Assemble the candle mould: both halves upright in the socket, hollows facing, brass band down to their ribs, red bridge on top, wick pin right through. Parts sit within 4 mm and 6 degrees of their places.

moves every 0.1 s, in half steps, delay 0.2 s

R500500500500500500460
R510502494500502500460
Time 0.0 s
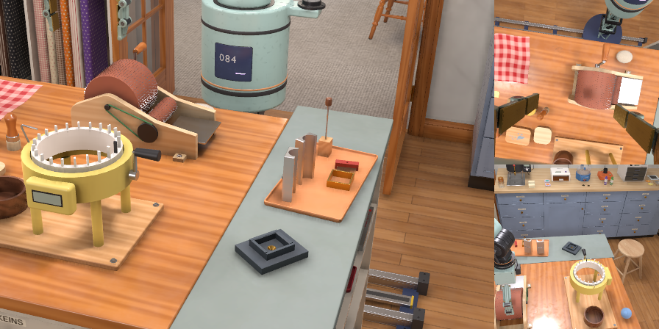C528 R403664726500600500596500473176e452493790

R528504484500504500460
R554508467500510500460
R576510454500522500460
R593512442500530500460
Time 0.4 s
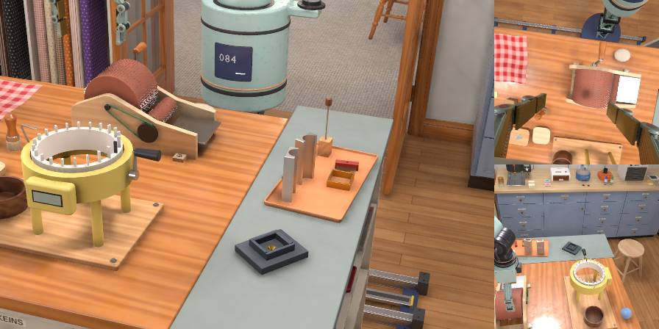C528 R407665724500600500596500471143e453493789

R598512440500534500460
R598512440499534498464
R597514441497534497500
R597514441497534497500
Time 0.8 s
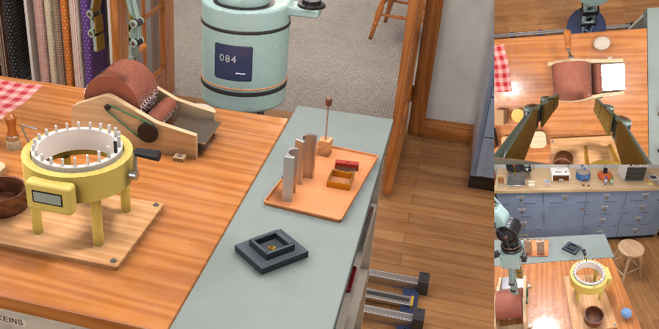C528 R423667714499600501589501454093e461494782

R598514440497534497500
R598514440497532497500
R597514441497532497500
R597514441497534497500
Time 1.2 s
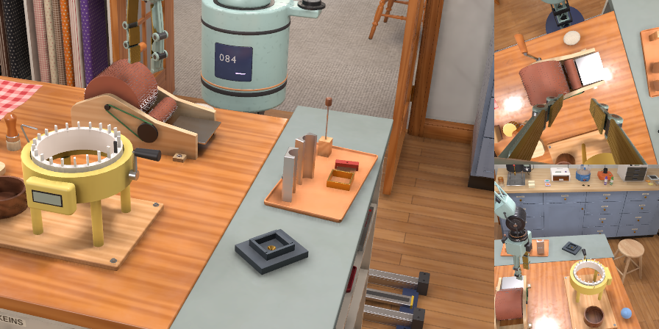C528 R445670700498600501572502431071e471496774

R598514440496534495500
R598514440496534495500
R598514440497534497500
R598514440497534497500
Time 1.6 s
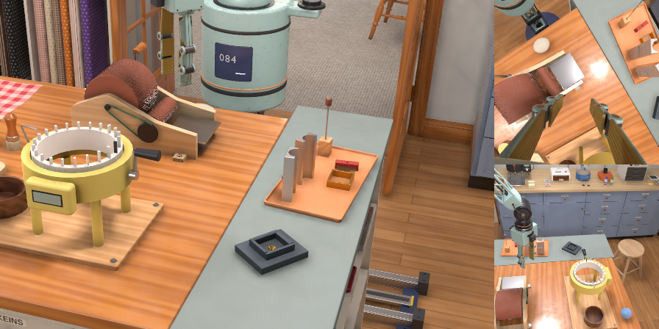C528 R465673688498600501554502416071e481499765

R598516440497534497500
R597514441496534495500
R598514440496534495500
R597514438497534497500
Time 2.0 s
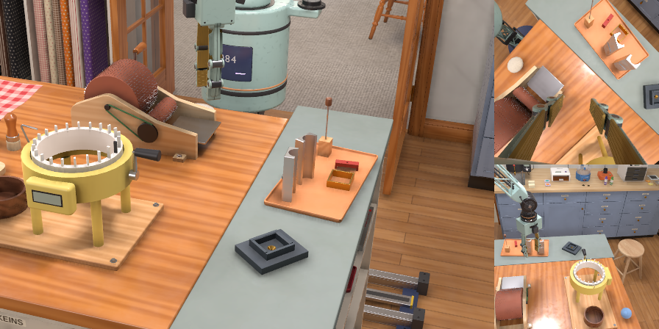C528 R485675676498600501531502405071e492504757

R597514441497532497500
R598518440497532497500
R595520442497534497500
R594526441497534497500
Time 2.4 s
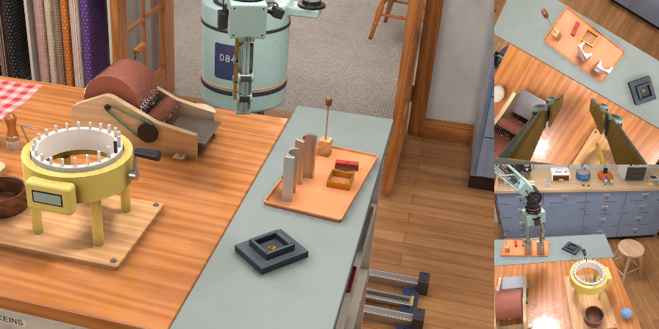C528 R505678664499600501508501400071e503511749

R593534442496534498500
R583546450496528498500
R571556457495522497500
R543556471496512495500
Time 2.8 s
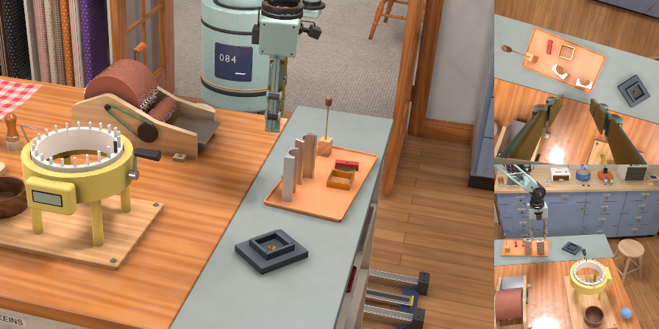C528 R524684652498600502483501401071e514520740

R521544485
R503526495
R497510500496500498500
hold
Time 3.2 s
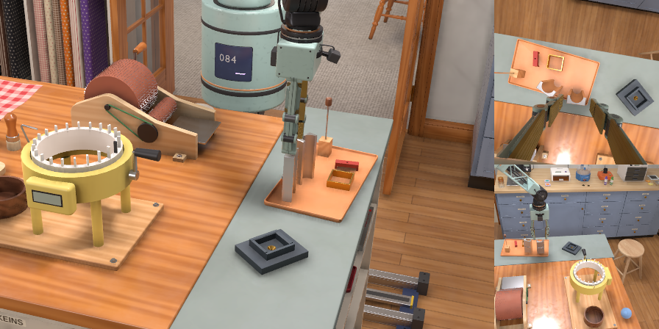C528 R533694647499600501476501403071e521529732

hold
R498502501
R495514504
R491524505
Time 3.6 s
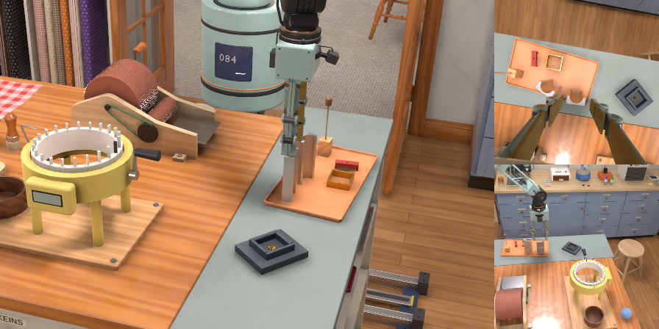C528 R532694647500600500476500403071e520529732

R491538505
R494542502
R498534501
R500524500500500500471
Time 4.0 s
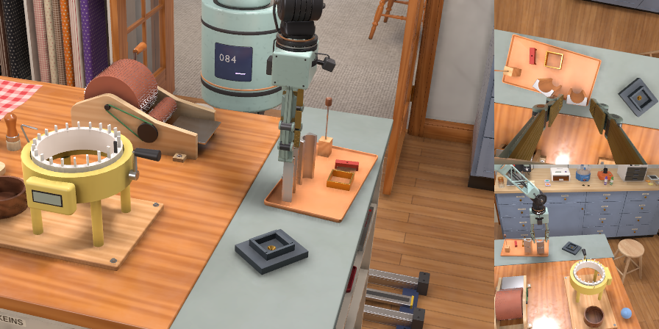C528 R531700648500600500476500403071e520531731

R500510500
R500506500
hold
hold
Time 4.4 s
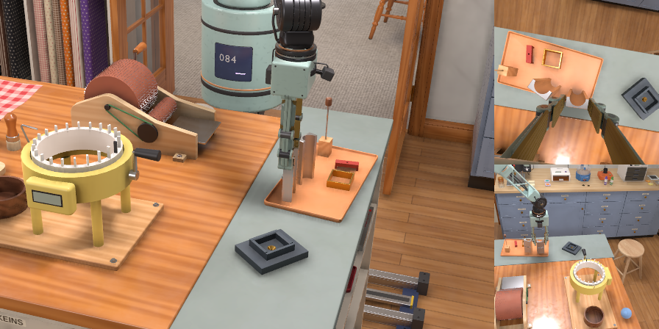C528 R531704648500600500476500403061e520534728

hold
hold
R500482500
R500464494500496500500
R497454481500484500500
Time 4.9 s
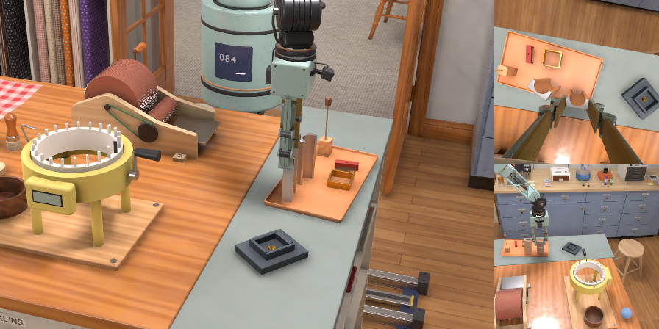C528 R531704648500600500476500403054e520534728

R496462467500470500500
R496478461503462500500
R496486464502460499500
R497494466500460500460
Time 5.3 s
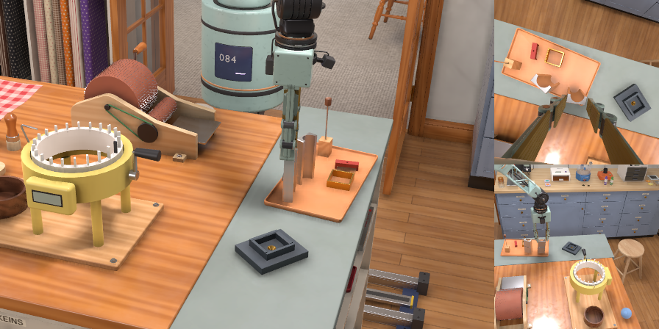C528 R530697645500600499486499401055e519531730

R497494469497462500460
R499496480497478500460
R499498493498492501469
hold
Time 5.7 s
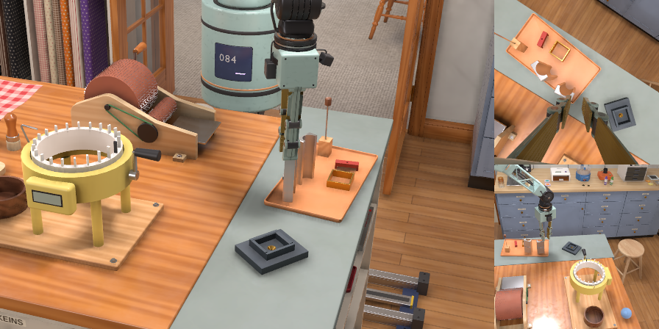C528 R530695637500600501517501402024e518535727

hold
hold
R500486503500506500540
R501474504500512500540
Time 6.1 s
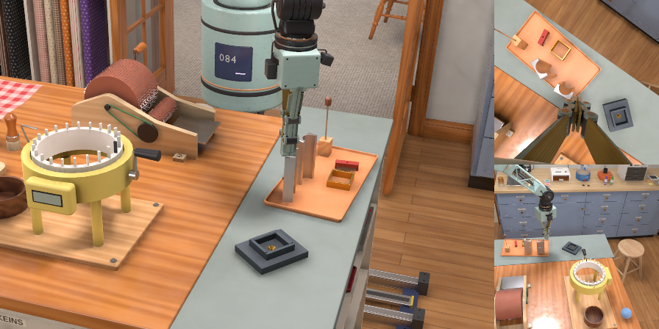C528 R530694637500600500518500402000e519535727

R502466514500522500540
R504472523500530500540
R504486533500536500540
R504496536500536500530
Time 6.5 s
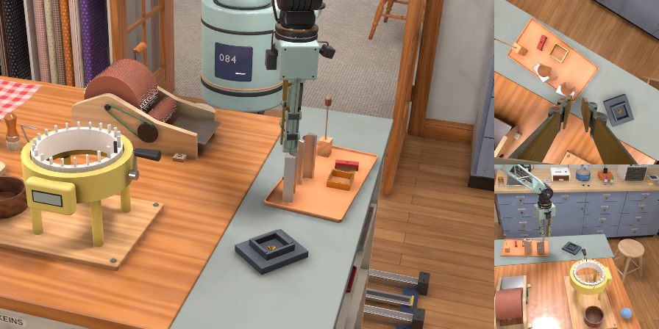C528 R530689639500600500507500400034e518532729

R503512537502530499500
R503526534502522499500
R503532521502512499500
R502526509
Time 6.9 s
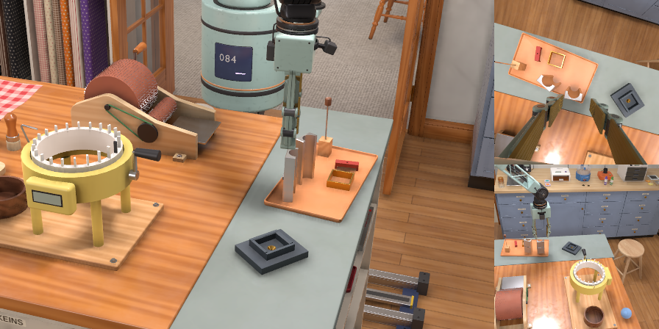C528 R531689645500600499486499401071e519527734

R501514502
hold
R500500500
hold
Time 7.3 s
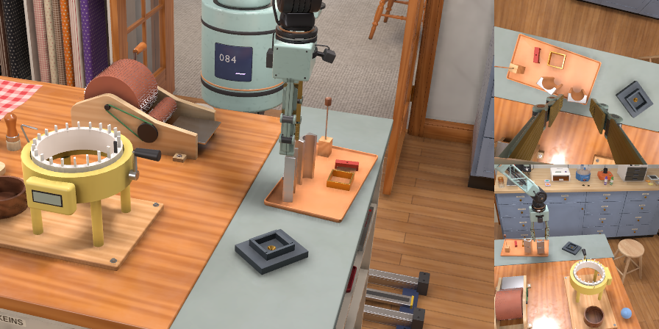C528 R531694648500600500481500402071e519528733

hold
hold
R500514500
R500528500
R500540500
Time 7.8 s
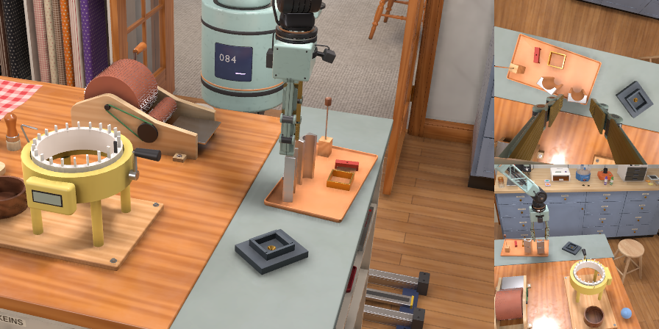C528 R531694648500600500481500402071e519528733

R500540500
R500532500
R500524500500500500471
R500510500
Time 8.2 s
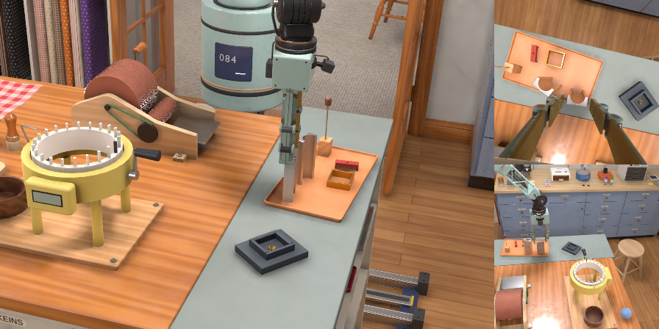C528 R531701648500600500481500402071e520532729

R500504500
hold
hold
hold
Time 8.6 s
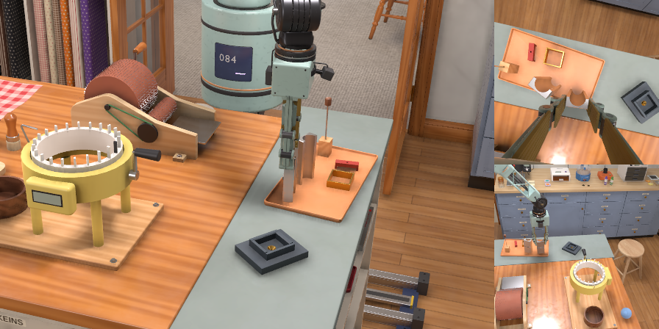C528 R531704648500600500481500402054e520534728

hold
R500484497498498501500
R500466494500496500500
R497456481500484500500
R496462467500472500500
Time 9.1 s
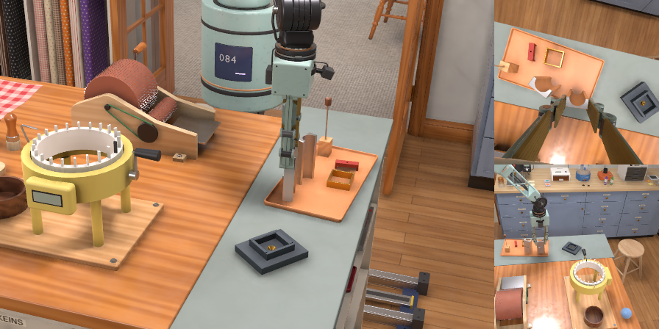C528 R531703647500600500482500402054e520534728

R494476463500464500500
R497482466500462500500
R497488469498460501500
R496490467498460501500
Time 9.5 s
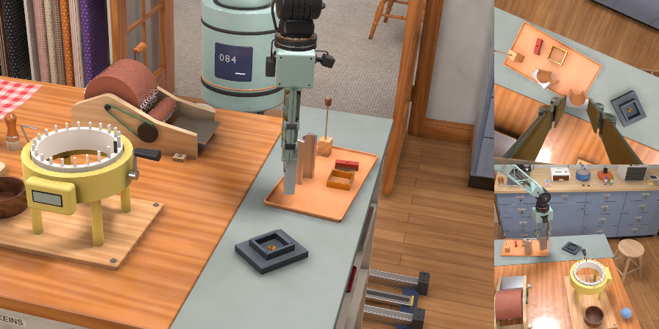C528 R530696642500600501498501400054e519533729

R496492467499462498500
R497492466499462498500
R497494466499462498500
R497494466498462501500
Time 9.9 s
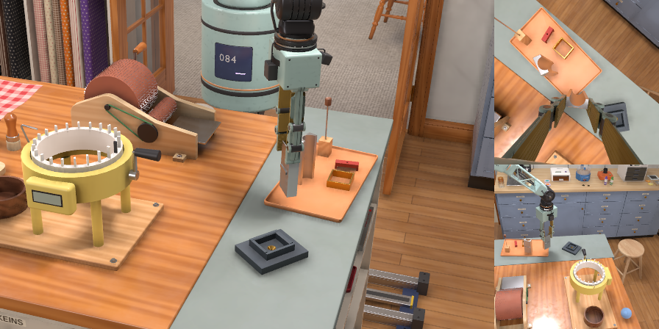C528 R529694636500600501527501404054e518536726

R496494467497462500500
R496494467497460500500
R494494465497460500500
R494496465498462501500
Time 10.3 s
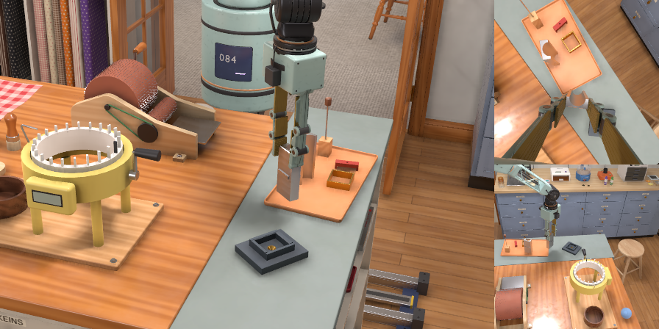C528 R529693628500600501555500417054e518540723

R496496467500462500500
R497494466499462498500
R497496466497462500500
R496496467497462500500
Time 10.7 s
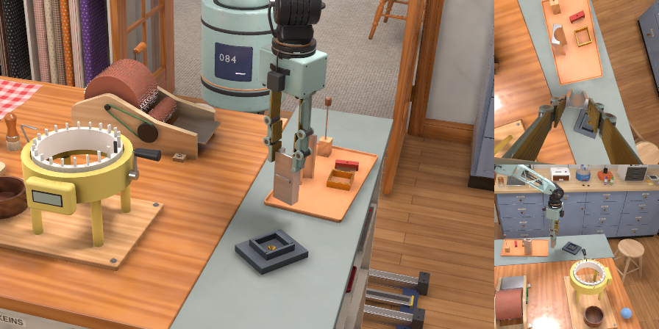C528 R528692622500600501574501433054e517544720

R496494467497462500500
R497496466498460501500
R497496466500460500500
R497496466497462500500
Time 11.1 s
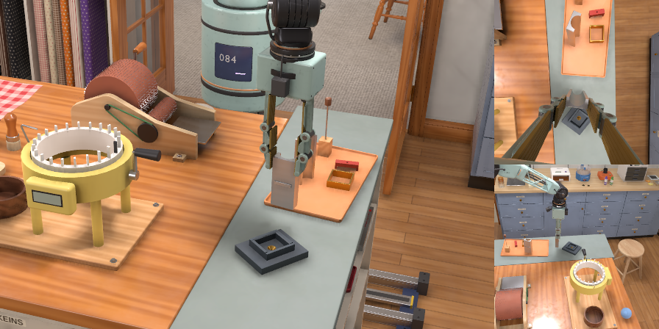C528 R527691614500600501591500459054e516549717

R496494467497462500500
R496496467497462500500
R497494466500462500500
R497496466500462500500
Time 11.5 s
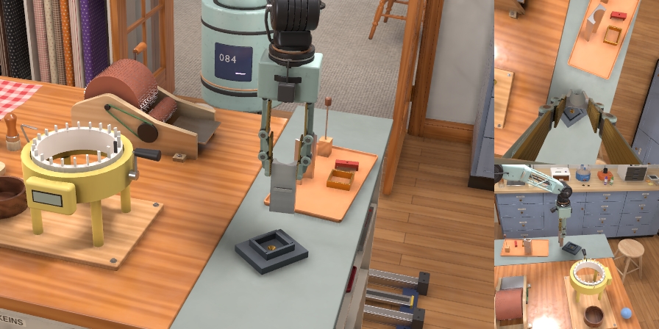C528 R526691608500600501598500483054e516555714

R497498466497462500500
R496498467497462500500
R494496465497462500500
R496498464497460500500
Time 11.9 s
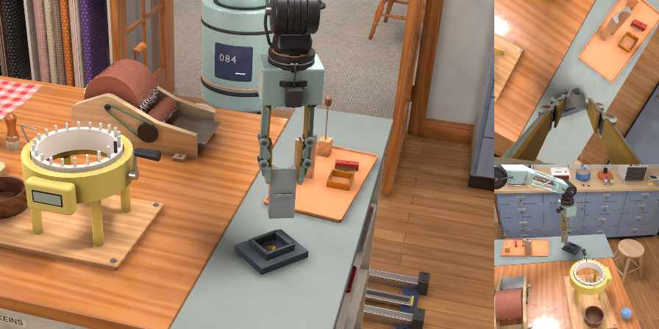C528 R525690600500600501599500514054e516563710

R496498464497460500500
R496502464498462501500
R494506456500466500500
R494514447500472500500
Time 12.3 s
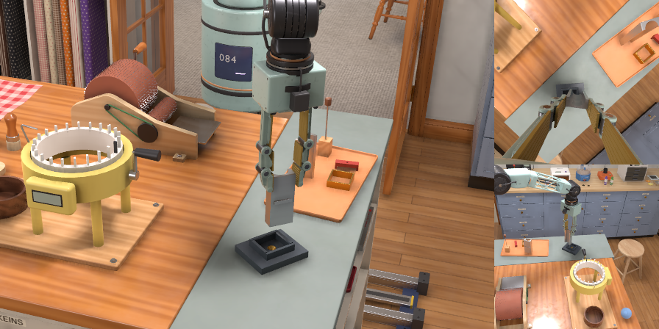C528 R525689594500600500592500538054e515571706

R495524457499484498500
R498528476
R498516491
hold
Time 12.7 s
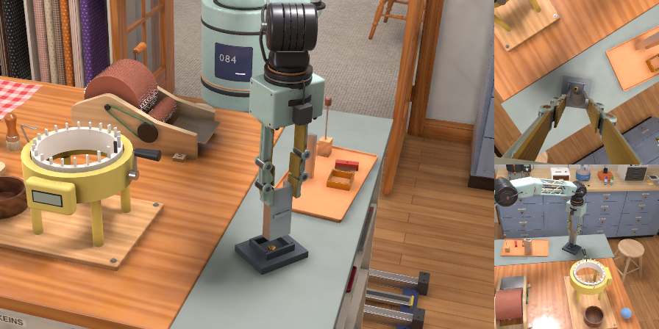C528 R523693585500600502583499556054e514589700

hold
hold
R502504499
R502510499
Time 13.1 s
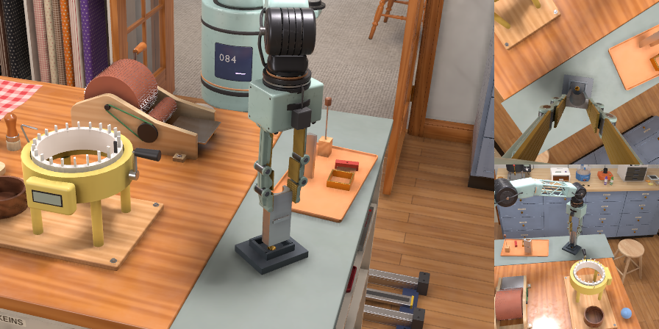C528 R523694584500600500583500556054e514589700

R500516500
R498518501
R500516500
R500518500
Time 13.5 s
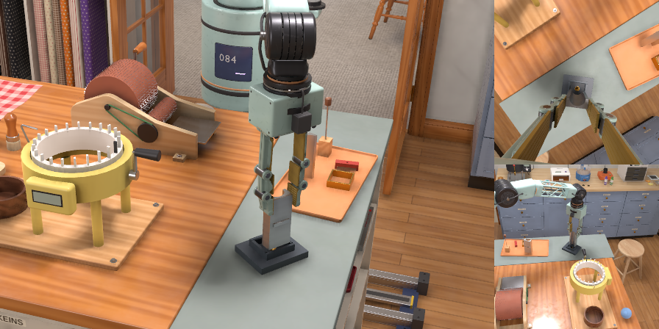C528 R523696584500600500583499556054e514590699

R501516502
R501512502
R500504500
hold
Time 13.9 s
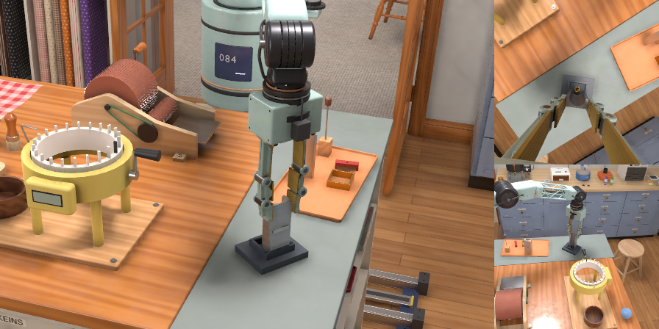C528 R523700584500600500583499556054e514592699

hold
R500502500500500500515
hold
hold
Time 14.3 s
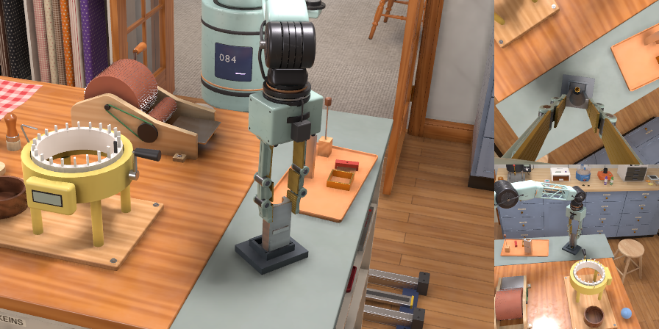C528 R523701584500600500583500556054e514592699

hold
R500496500
R500480500
R500458503
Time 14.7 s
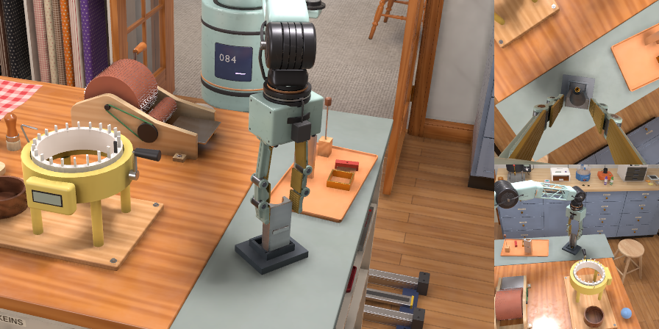C528 R523701584500600500583500556069e515592699

R503442516
R507440533500498500503
R513454555500496500500
R515472574500494500500
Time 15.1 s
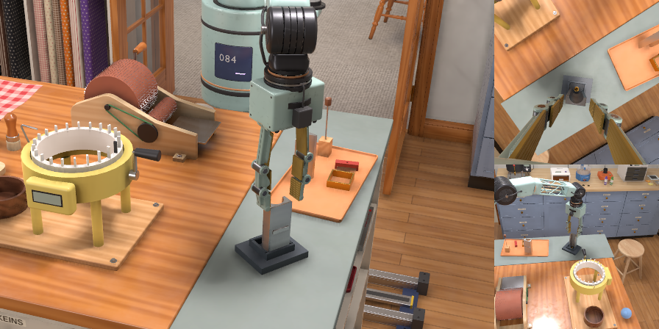C528 R523694585500600500583500556069e514586701

R518488589503492500500
R520492604503490500500
R524494611503490500500
R523496617503490500500
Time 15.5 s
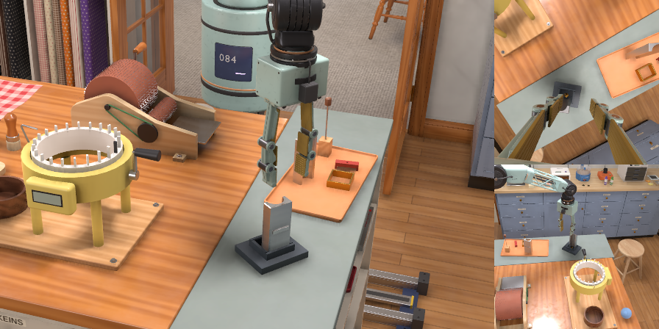C528 R527688601500600499580501560072e516562710

R525498615504490499500
R523500617506490500500
R525500615506490500500
R525500615506490500500
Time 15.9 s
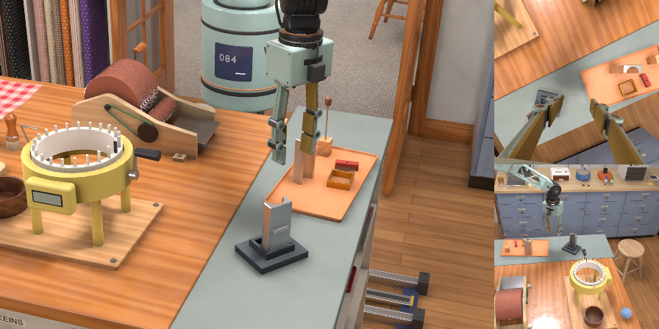C528 R531688622500600498576502565072e519540723

R524500614506490500500
R524502614506490500500
R525508610507490499500
R522518602507492499500
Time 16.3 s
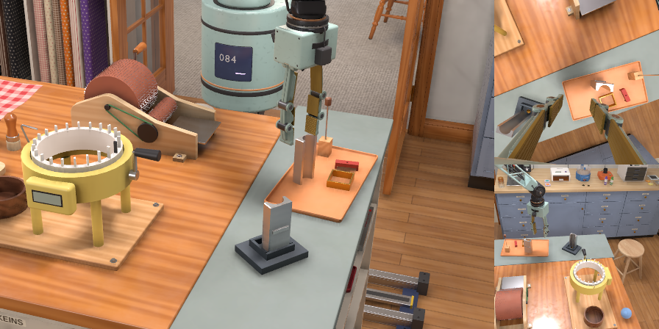C528 R536688646500600497571502570072e522525736

R518526582
R512530548506498500500
R506526519
R500516503
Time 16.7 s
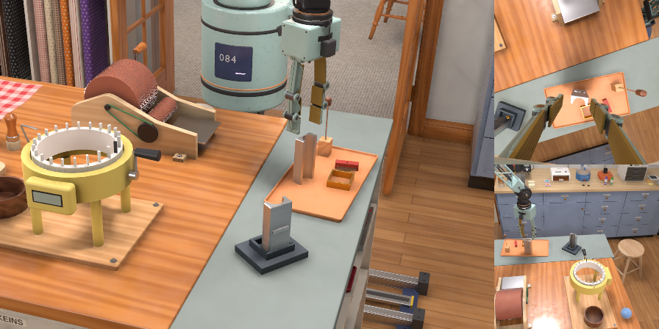C528 R541692668500600498568501574072e525517744

hold
hold
hold
R500514500
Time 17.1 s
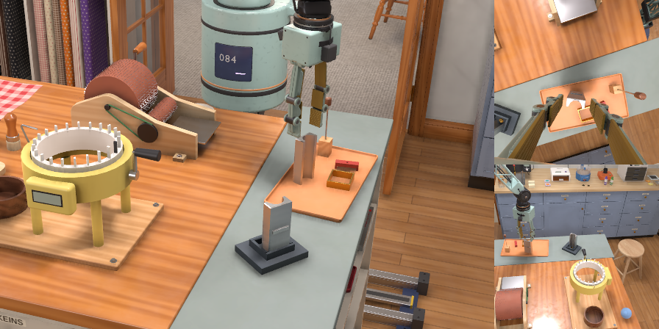C528 R541694670500600500567500574072e526518743

R499528498
R500542497
R500544497
R500534500
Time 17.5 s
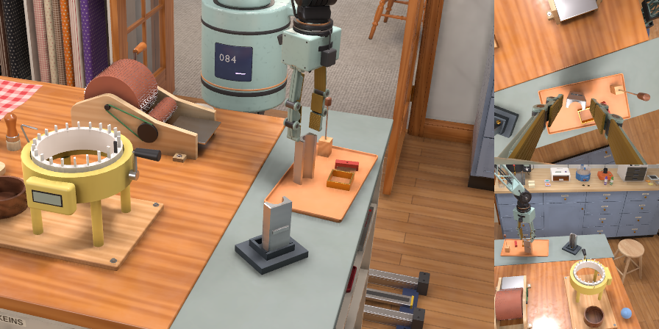C528 R541698669500600500567500574072e526520741

R500522500497500500470
R501510502
hold
R500502500500500500500
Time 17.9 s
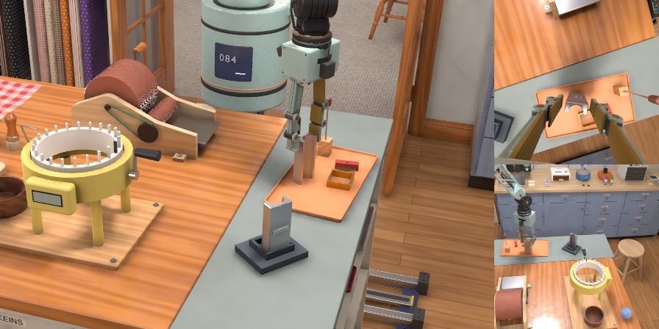C528 R541704669500600500567500574072e527524737

hold
hold
hold
hold
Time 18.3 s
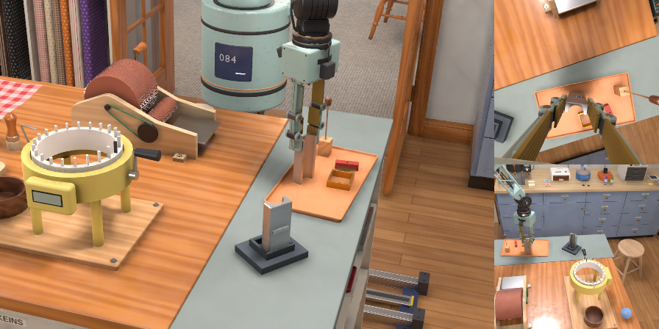C528 R541704669500600500567500574054e527524737

R499482498
R498464491
R489450465500504500500
R481450432500506500500
R473460407503508500500
R470472394500510500500
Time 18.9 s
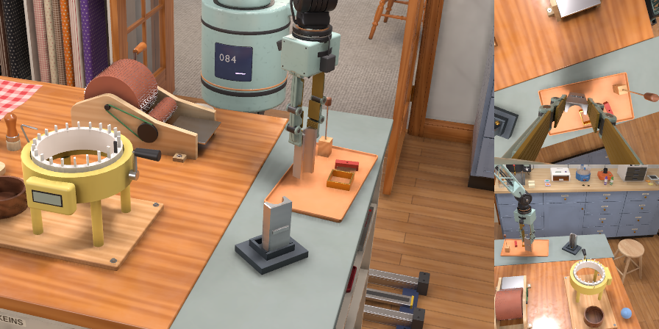C528 R540699667500600499568501573054e526522739

R468484391497512500500
R466486389494512500500
R469486390493510501500
R468488388493510501500
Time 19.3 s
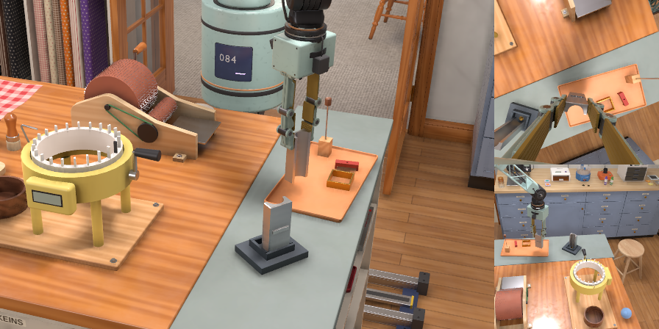C528 R534692647500600503573498569054e521529732

R468496388494510500500
R466500389494512500500
R463508389494512500500
R465512394494510502500
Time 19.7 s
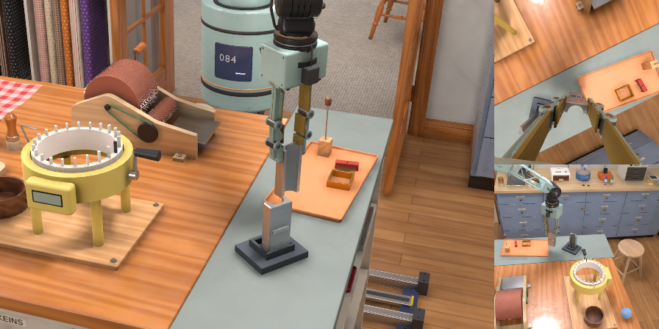C528 R528689624500600502578499563054e517542722

R466518398493508501500
R470520410493506501500
R477518433
R488514458
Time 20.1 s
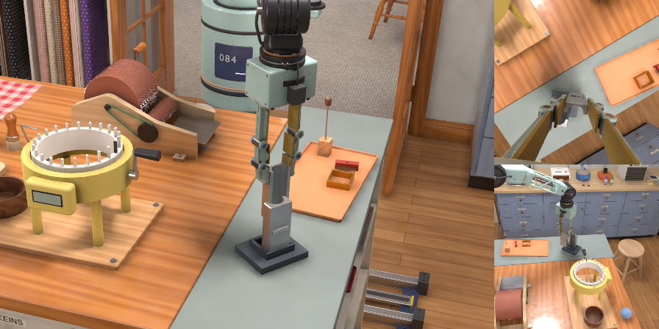C528 R521691605500600503582499558054e513562710

R494506481
hold
hold
R501498502500500500500
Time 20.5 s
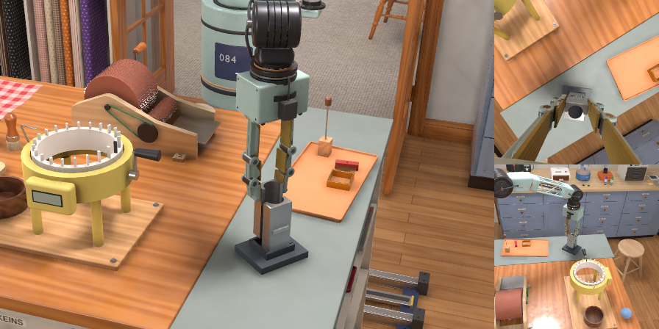C528 R517694593500600501583500556054e511573705

hold
hold
R503502495
R506506492
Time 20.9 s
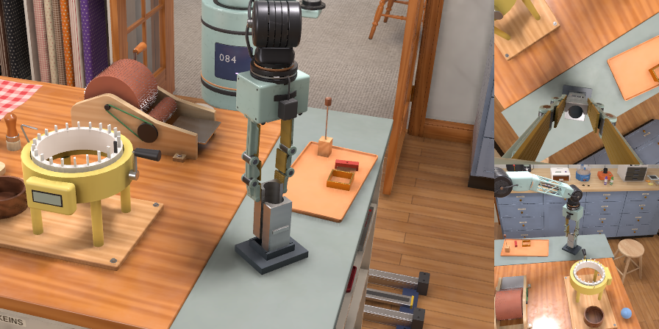C528 R517694593500600500583500556054e511572705

R506514492
R505518496
R502518499499500498500
R500520500
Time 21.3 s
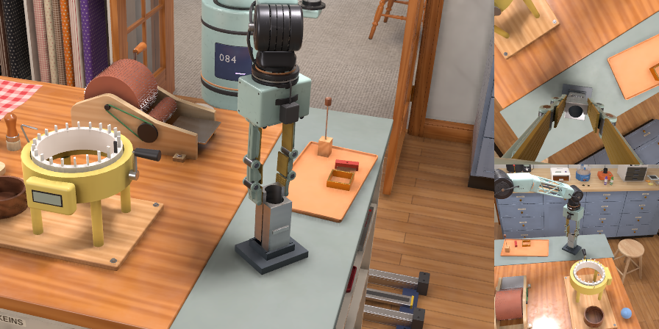C528 R518696592500600500583500556054e511575704

R500518500
R500514500
hold
hold
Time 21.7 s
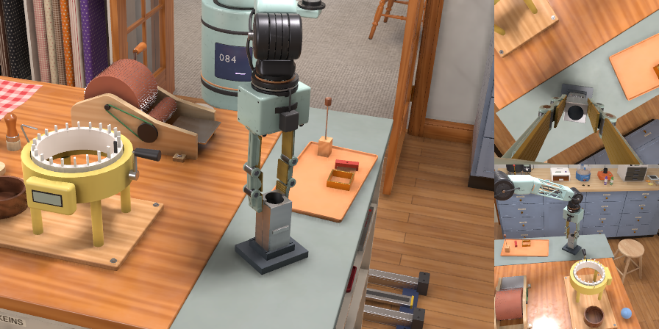C528 R518700592501600500583500556054e511577703

hold
R500502500500500500515
hold
hold
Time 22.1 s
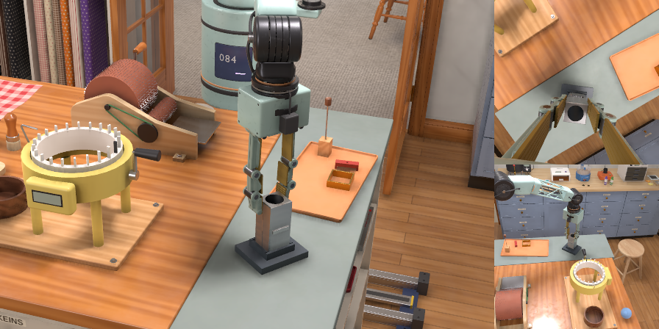C528 R518701592500600500583500556054e511578703

hold
hold
hold
R500490500
R500470500
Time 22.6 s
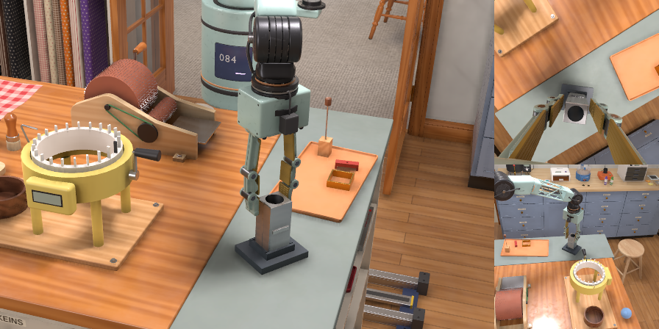C528 R518701592500600500583500556069e511578703

R504448505500500500511
R509432513500498500500
R521440534502492499500
R540462563503484500500
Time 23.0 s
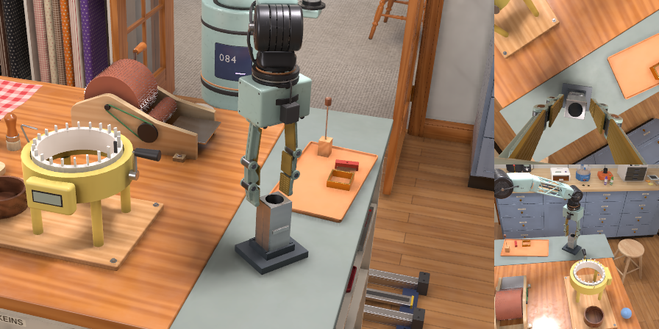C528 R518696592500600499583500556070e511574704

R553494584501478502500
R561514593501476502500
R558524595503474500500
R558532593503474500500
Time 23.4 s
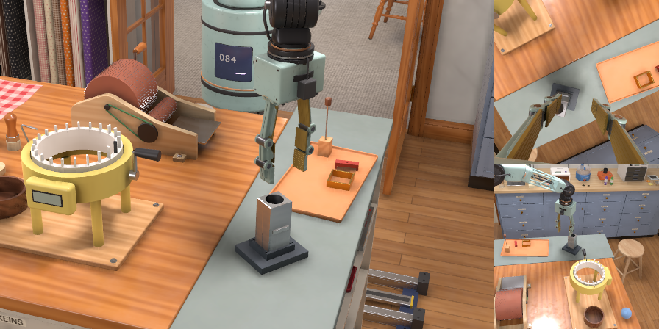C528 R527688605500600499575501566080e515558712

R558538593503476500500
R558538590504476499500
R558538590504476499500
R558540590504474499500
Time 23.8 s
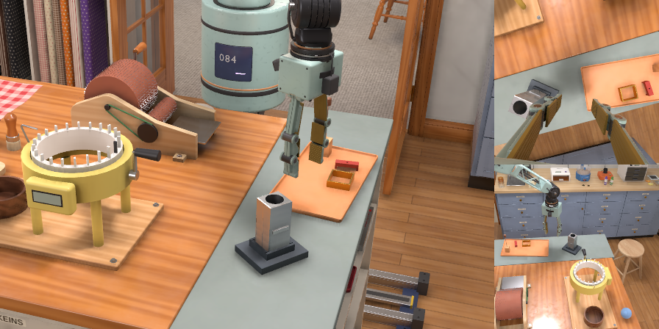C528 R539695624500600498563502578080e523545721

R557538591503476500500
R557540591503476500500
R557542591504476499500
R557542588504474499500
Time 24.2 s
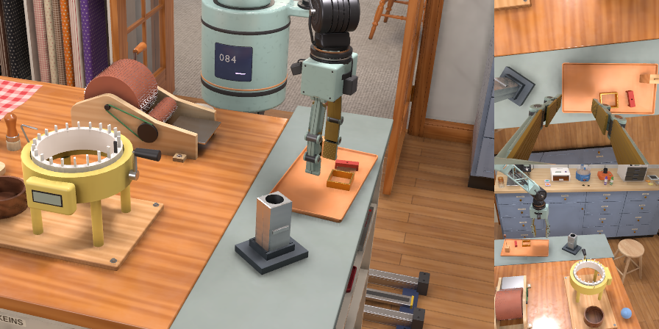C528 R551704643500600498548502588080e531538727

R552548582504478499500
R547550573503484500500
R533548554503490500500
R517540530
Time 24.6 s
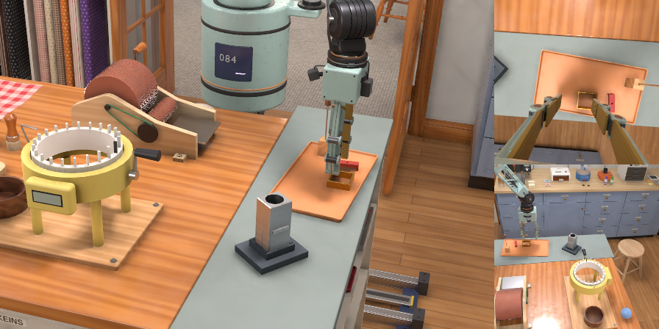C528 R562713660500600499533501595080e540536731

R505526512
R501510502
hold
hold
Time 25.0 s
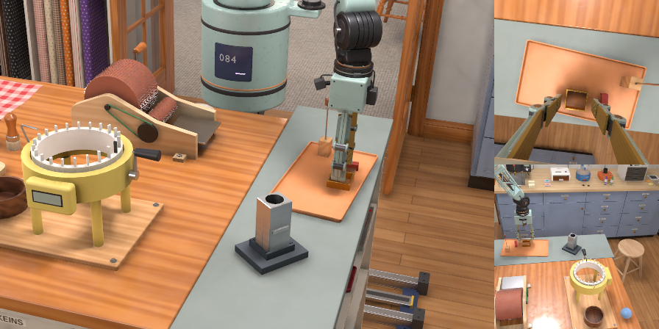C528 R565720666499600500530501596080e545538731

hold
R499516498
R499532498
R499538498
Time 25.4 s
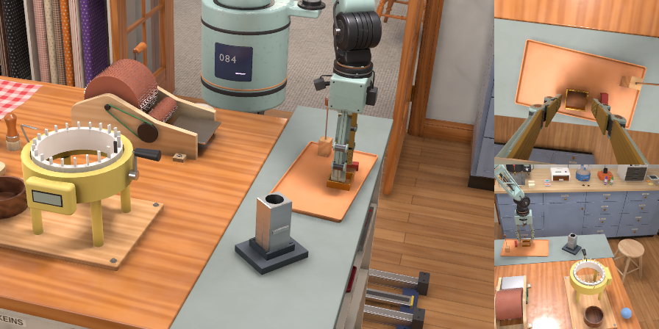C528 R565720666500600500530500596080e544539730

R500530500499500498471
R501516502
hold
hold
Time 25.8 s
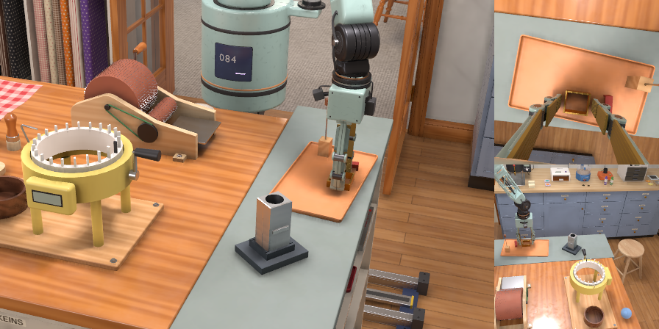C528 R565726666500600500530500596080e545543727

hold
hold
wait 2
R499482498
R496462493
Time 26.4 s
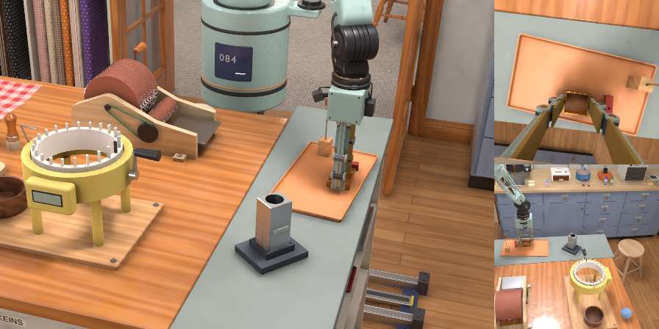C528 R565727666500600500530500596062e545543727

R484440472500508500500
R470432447501514502500
R456438427503520500500
R451444415500522500500
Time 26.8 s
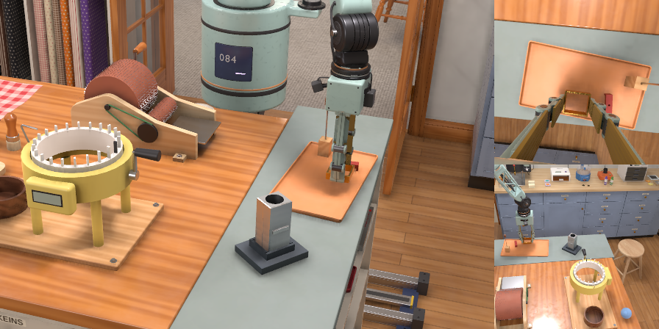C528 R563719662500600499533501594062e543539729

R450452411500522500500
R450454411498522501500
R449458409498524501500
R448458411496524501500
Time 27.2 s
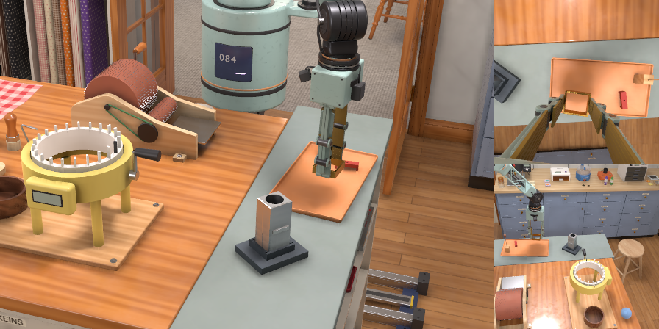C528 R555708648500600501545499589062e535539727

R449456409496524501500
R450456411496522501500
R450458411497522500500
R449460409496522501500
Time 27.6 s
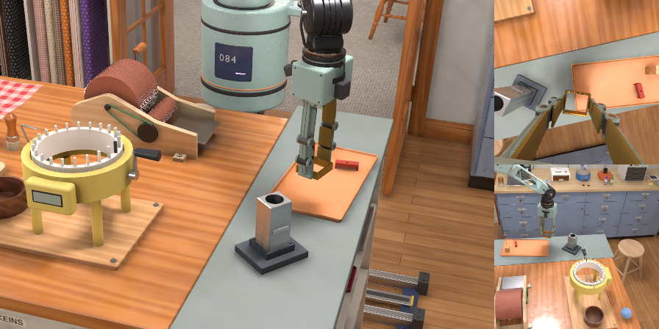C528 R544699629500600501559499580062e527544722

R448458408496524501500
R448462408497524503500
R448470405497522500500
R449480407497522500500
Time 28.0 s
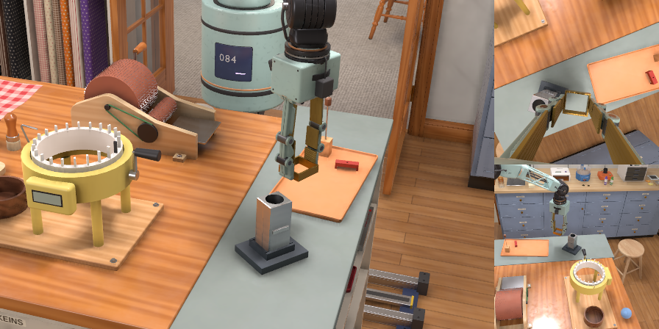C528 R534690611500600501572499570062e520553715

R454502418496518501500
R463520432496512501500
R478534459
R492532481
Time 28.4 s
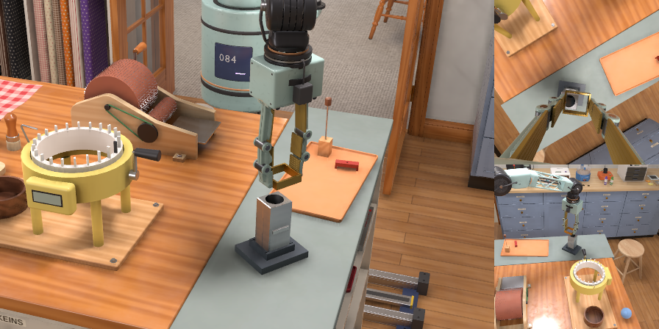C528 R524685593501600502582498558062e514572706

R502518496
R502506499
hold
hold
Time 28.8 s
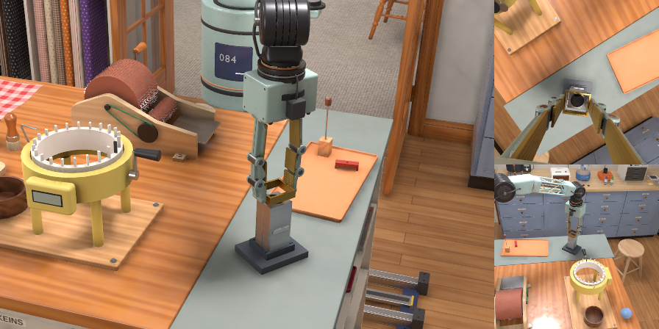C528 R521691587500600500583500556062e513581702

R501504502
R503508503
R501514502
R501516502
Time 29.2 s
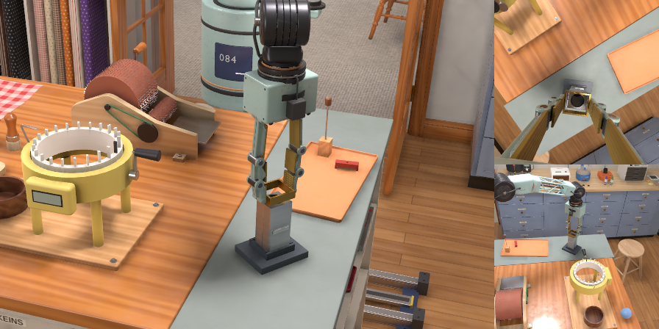C528 R521692587500600500583500556062e513580702

R500518500
R500520500
R500532500
R500544500
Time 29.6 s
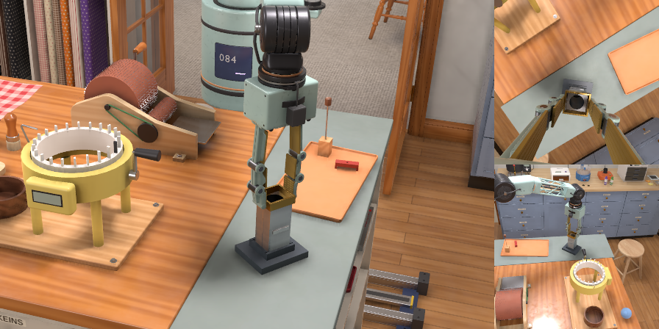C528 R521695588500600500583500556062e513581702

R502550499
R502542499
R500532500
R500522500
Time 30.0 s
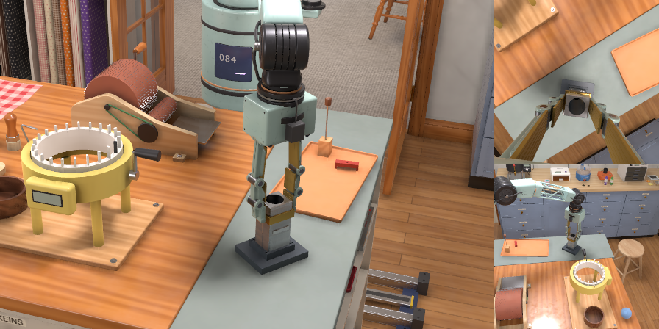C528 R521703588500600500583500556062e513586701

R500510500
hold
hold
R500504500500500500515
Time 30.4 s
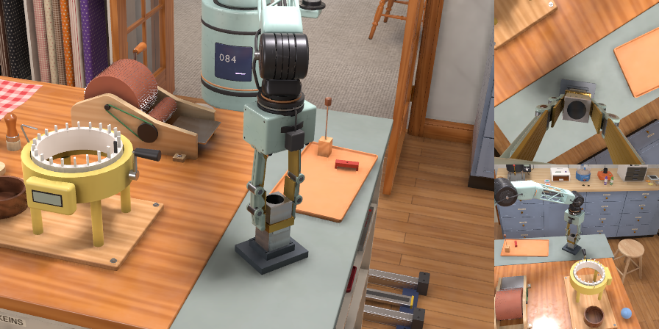C528 R521707588500600500583500556062e513588700

hold
hold
hold
hold
hold
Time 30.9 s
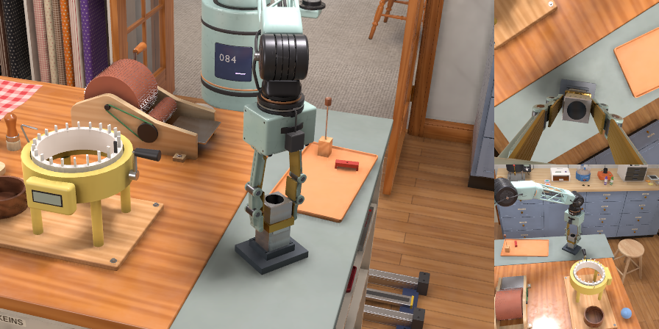C528 R521708588500600500583500556077e513588700

R500488500
R500468500
R500438500500500500460
R501412502500500500460
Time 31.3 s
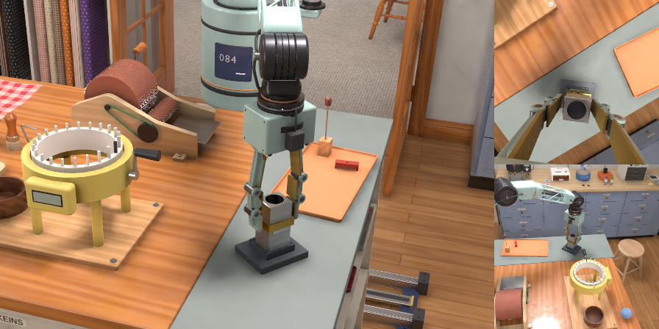C528 R521707588500600500583500556078e513587700

R509410516500496500460
R521424540500490500463
R534458568503484500500
R545486590503480500500
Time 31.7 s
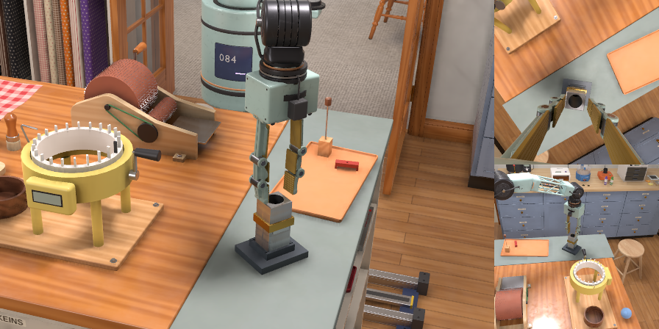C528 R522690590500600499582500558052e513578703

R552506601503478500500
R554516604503476500500
R553524602503474500500
R550530602504474502500
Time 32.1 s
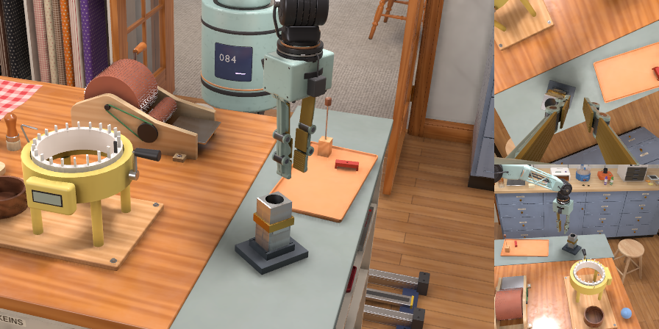C528 R531688608500600498573501569035e518556714

R552530601506476500500
R553532599504476499500
R553534599504476499500
R550532602504476499500
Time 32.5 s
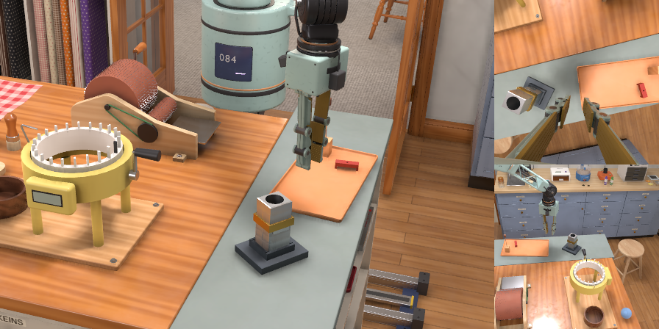C528 R542694628500600498559502581035e525542723

R552532598504476499500
R550534599504476499500
R553534599503476500500
R552534601504476502500
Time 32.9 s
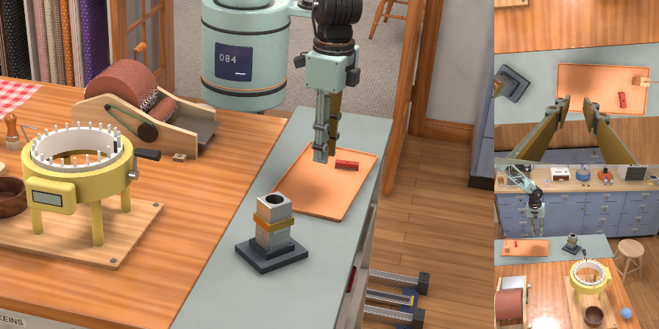C528 R551700646500600498546502589035e532534730

R552534601506476500500
R552534598504476499500
R547540592504478499500
R543546584504482499500
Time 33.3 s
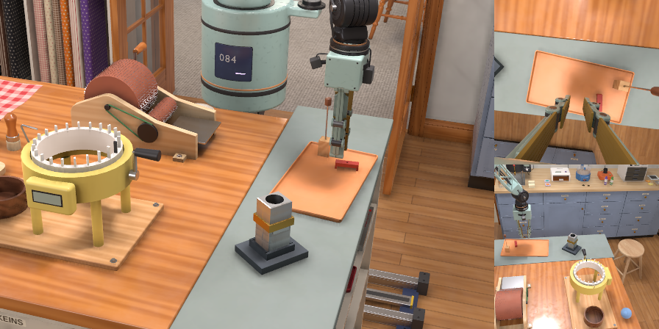C528 R563708669499600499528502596035e541529737

R531548561504488499500
R517540533
R506526510
R501512502
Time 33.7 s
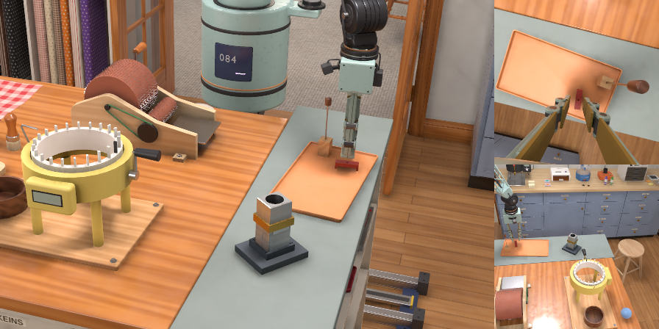C528 R571716684499600499517501598035e549530739

hold
hold
hold
R499514498500502500500
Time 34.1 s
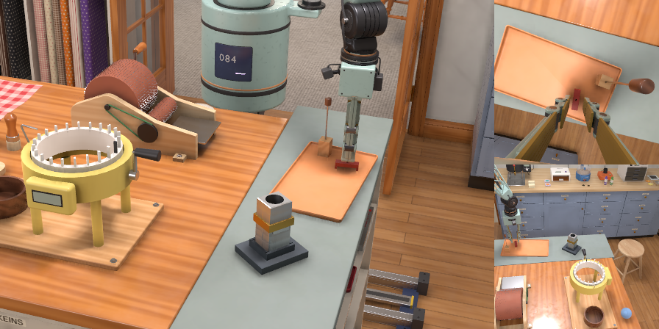C528 R571720685500600500517500599035e550532738

R497526497
R497530497500502500500
R499522498499502498473
R500512500
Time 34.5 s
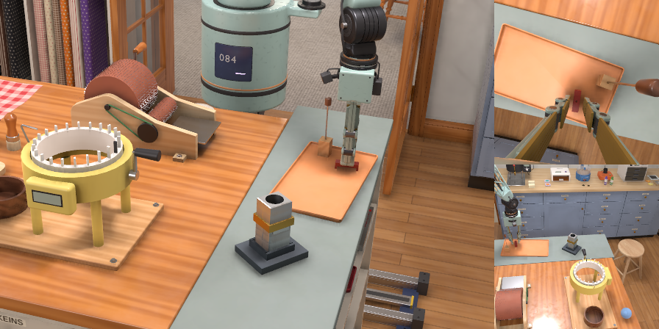C528 R571723685500600501518500598035e551534736

R500508500
hold
hold
hold
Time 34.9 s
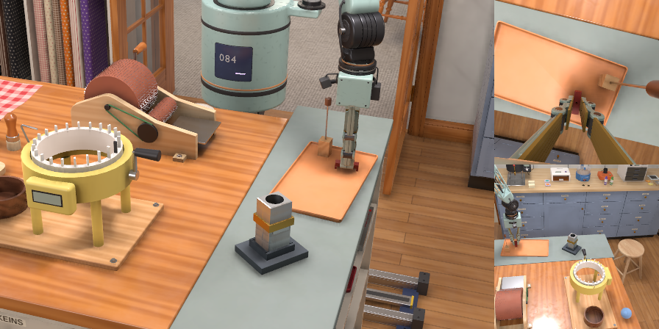C528 R571725685500600500519500598018e551536735

hold
R499482498
R496462493
R484442469500508500500
R469440439501514502500
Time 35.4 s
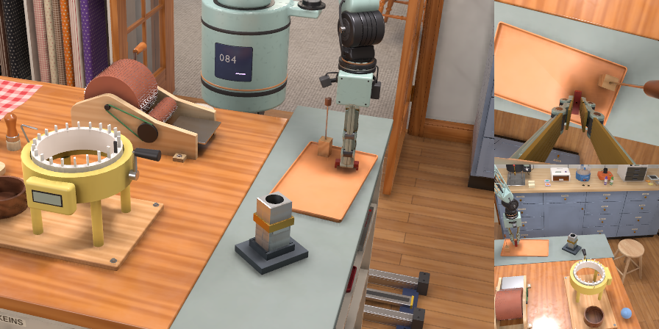C528 R571725685500600500519500598017e551535735

R457448419503520500500
R452458407500522500500
R450464401498524501500
R448466399498524501500
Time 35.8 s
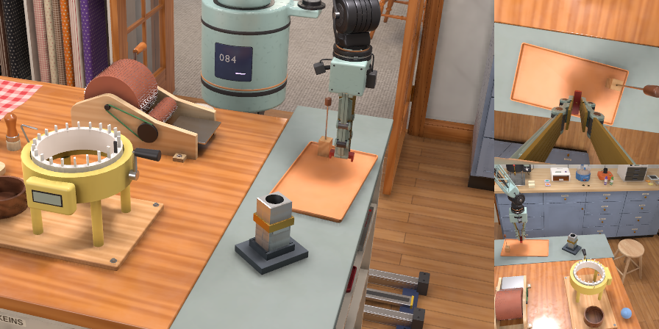C528 R565712672501600501529499596017e544531736

R448468399498524501500
R450470401496524501500
R450468401496524501500
R448468402496524501500
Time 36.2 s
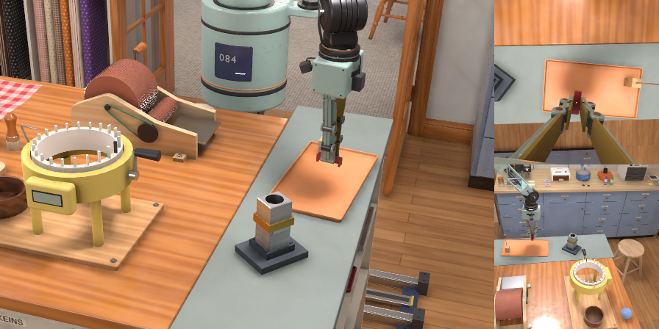C528 R554705652501600502545498589017e535534731

R448468399496524501500
R450468401497524503500
R450470401498524501500
R448470399496524501500
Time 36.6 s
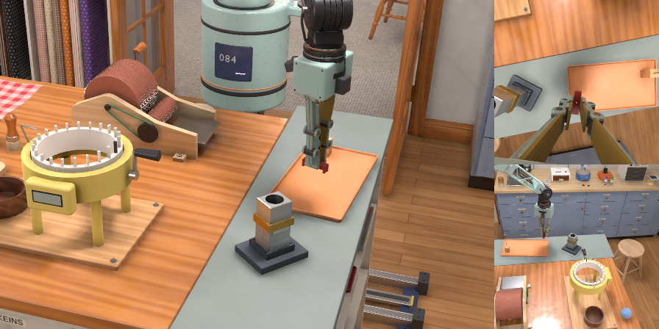C528 R545699634501600501558499582017e527541724

R450470401496524501500
R450468401496524501500
R450472401496524501500
R450476401497524500500
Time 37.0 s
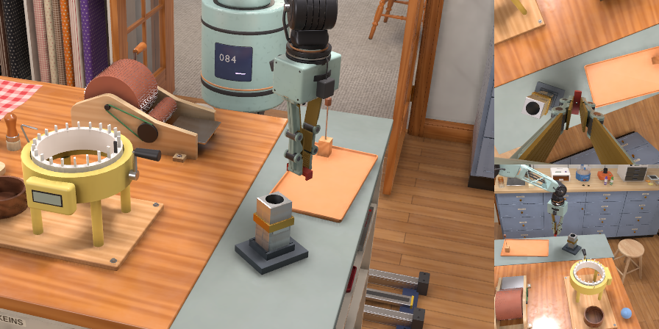C528 R534691612500600502572499569017e521552716

R452486407496520501500
R458500417496512501500
R475516445496506501500
R487524472
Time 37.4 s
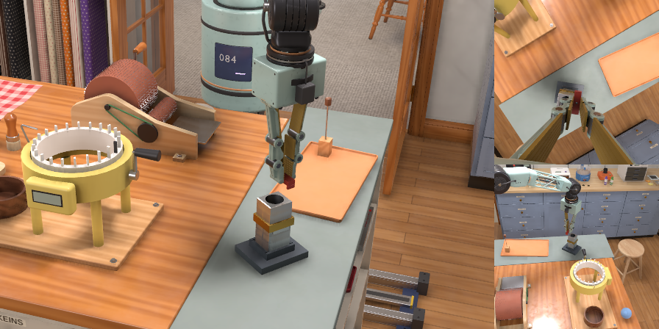C528 R524686593500600502582499558017e515569707

R498518491
hold
hold
hold
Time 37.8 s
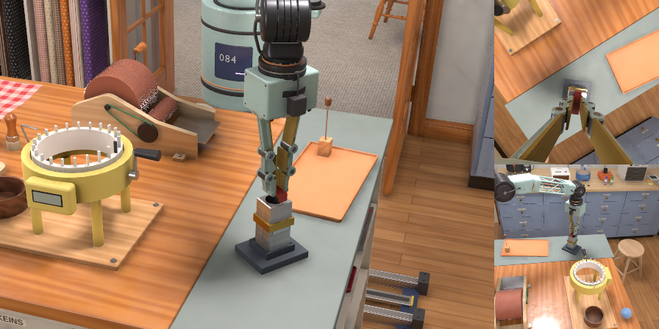C528 R521689587500600501583500556017e513581702

R500504500
R500508500
R500512500
R500512500
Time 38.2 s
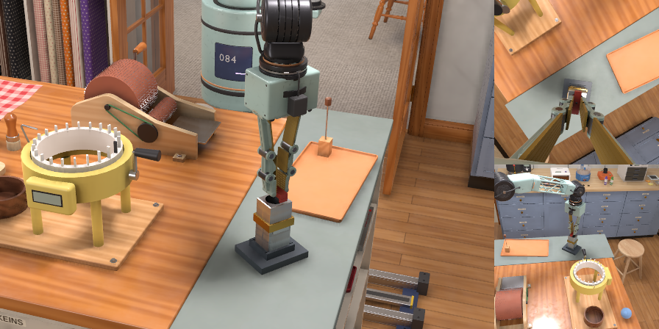C528 R521689588500600500583500556017e513579703

R500512500
R500512500
R500512500
R500510500
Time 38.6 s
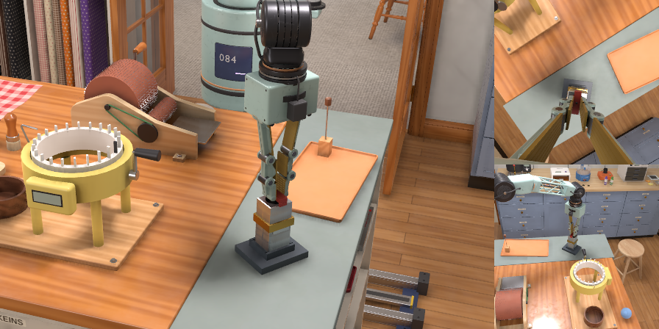C528 R521692588500600500583500556017e513581702

R500506500
hold
hold
hold
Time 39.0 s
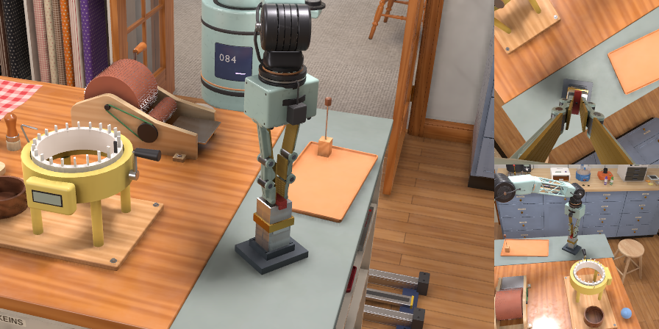C528 R521694588500600500583500556017e513581702

R500502500500500500516
hold
hold
hold
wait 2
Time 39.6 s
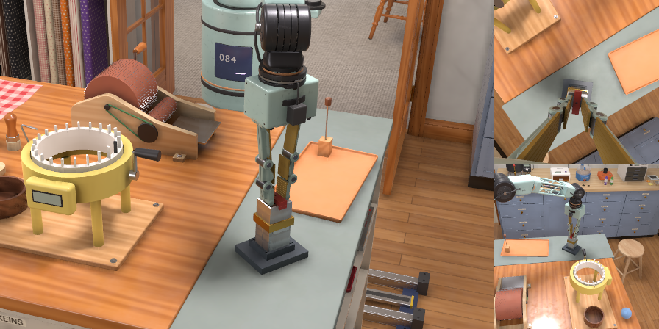C528 R521694588500600500583500556032e513581702

R501490502
R501474502
R506458516
R514452544
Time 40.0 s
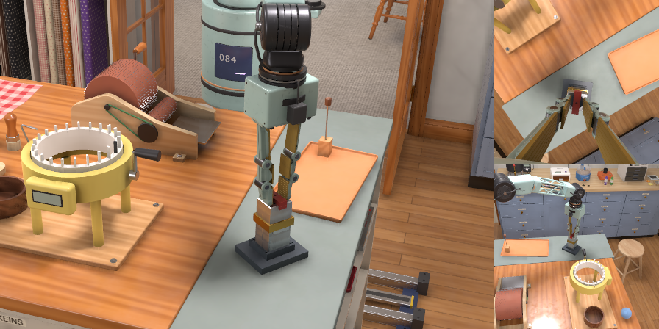C528 R521693588500600500583500556033e513581702

R524456574
R531466595500498500500
R533480603
R534488608503498500500
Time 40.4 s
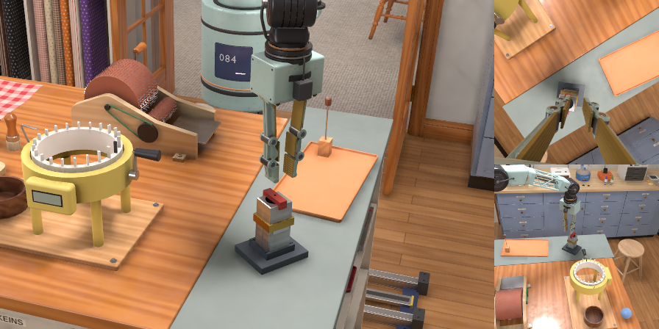C528 R525684598500600499583501556033e514565709

R535490609
R535492609
R534492608506498500500
R535492606
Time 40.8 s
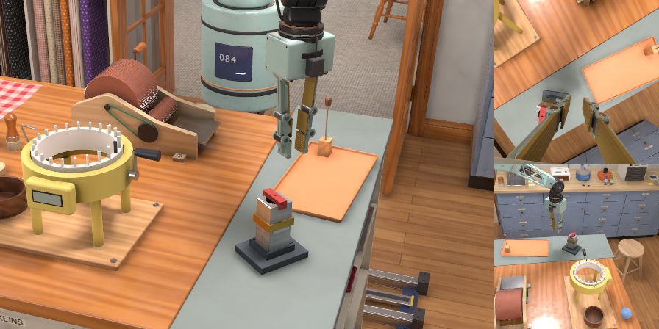C528 R532682620500600497582502557033e518541722

R535492606
R534492608507498499500
R534494608
R534494608504498499500
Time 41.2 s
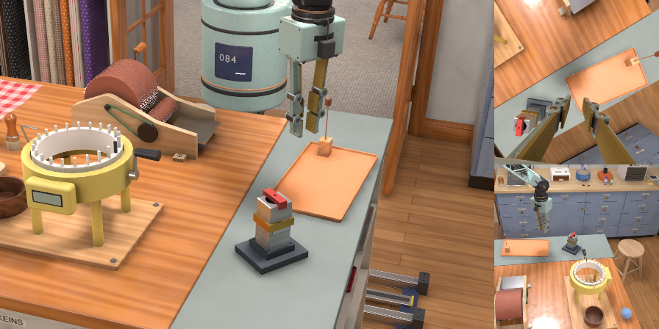C528 R538681639500600497581502558033e523526735

R535494606504498499500
R535492606
R534494605506498500500
R535494606
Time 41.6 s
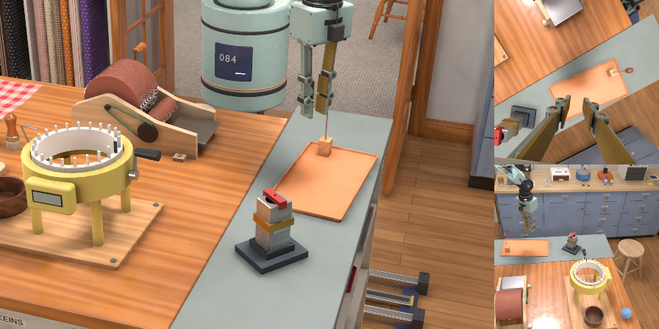C528 R545680662500600497581502559033e526514748

R535494606
R534496605506498500500
R533502601
R531512592
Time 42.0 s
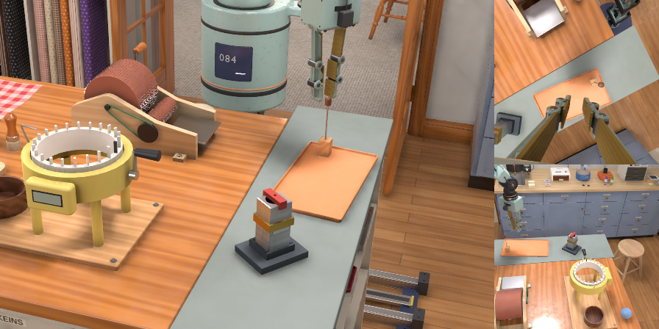C528 R553679686500600497580502560033e531505760

R524522569
R513528536506500498500
R505524512
hold
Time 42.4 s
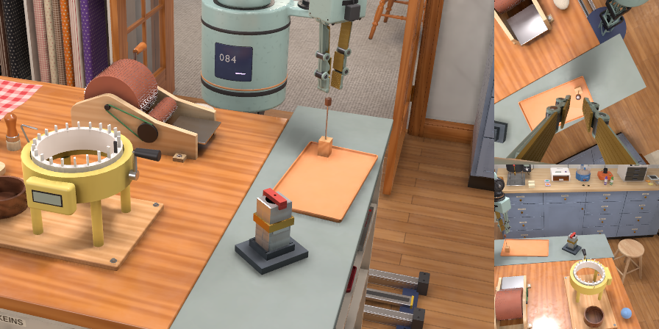C528 R558681703499600498579502561033e535500768

hold
hold
hold
R500510500
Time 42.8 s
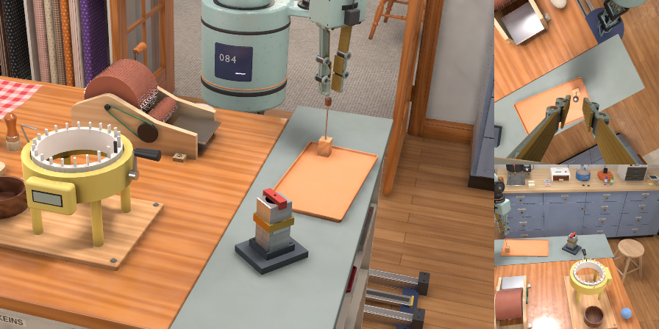C528 R559683704500600500579500561033e536501766

R500520500
R500532500
R500532500
R500526500
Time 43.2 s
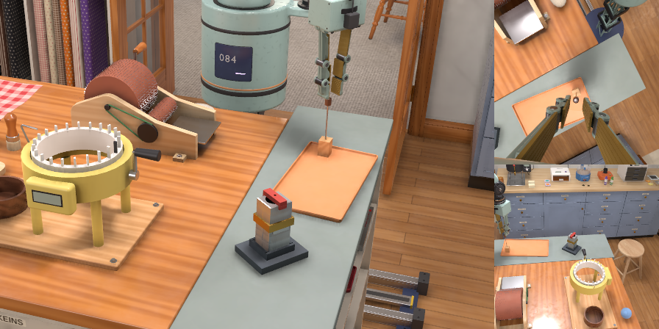C528 R559686704500600500580500561033e536502765

R500518500500500500474
R500508500
R500504500
hold
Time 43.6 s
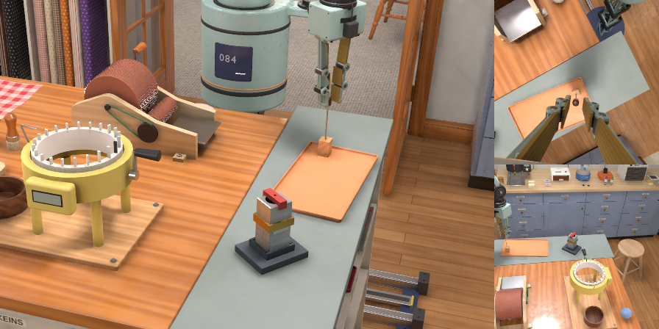C528 R559691704500600501580500561033e537505761

hold
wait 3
R502496499
R500486500e501484502
R500470500e500468500
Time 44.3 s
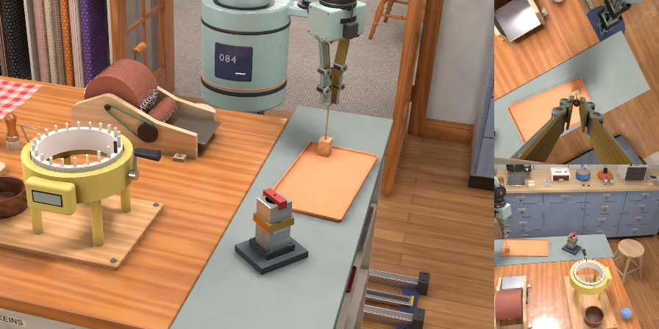C528 R559691704500600500580500561016e537506761

R500452500e500454503
R500446500e498450507
R500448500e498452507
R500456500e500456503
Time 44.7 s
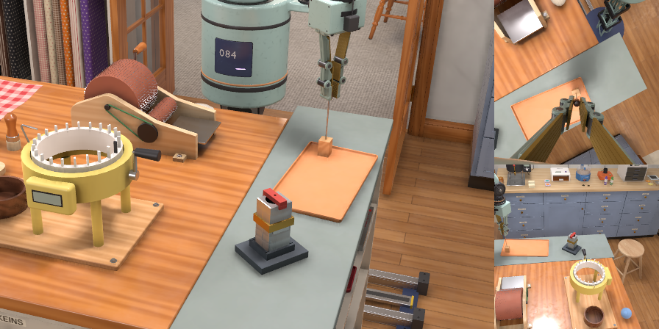C528 R559686704500600500580500561016e537500761

R500460500e502458499
R500460500e502458499
R500458500e500458500
R500458500e500458500
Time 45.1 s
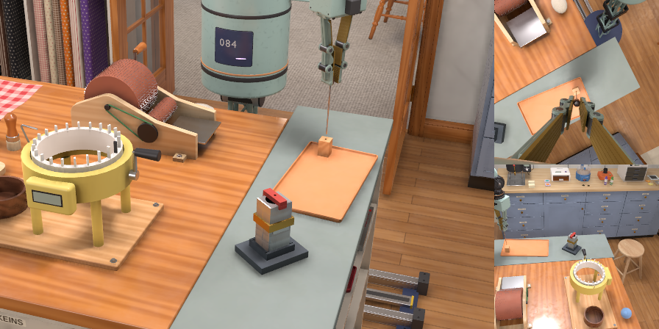C528 R559677704500600500580500561016e537491762

R500464500e502460496
R500478500e505470490
hold
R500500500
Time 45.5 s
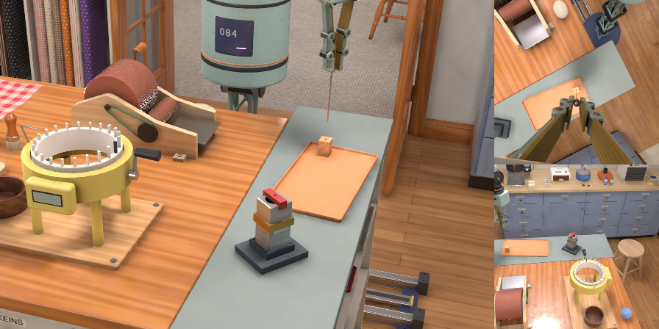C528 R559667704500600500580500561016e537482762

hold
hold
hold
R498484491
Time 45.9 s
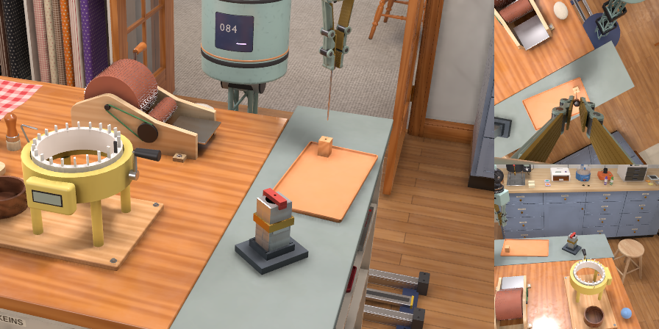C528 R559667704500600500580500561016e537481761

R493470477
R484462448
R475466419
R468474398
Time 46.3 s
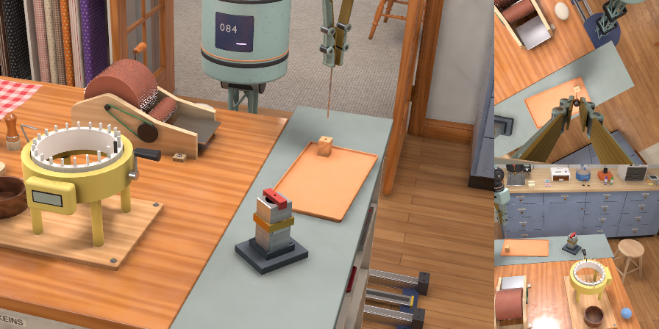C528 R558665703500600500580500561016e536480762

R466482395
R467488394
R467490394
R467488394
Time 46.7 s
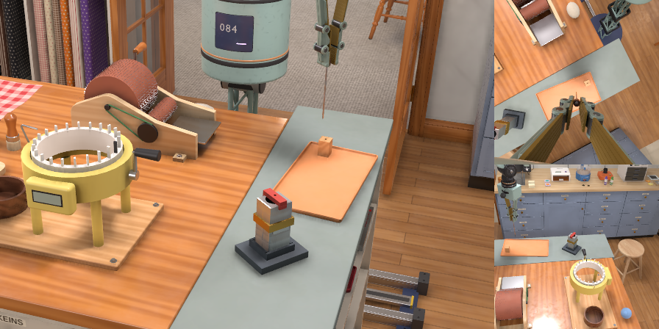C528 R553658686501600502579498561016e531483755

R467490394
R466490395
R467490394
R466490395
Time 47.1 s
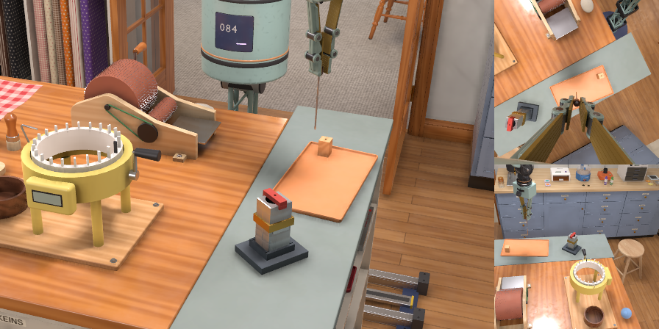C528 R546655662501600502579498561016e527491745

R467490394
R466490392
R466490392
R467492394496500501500
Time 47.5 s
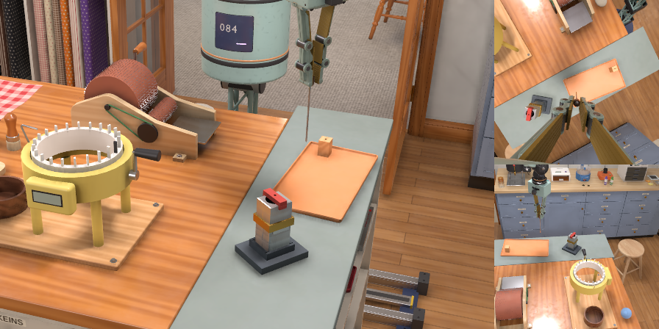C528 R540653644501600502579498561016e523501735

R467490394
R469490393
R470492394
R469494395
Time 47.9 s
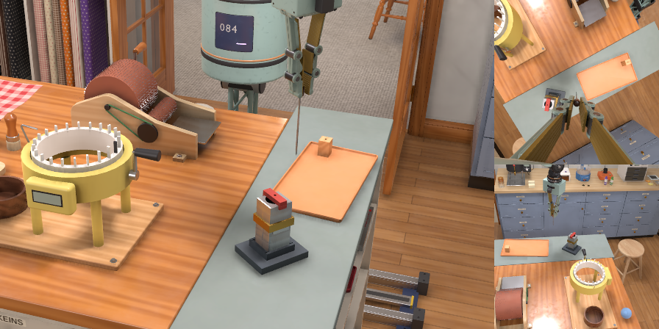C528 R532650619500600503579498561016e519515723

R468498398496500501500
R472506406
R477516417
R485526442
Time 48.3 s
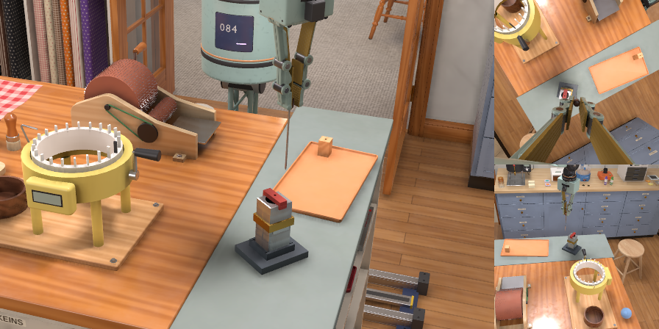C528 R526648598500600503579498561016e515536711

R491528468496500501500
R498520488
R500510497
hold
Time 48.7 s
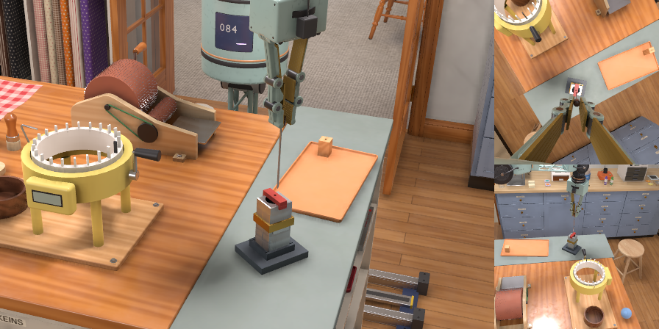C528 R522652586500600502579499561016e514557702

hold
R498502504
R497506505
R495508507502500499500
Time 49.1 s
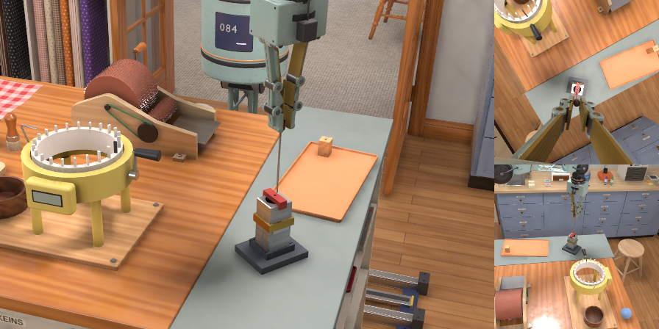C528 R522653586499600501579500561016e514556702

R497510505
R498514504
R500516503
R500514500
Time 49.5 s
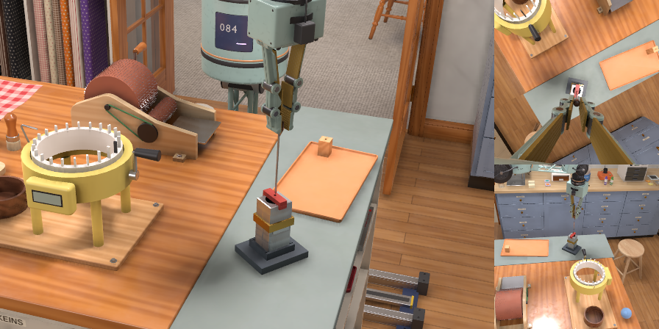C528 R521654587500600501579499561016e513554703

R500512500
hold
hold
hold
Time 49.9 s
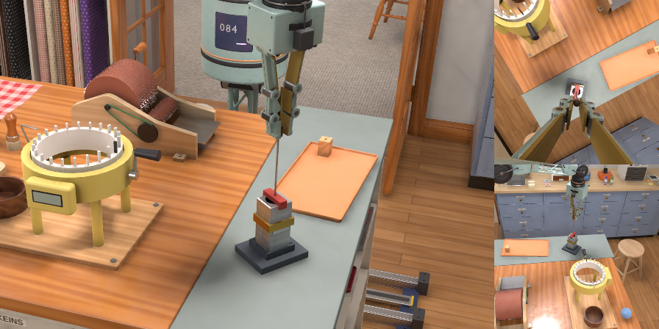C528 R521657587500600501579499561016e513555702

R500518500
R500540500
R502562499
R500568500
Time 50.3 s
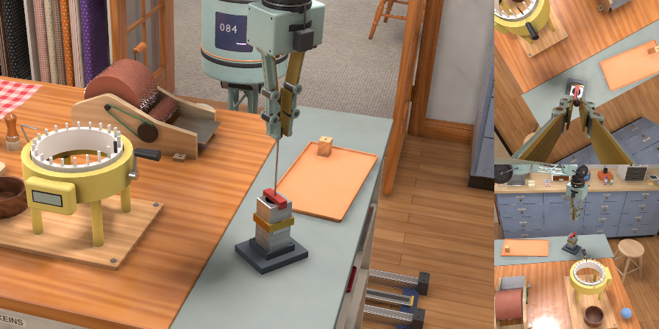C528 R521658587500600501579499561016e513555702

R500570500
R500570500
R500570500
R500566500
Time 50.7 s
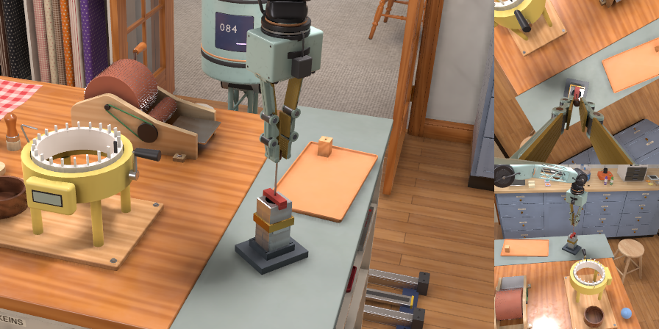C528 R521670587500600502579499561016e513561701

R500556500
R501546502
R500534500
R500524500
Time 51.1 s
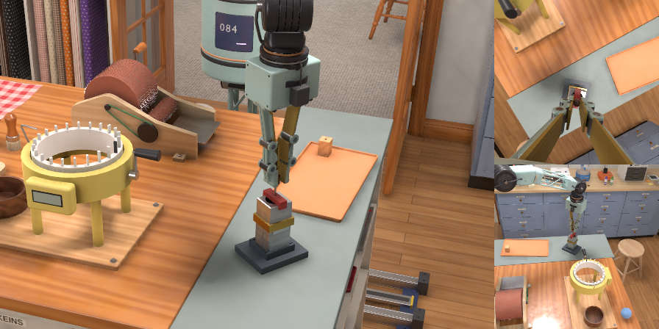C528 R521685587500600502579499561016e513568699

R500512500
hold
hold
hold
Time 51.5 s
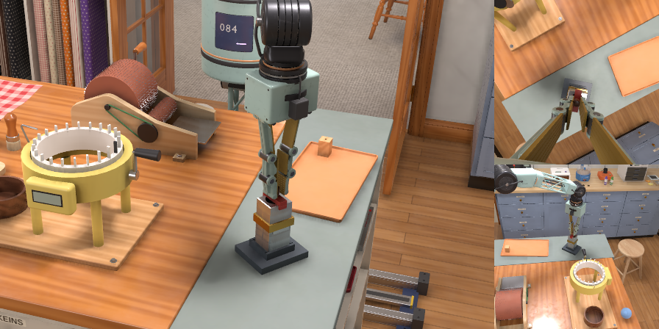C528 R521691587500600501579499561016e513570698

R500500500500500500516
hold
hold
hold
R500498500
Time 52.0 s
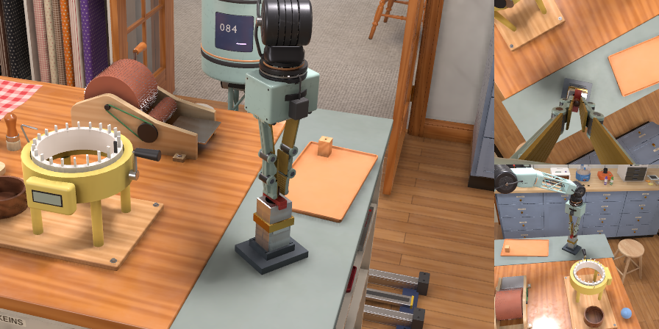C528 R521691587500600501579499561021e513569698

R500486500
R500468500500500500538
R502438499
R502418499
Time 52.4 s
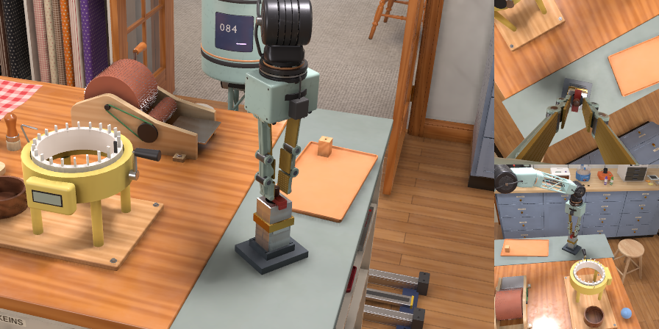C528 R521690587500600501579499561032e513569698

R500416500
R499428498
R499450498
R500468500
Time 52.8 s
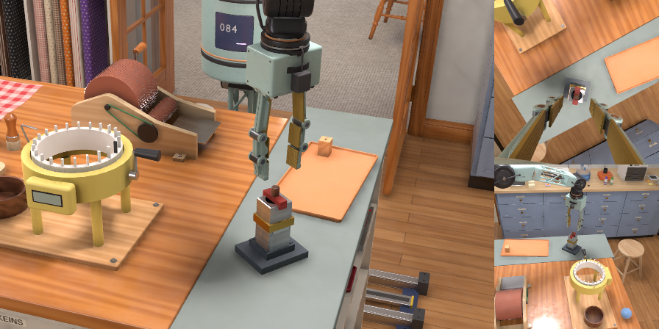C528 R521675587500600500579500561070e513561701

R501486502
R500496500
hold
hold
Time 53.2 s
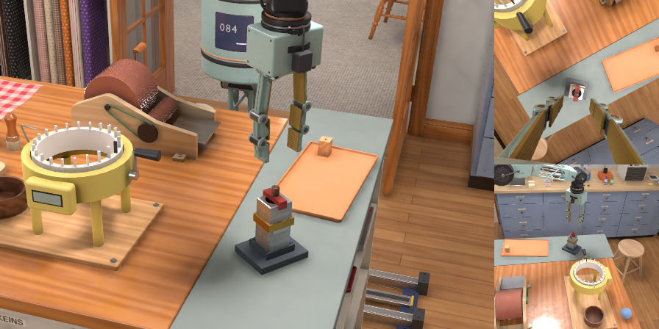C528 R521668587500600501579500561070e513558702

hold
hold
hold
hold
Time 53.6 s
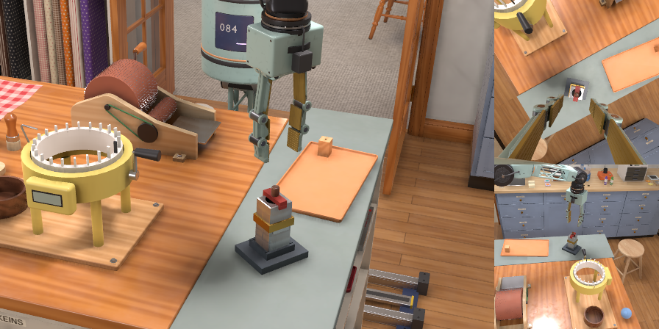C528 R521668587500600501579499561070e513559701

hold
hold
hold
hold
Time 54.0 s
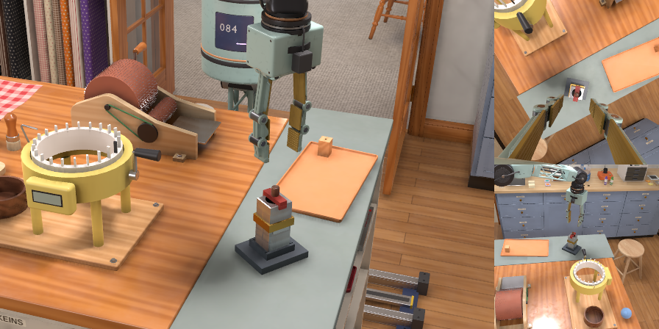C528 R521668587500600501579499561070e513559701

hold
hold
hold
hold
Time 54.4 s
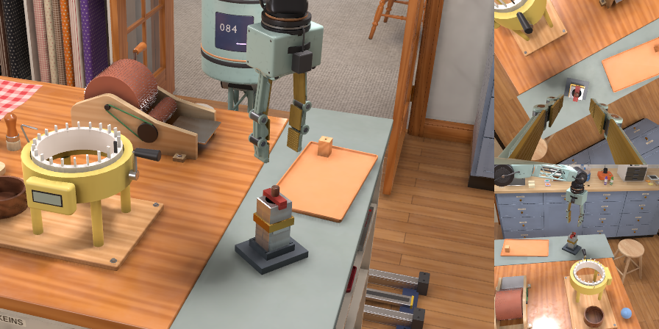C528 R521668587500600501579499561070e513559701

done
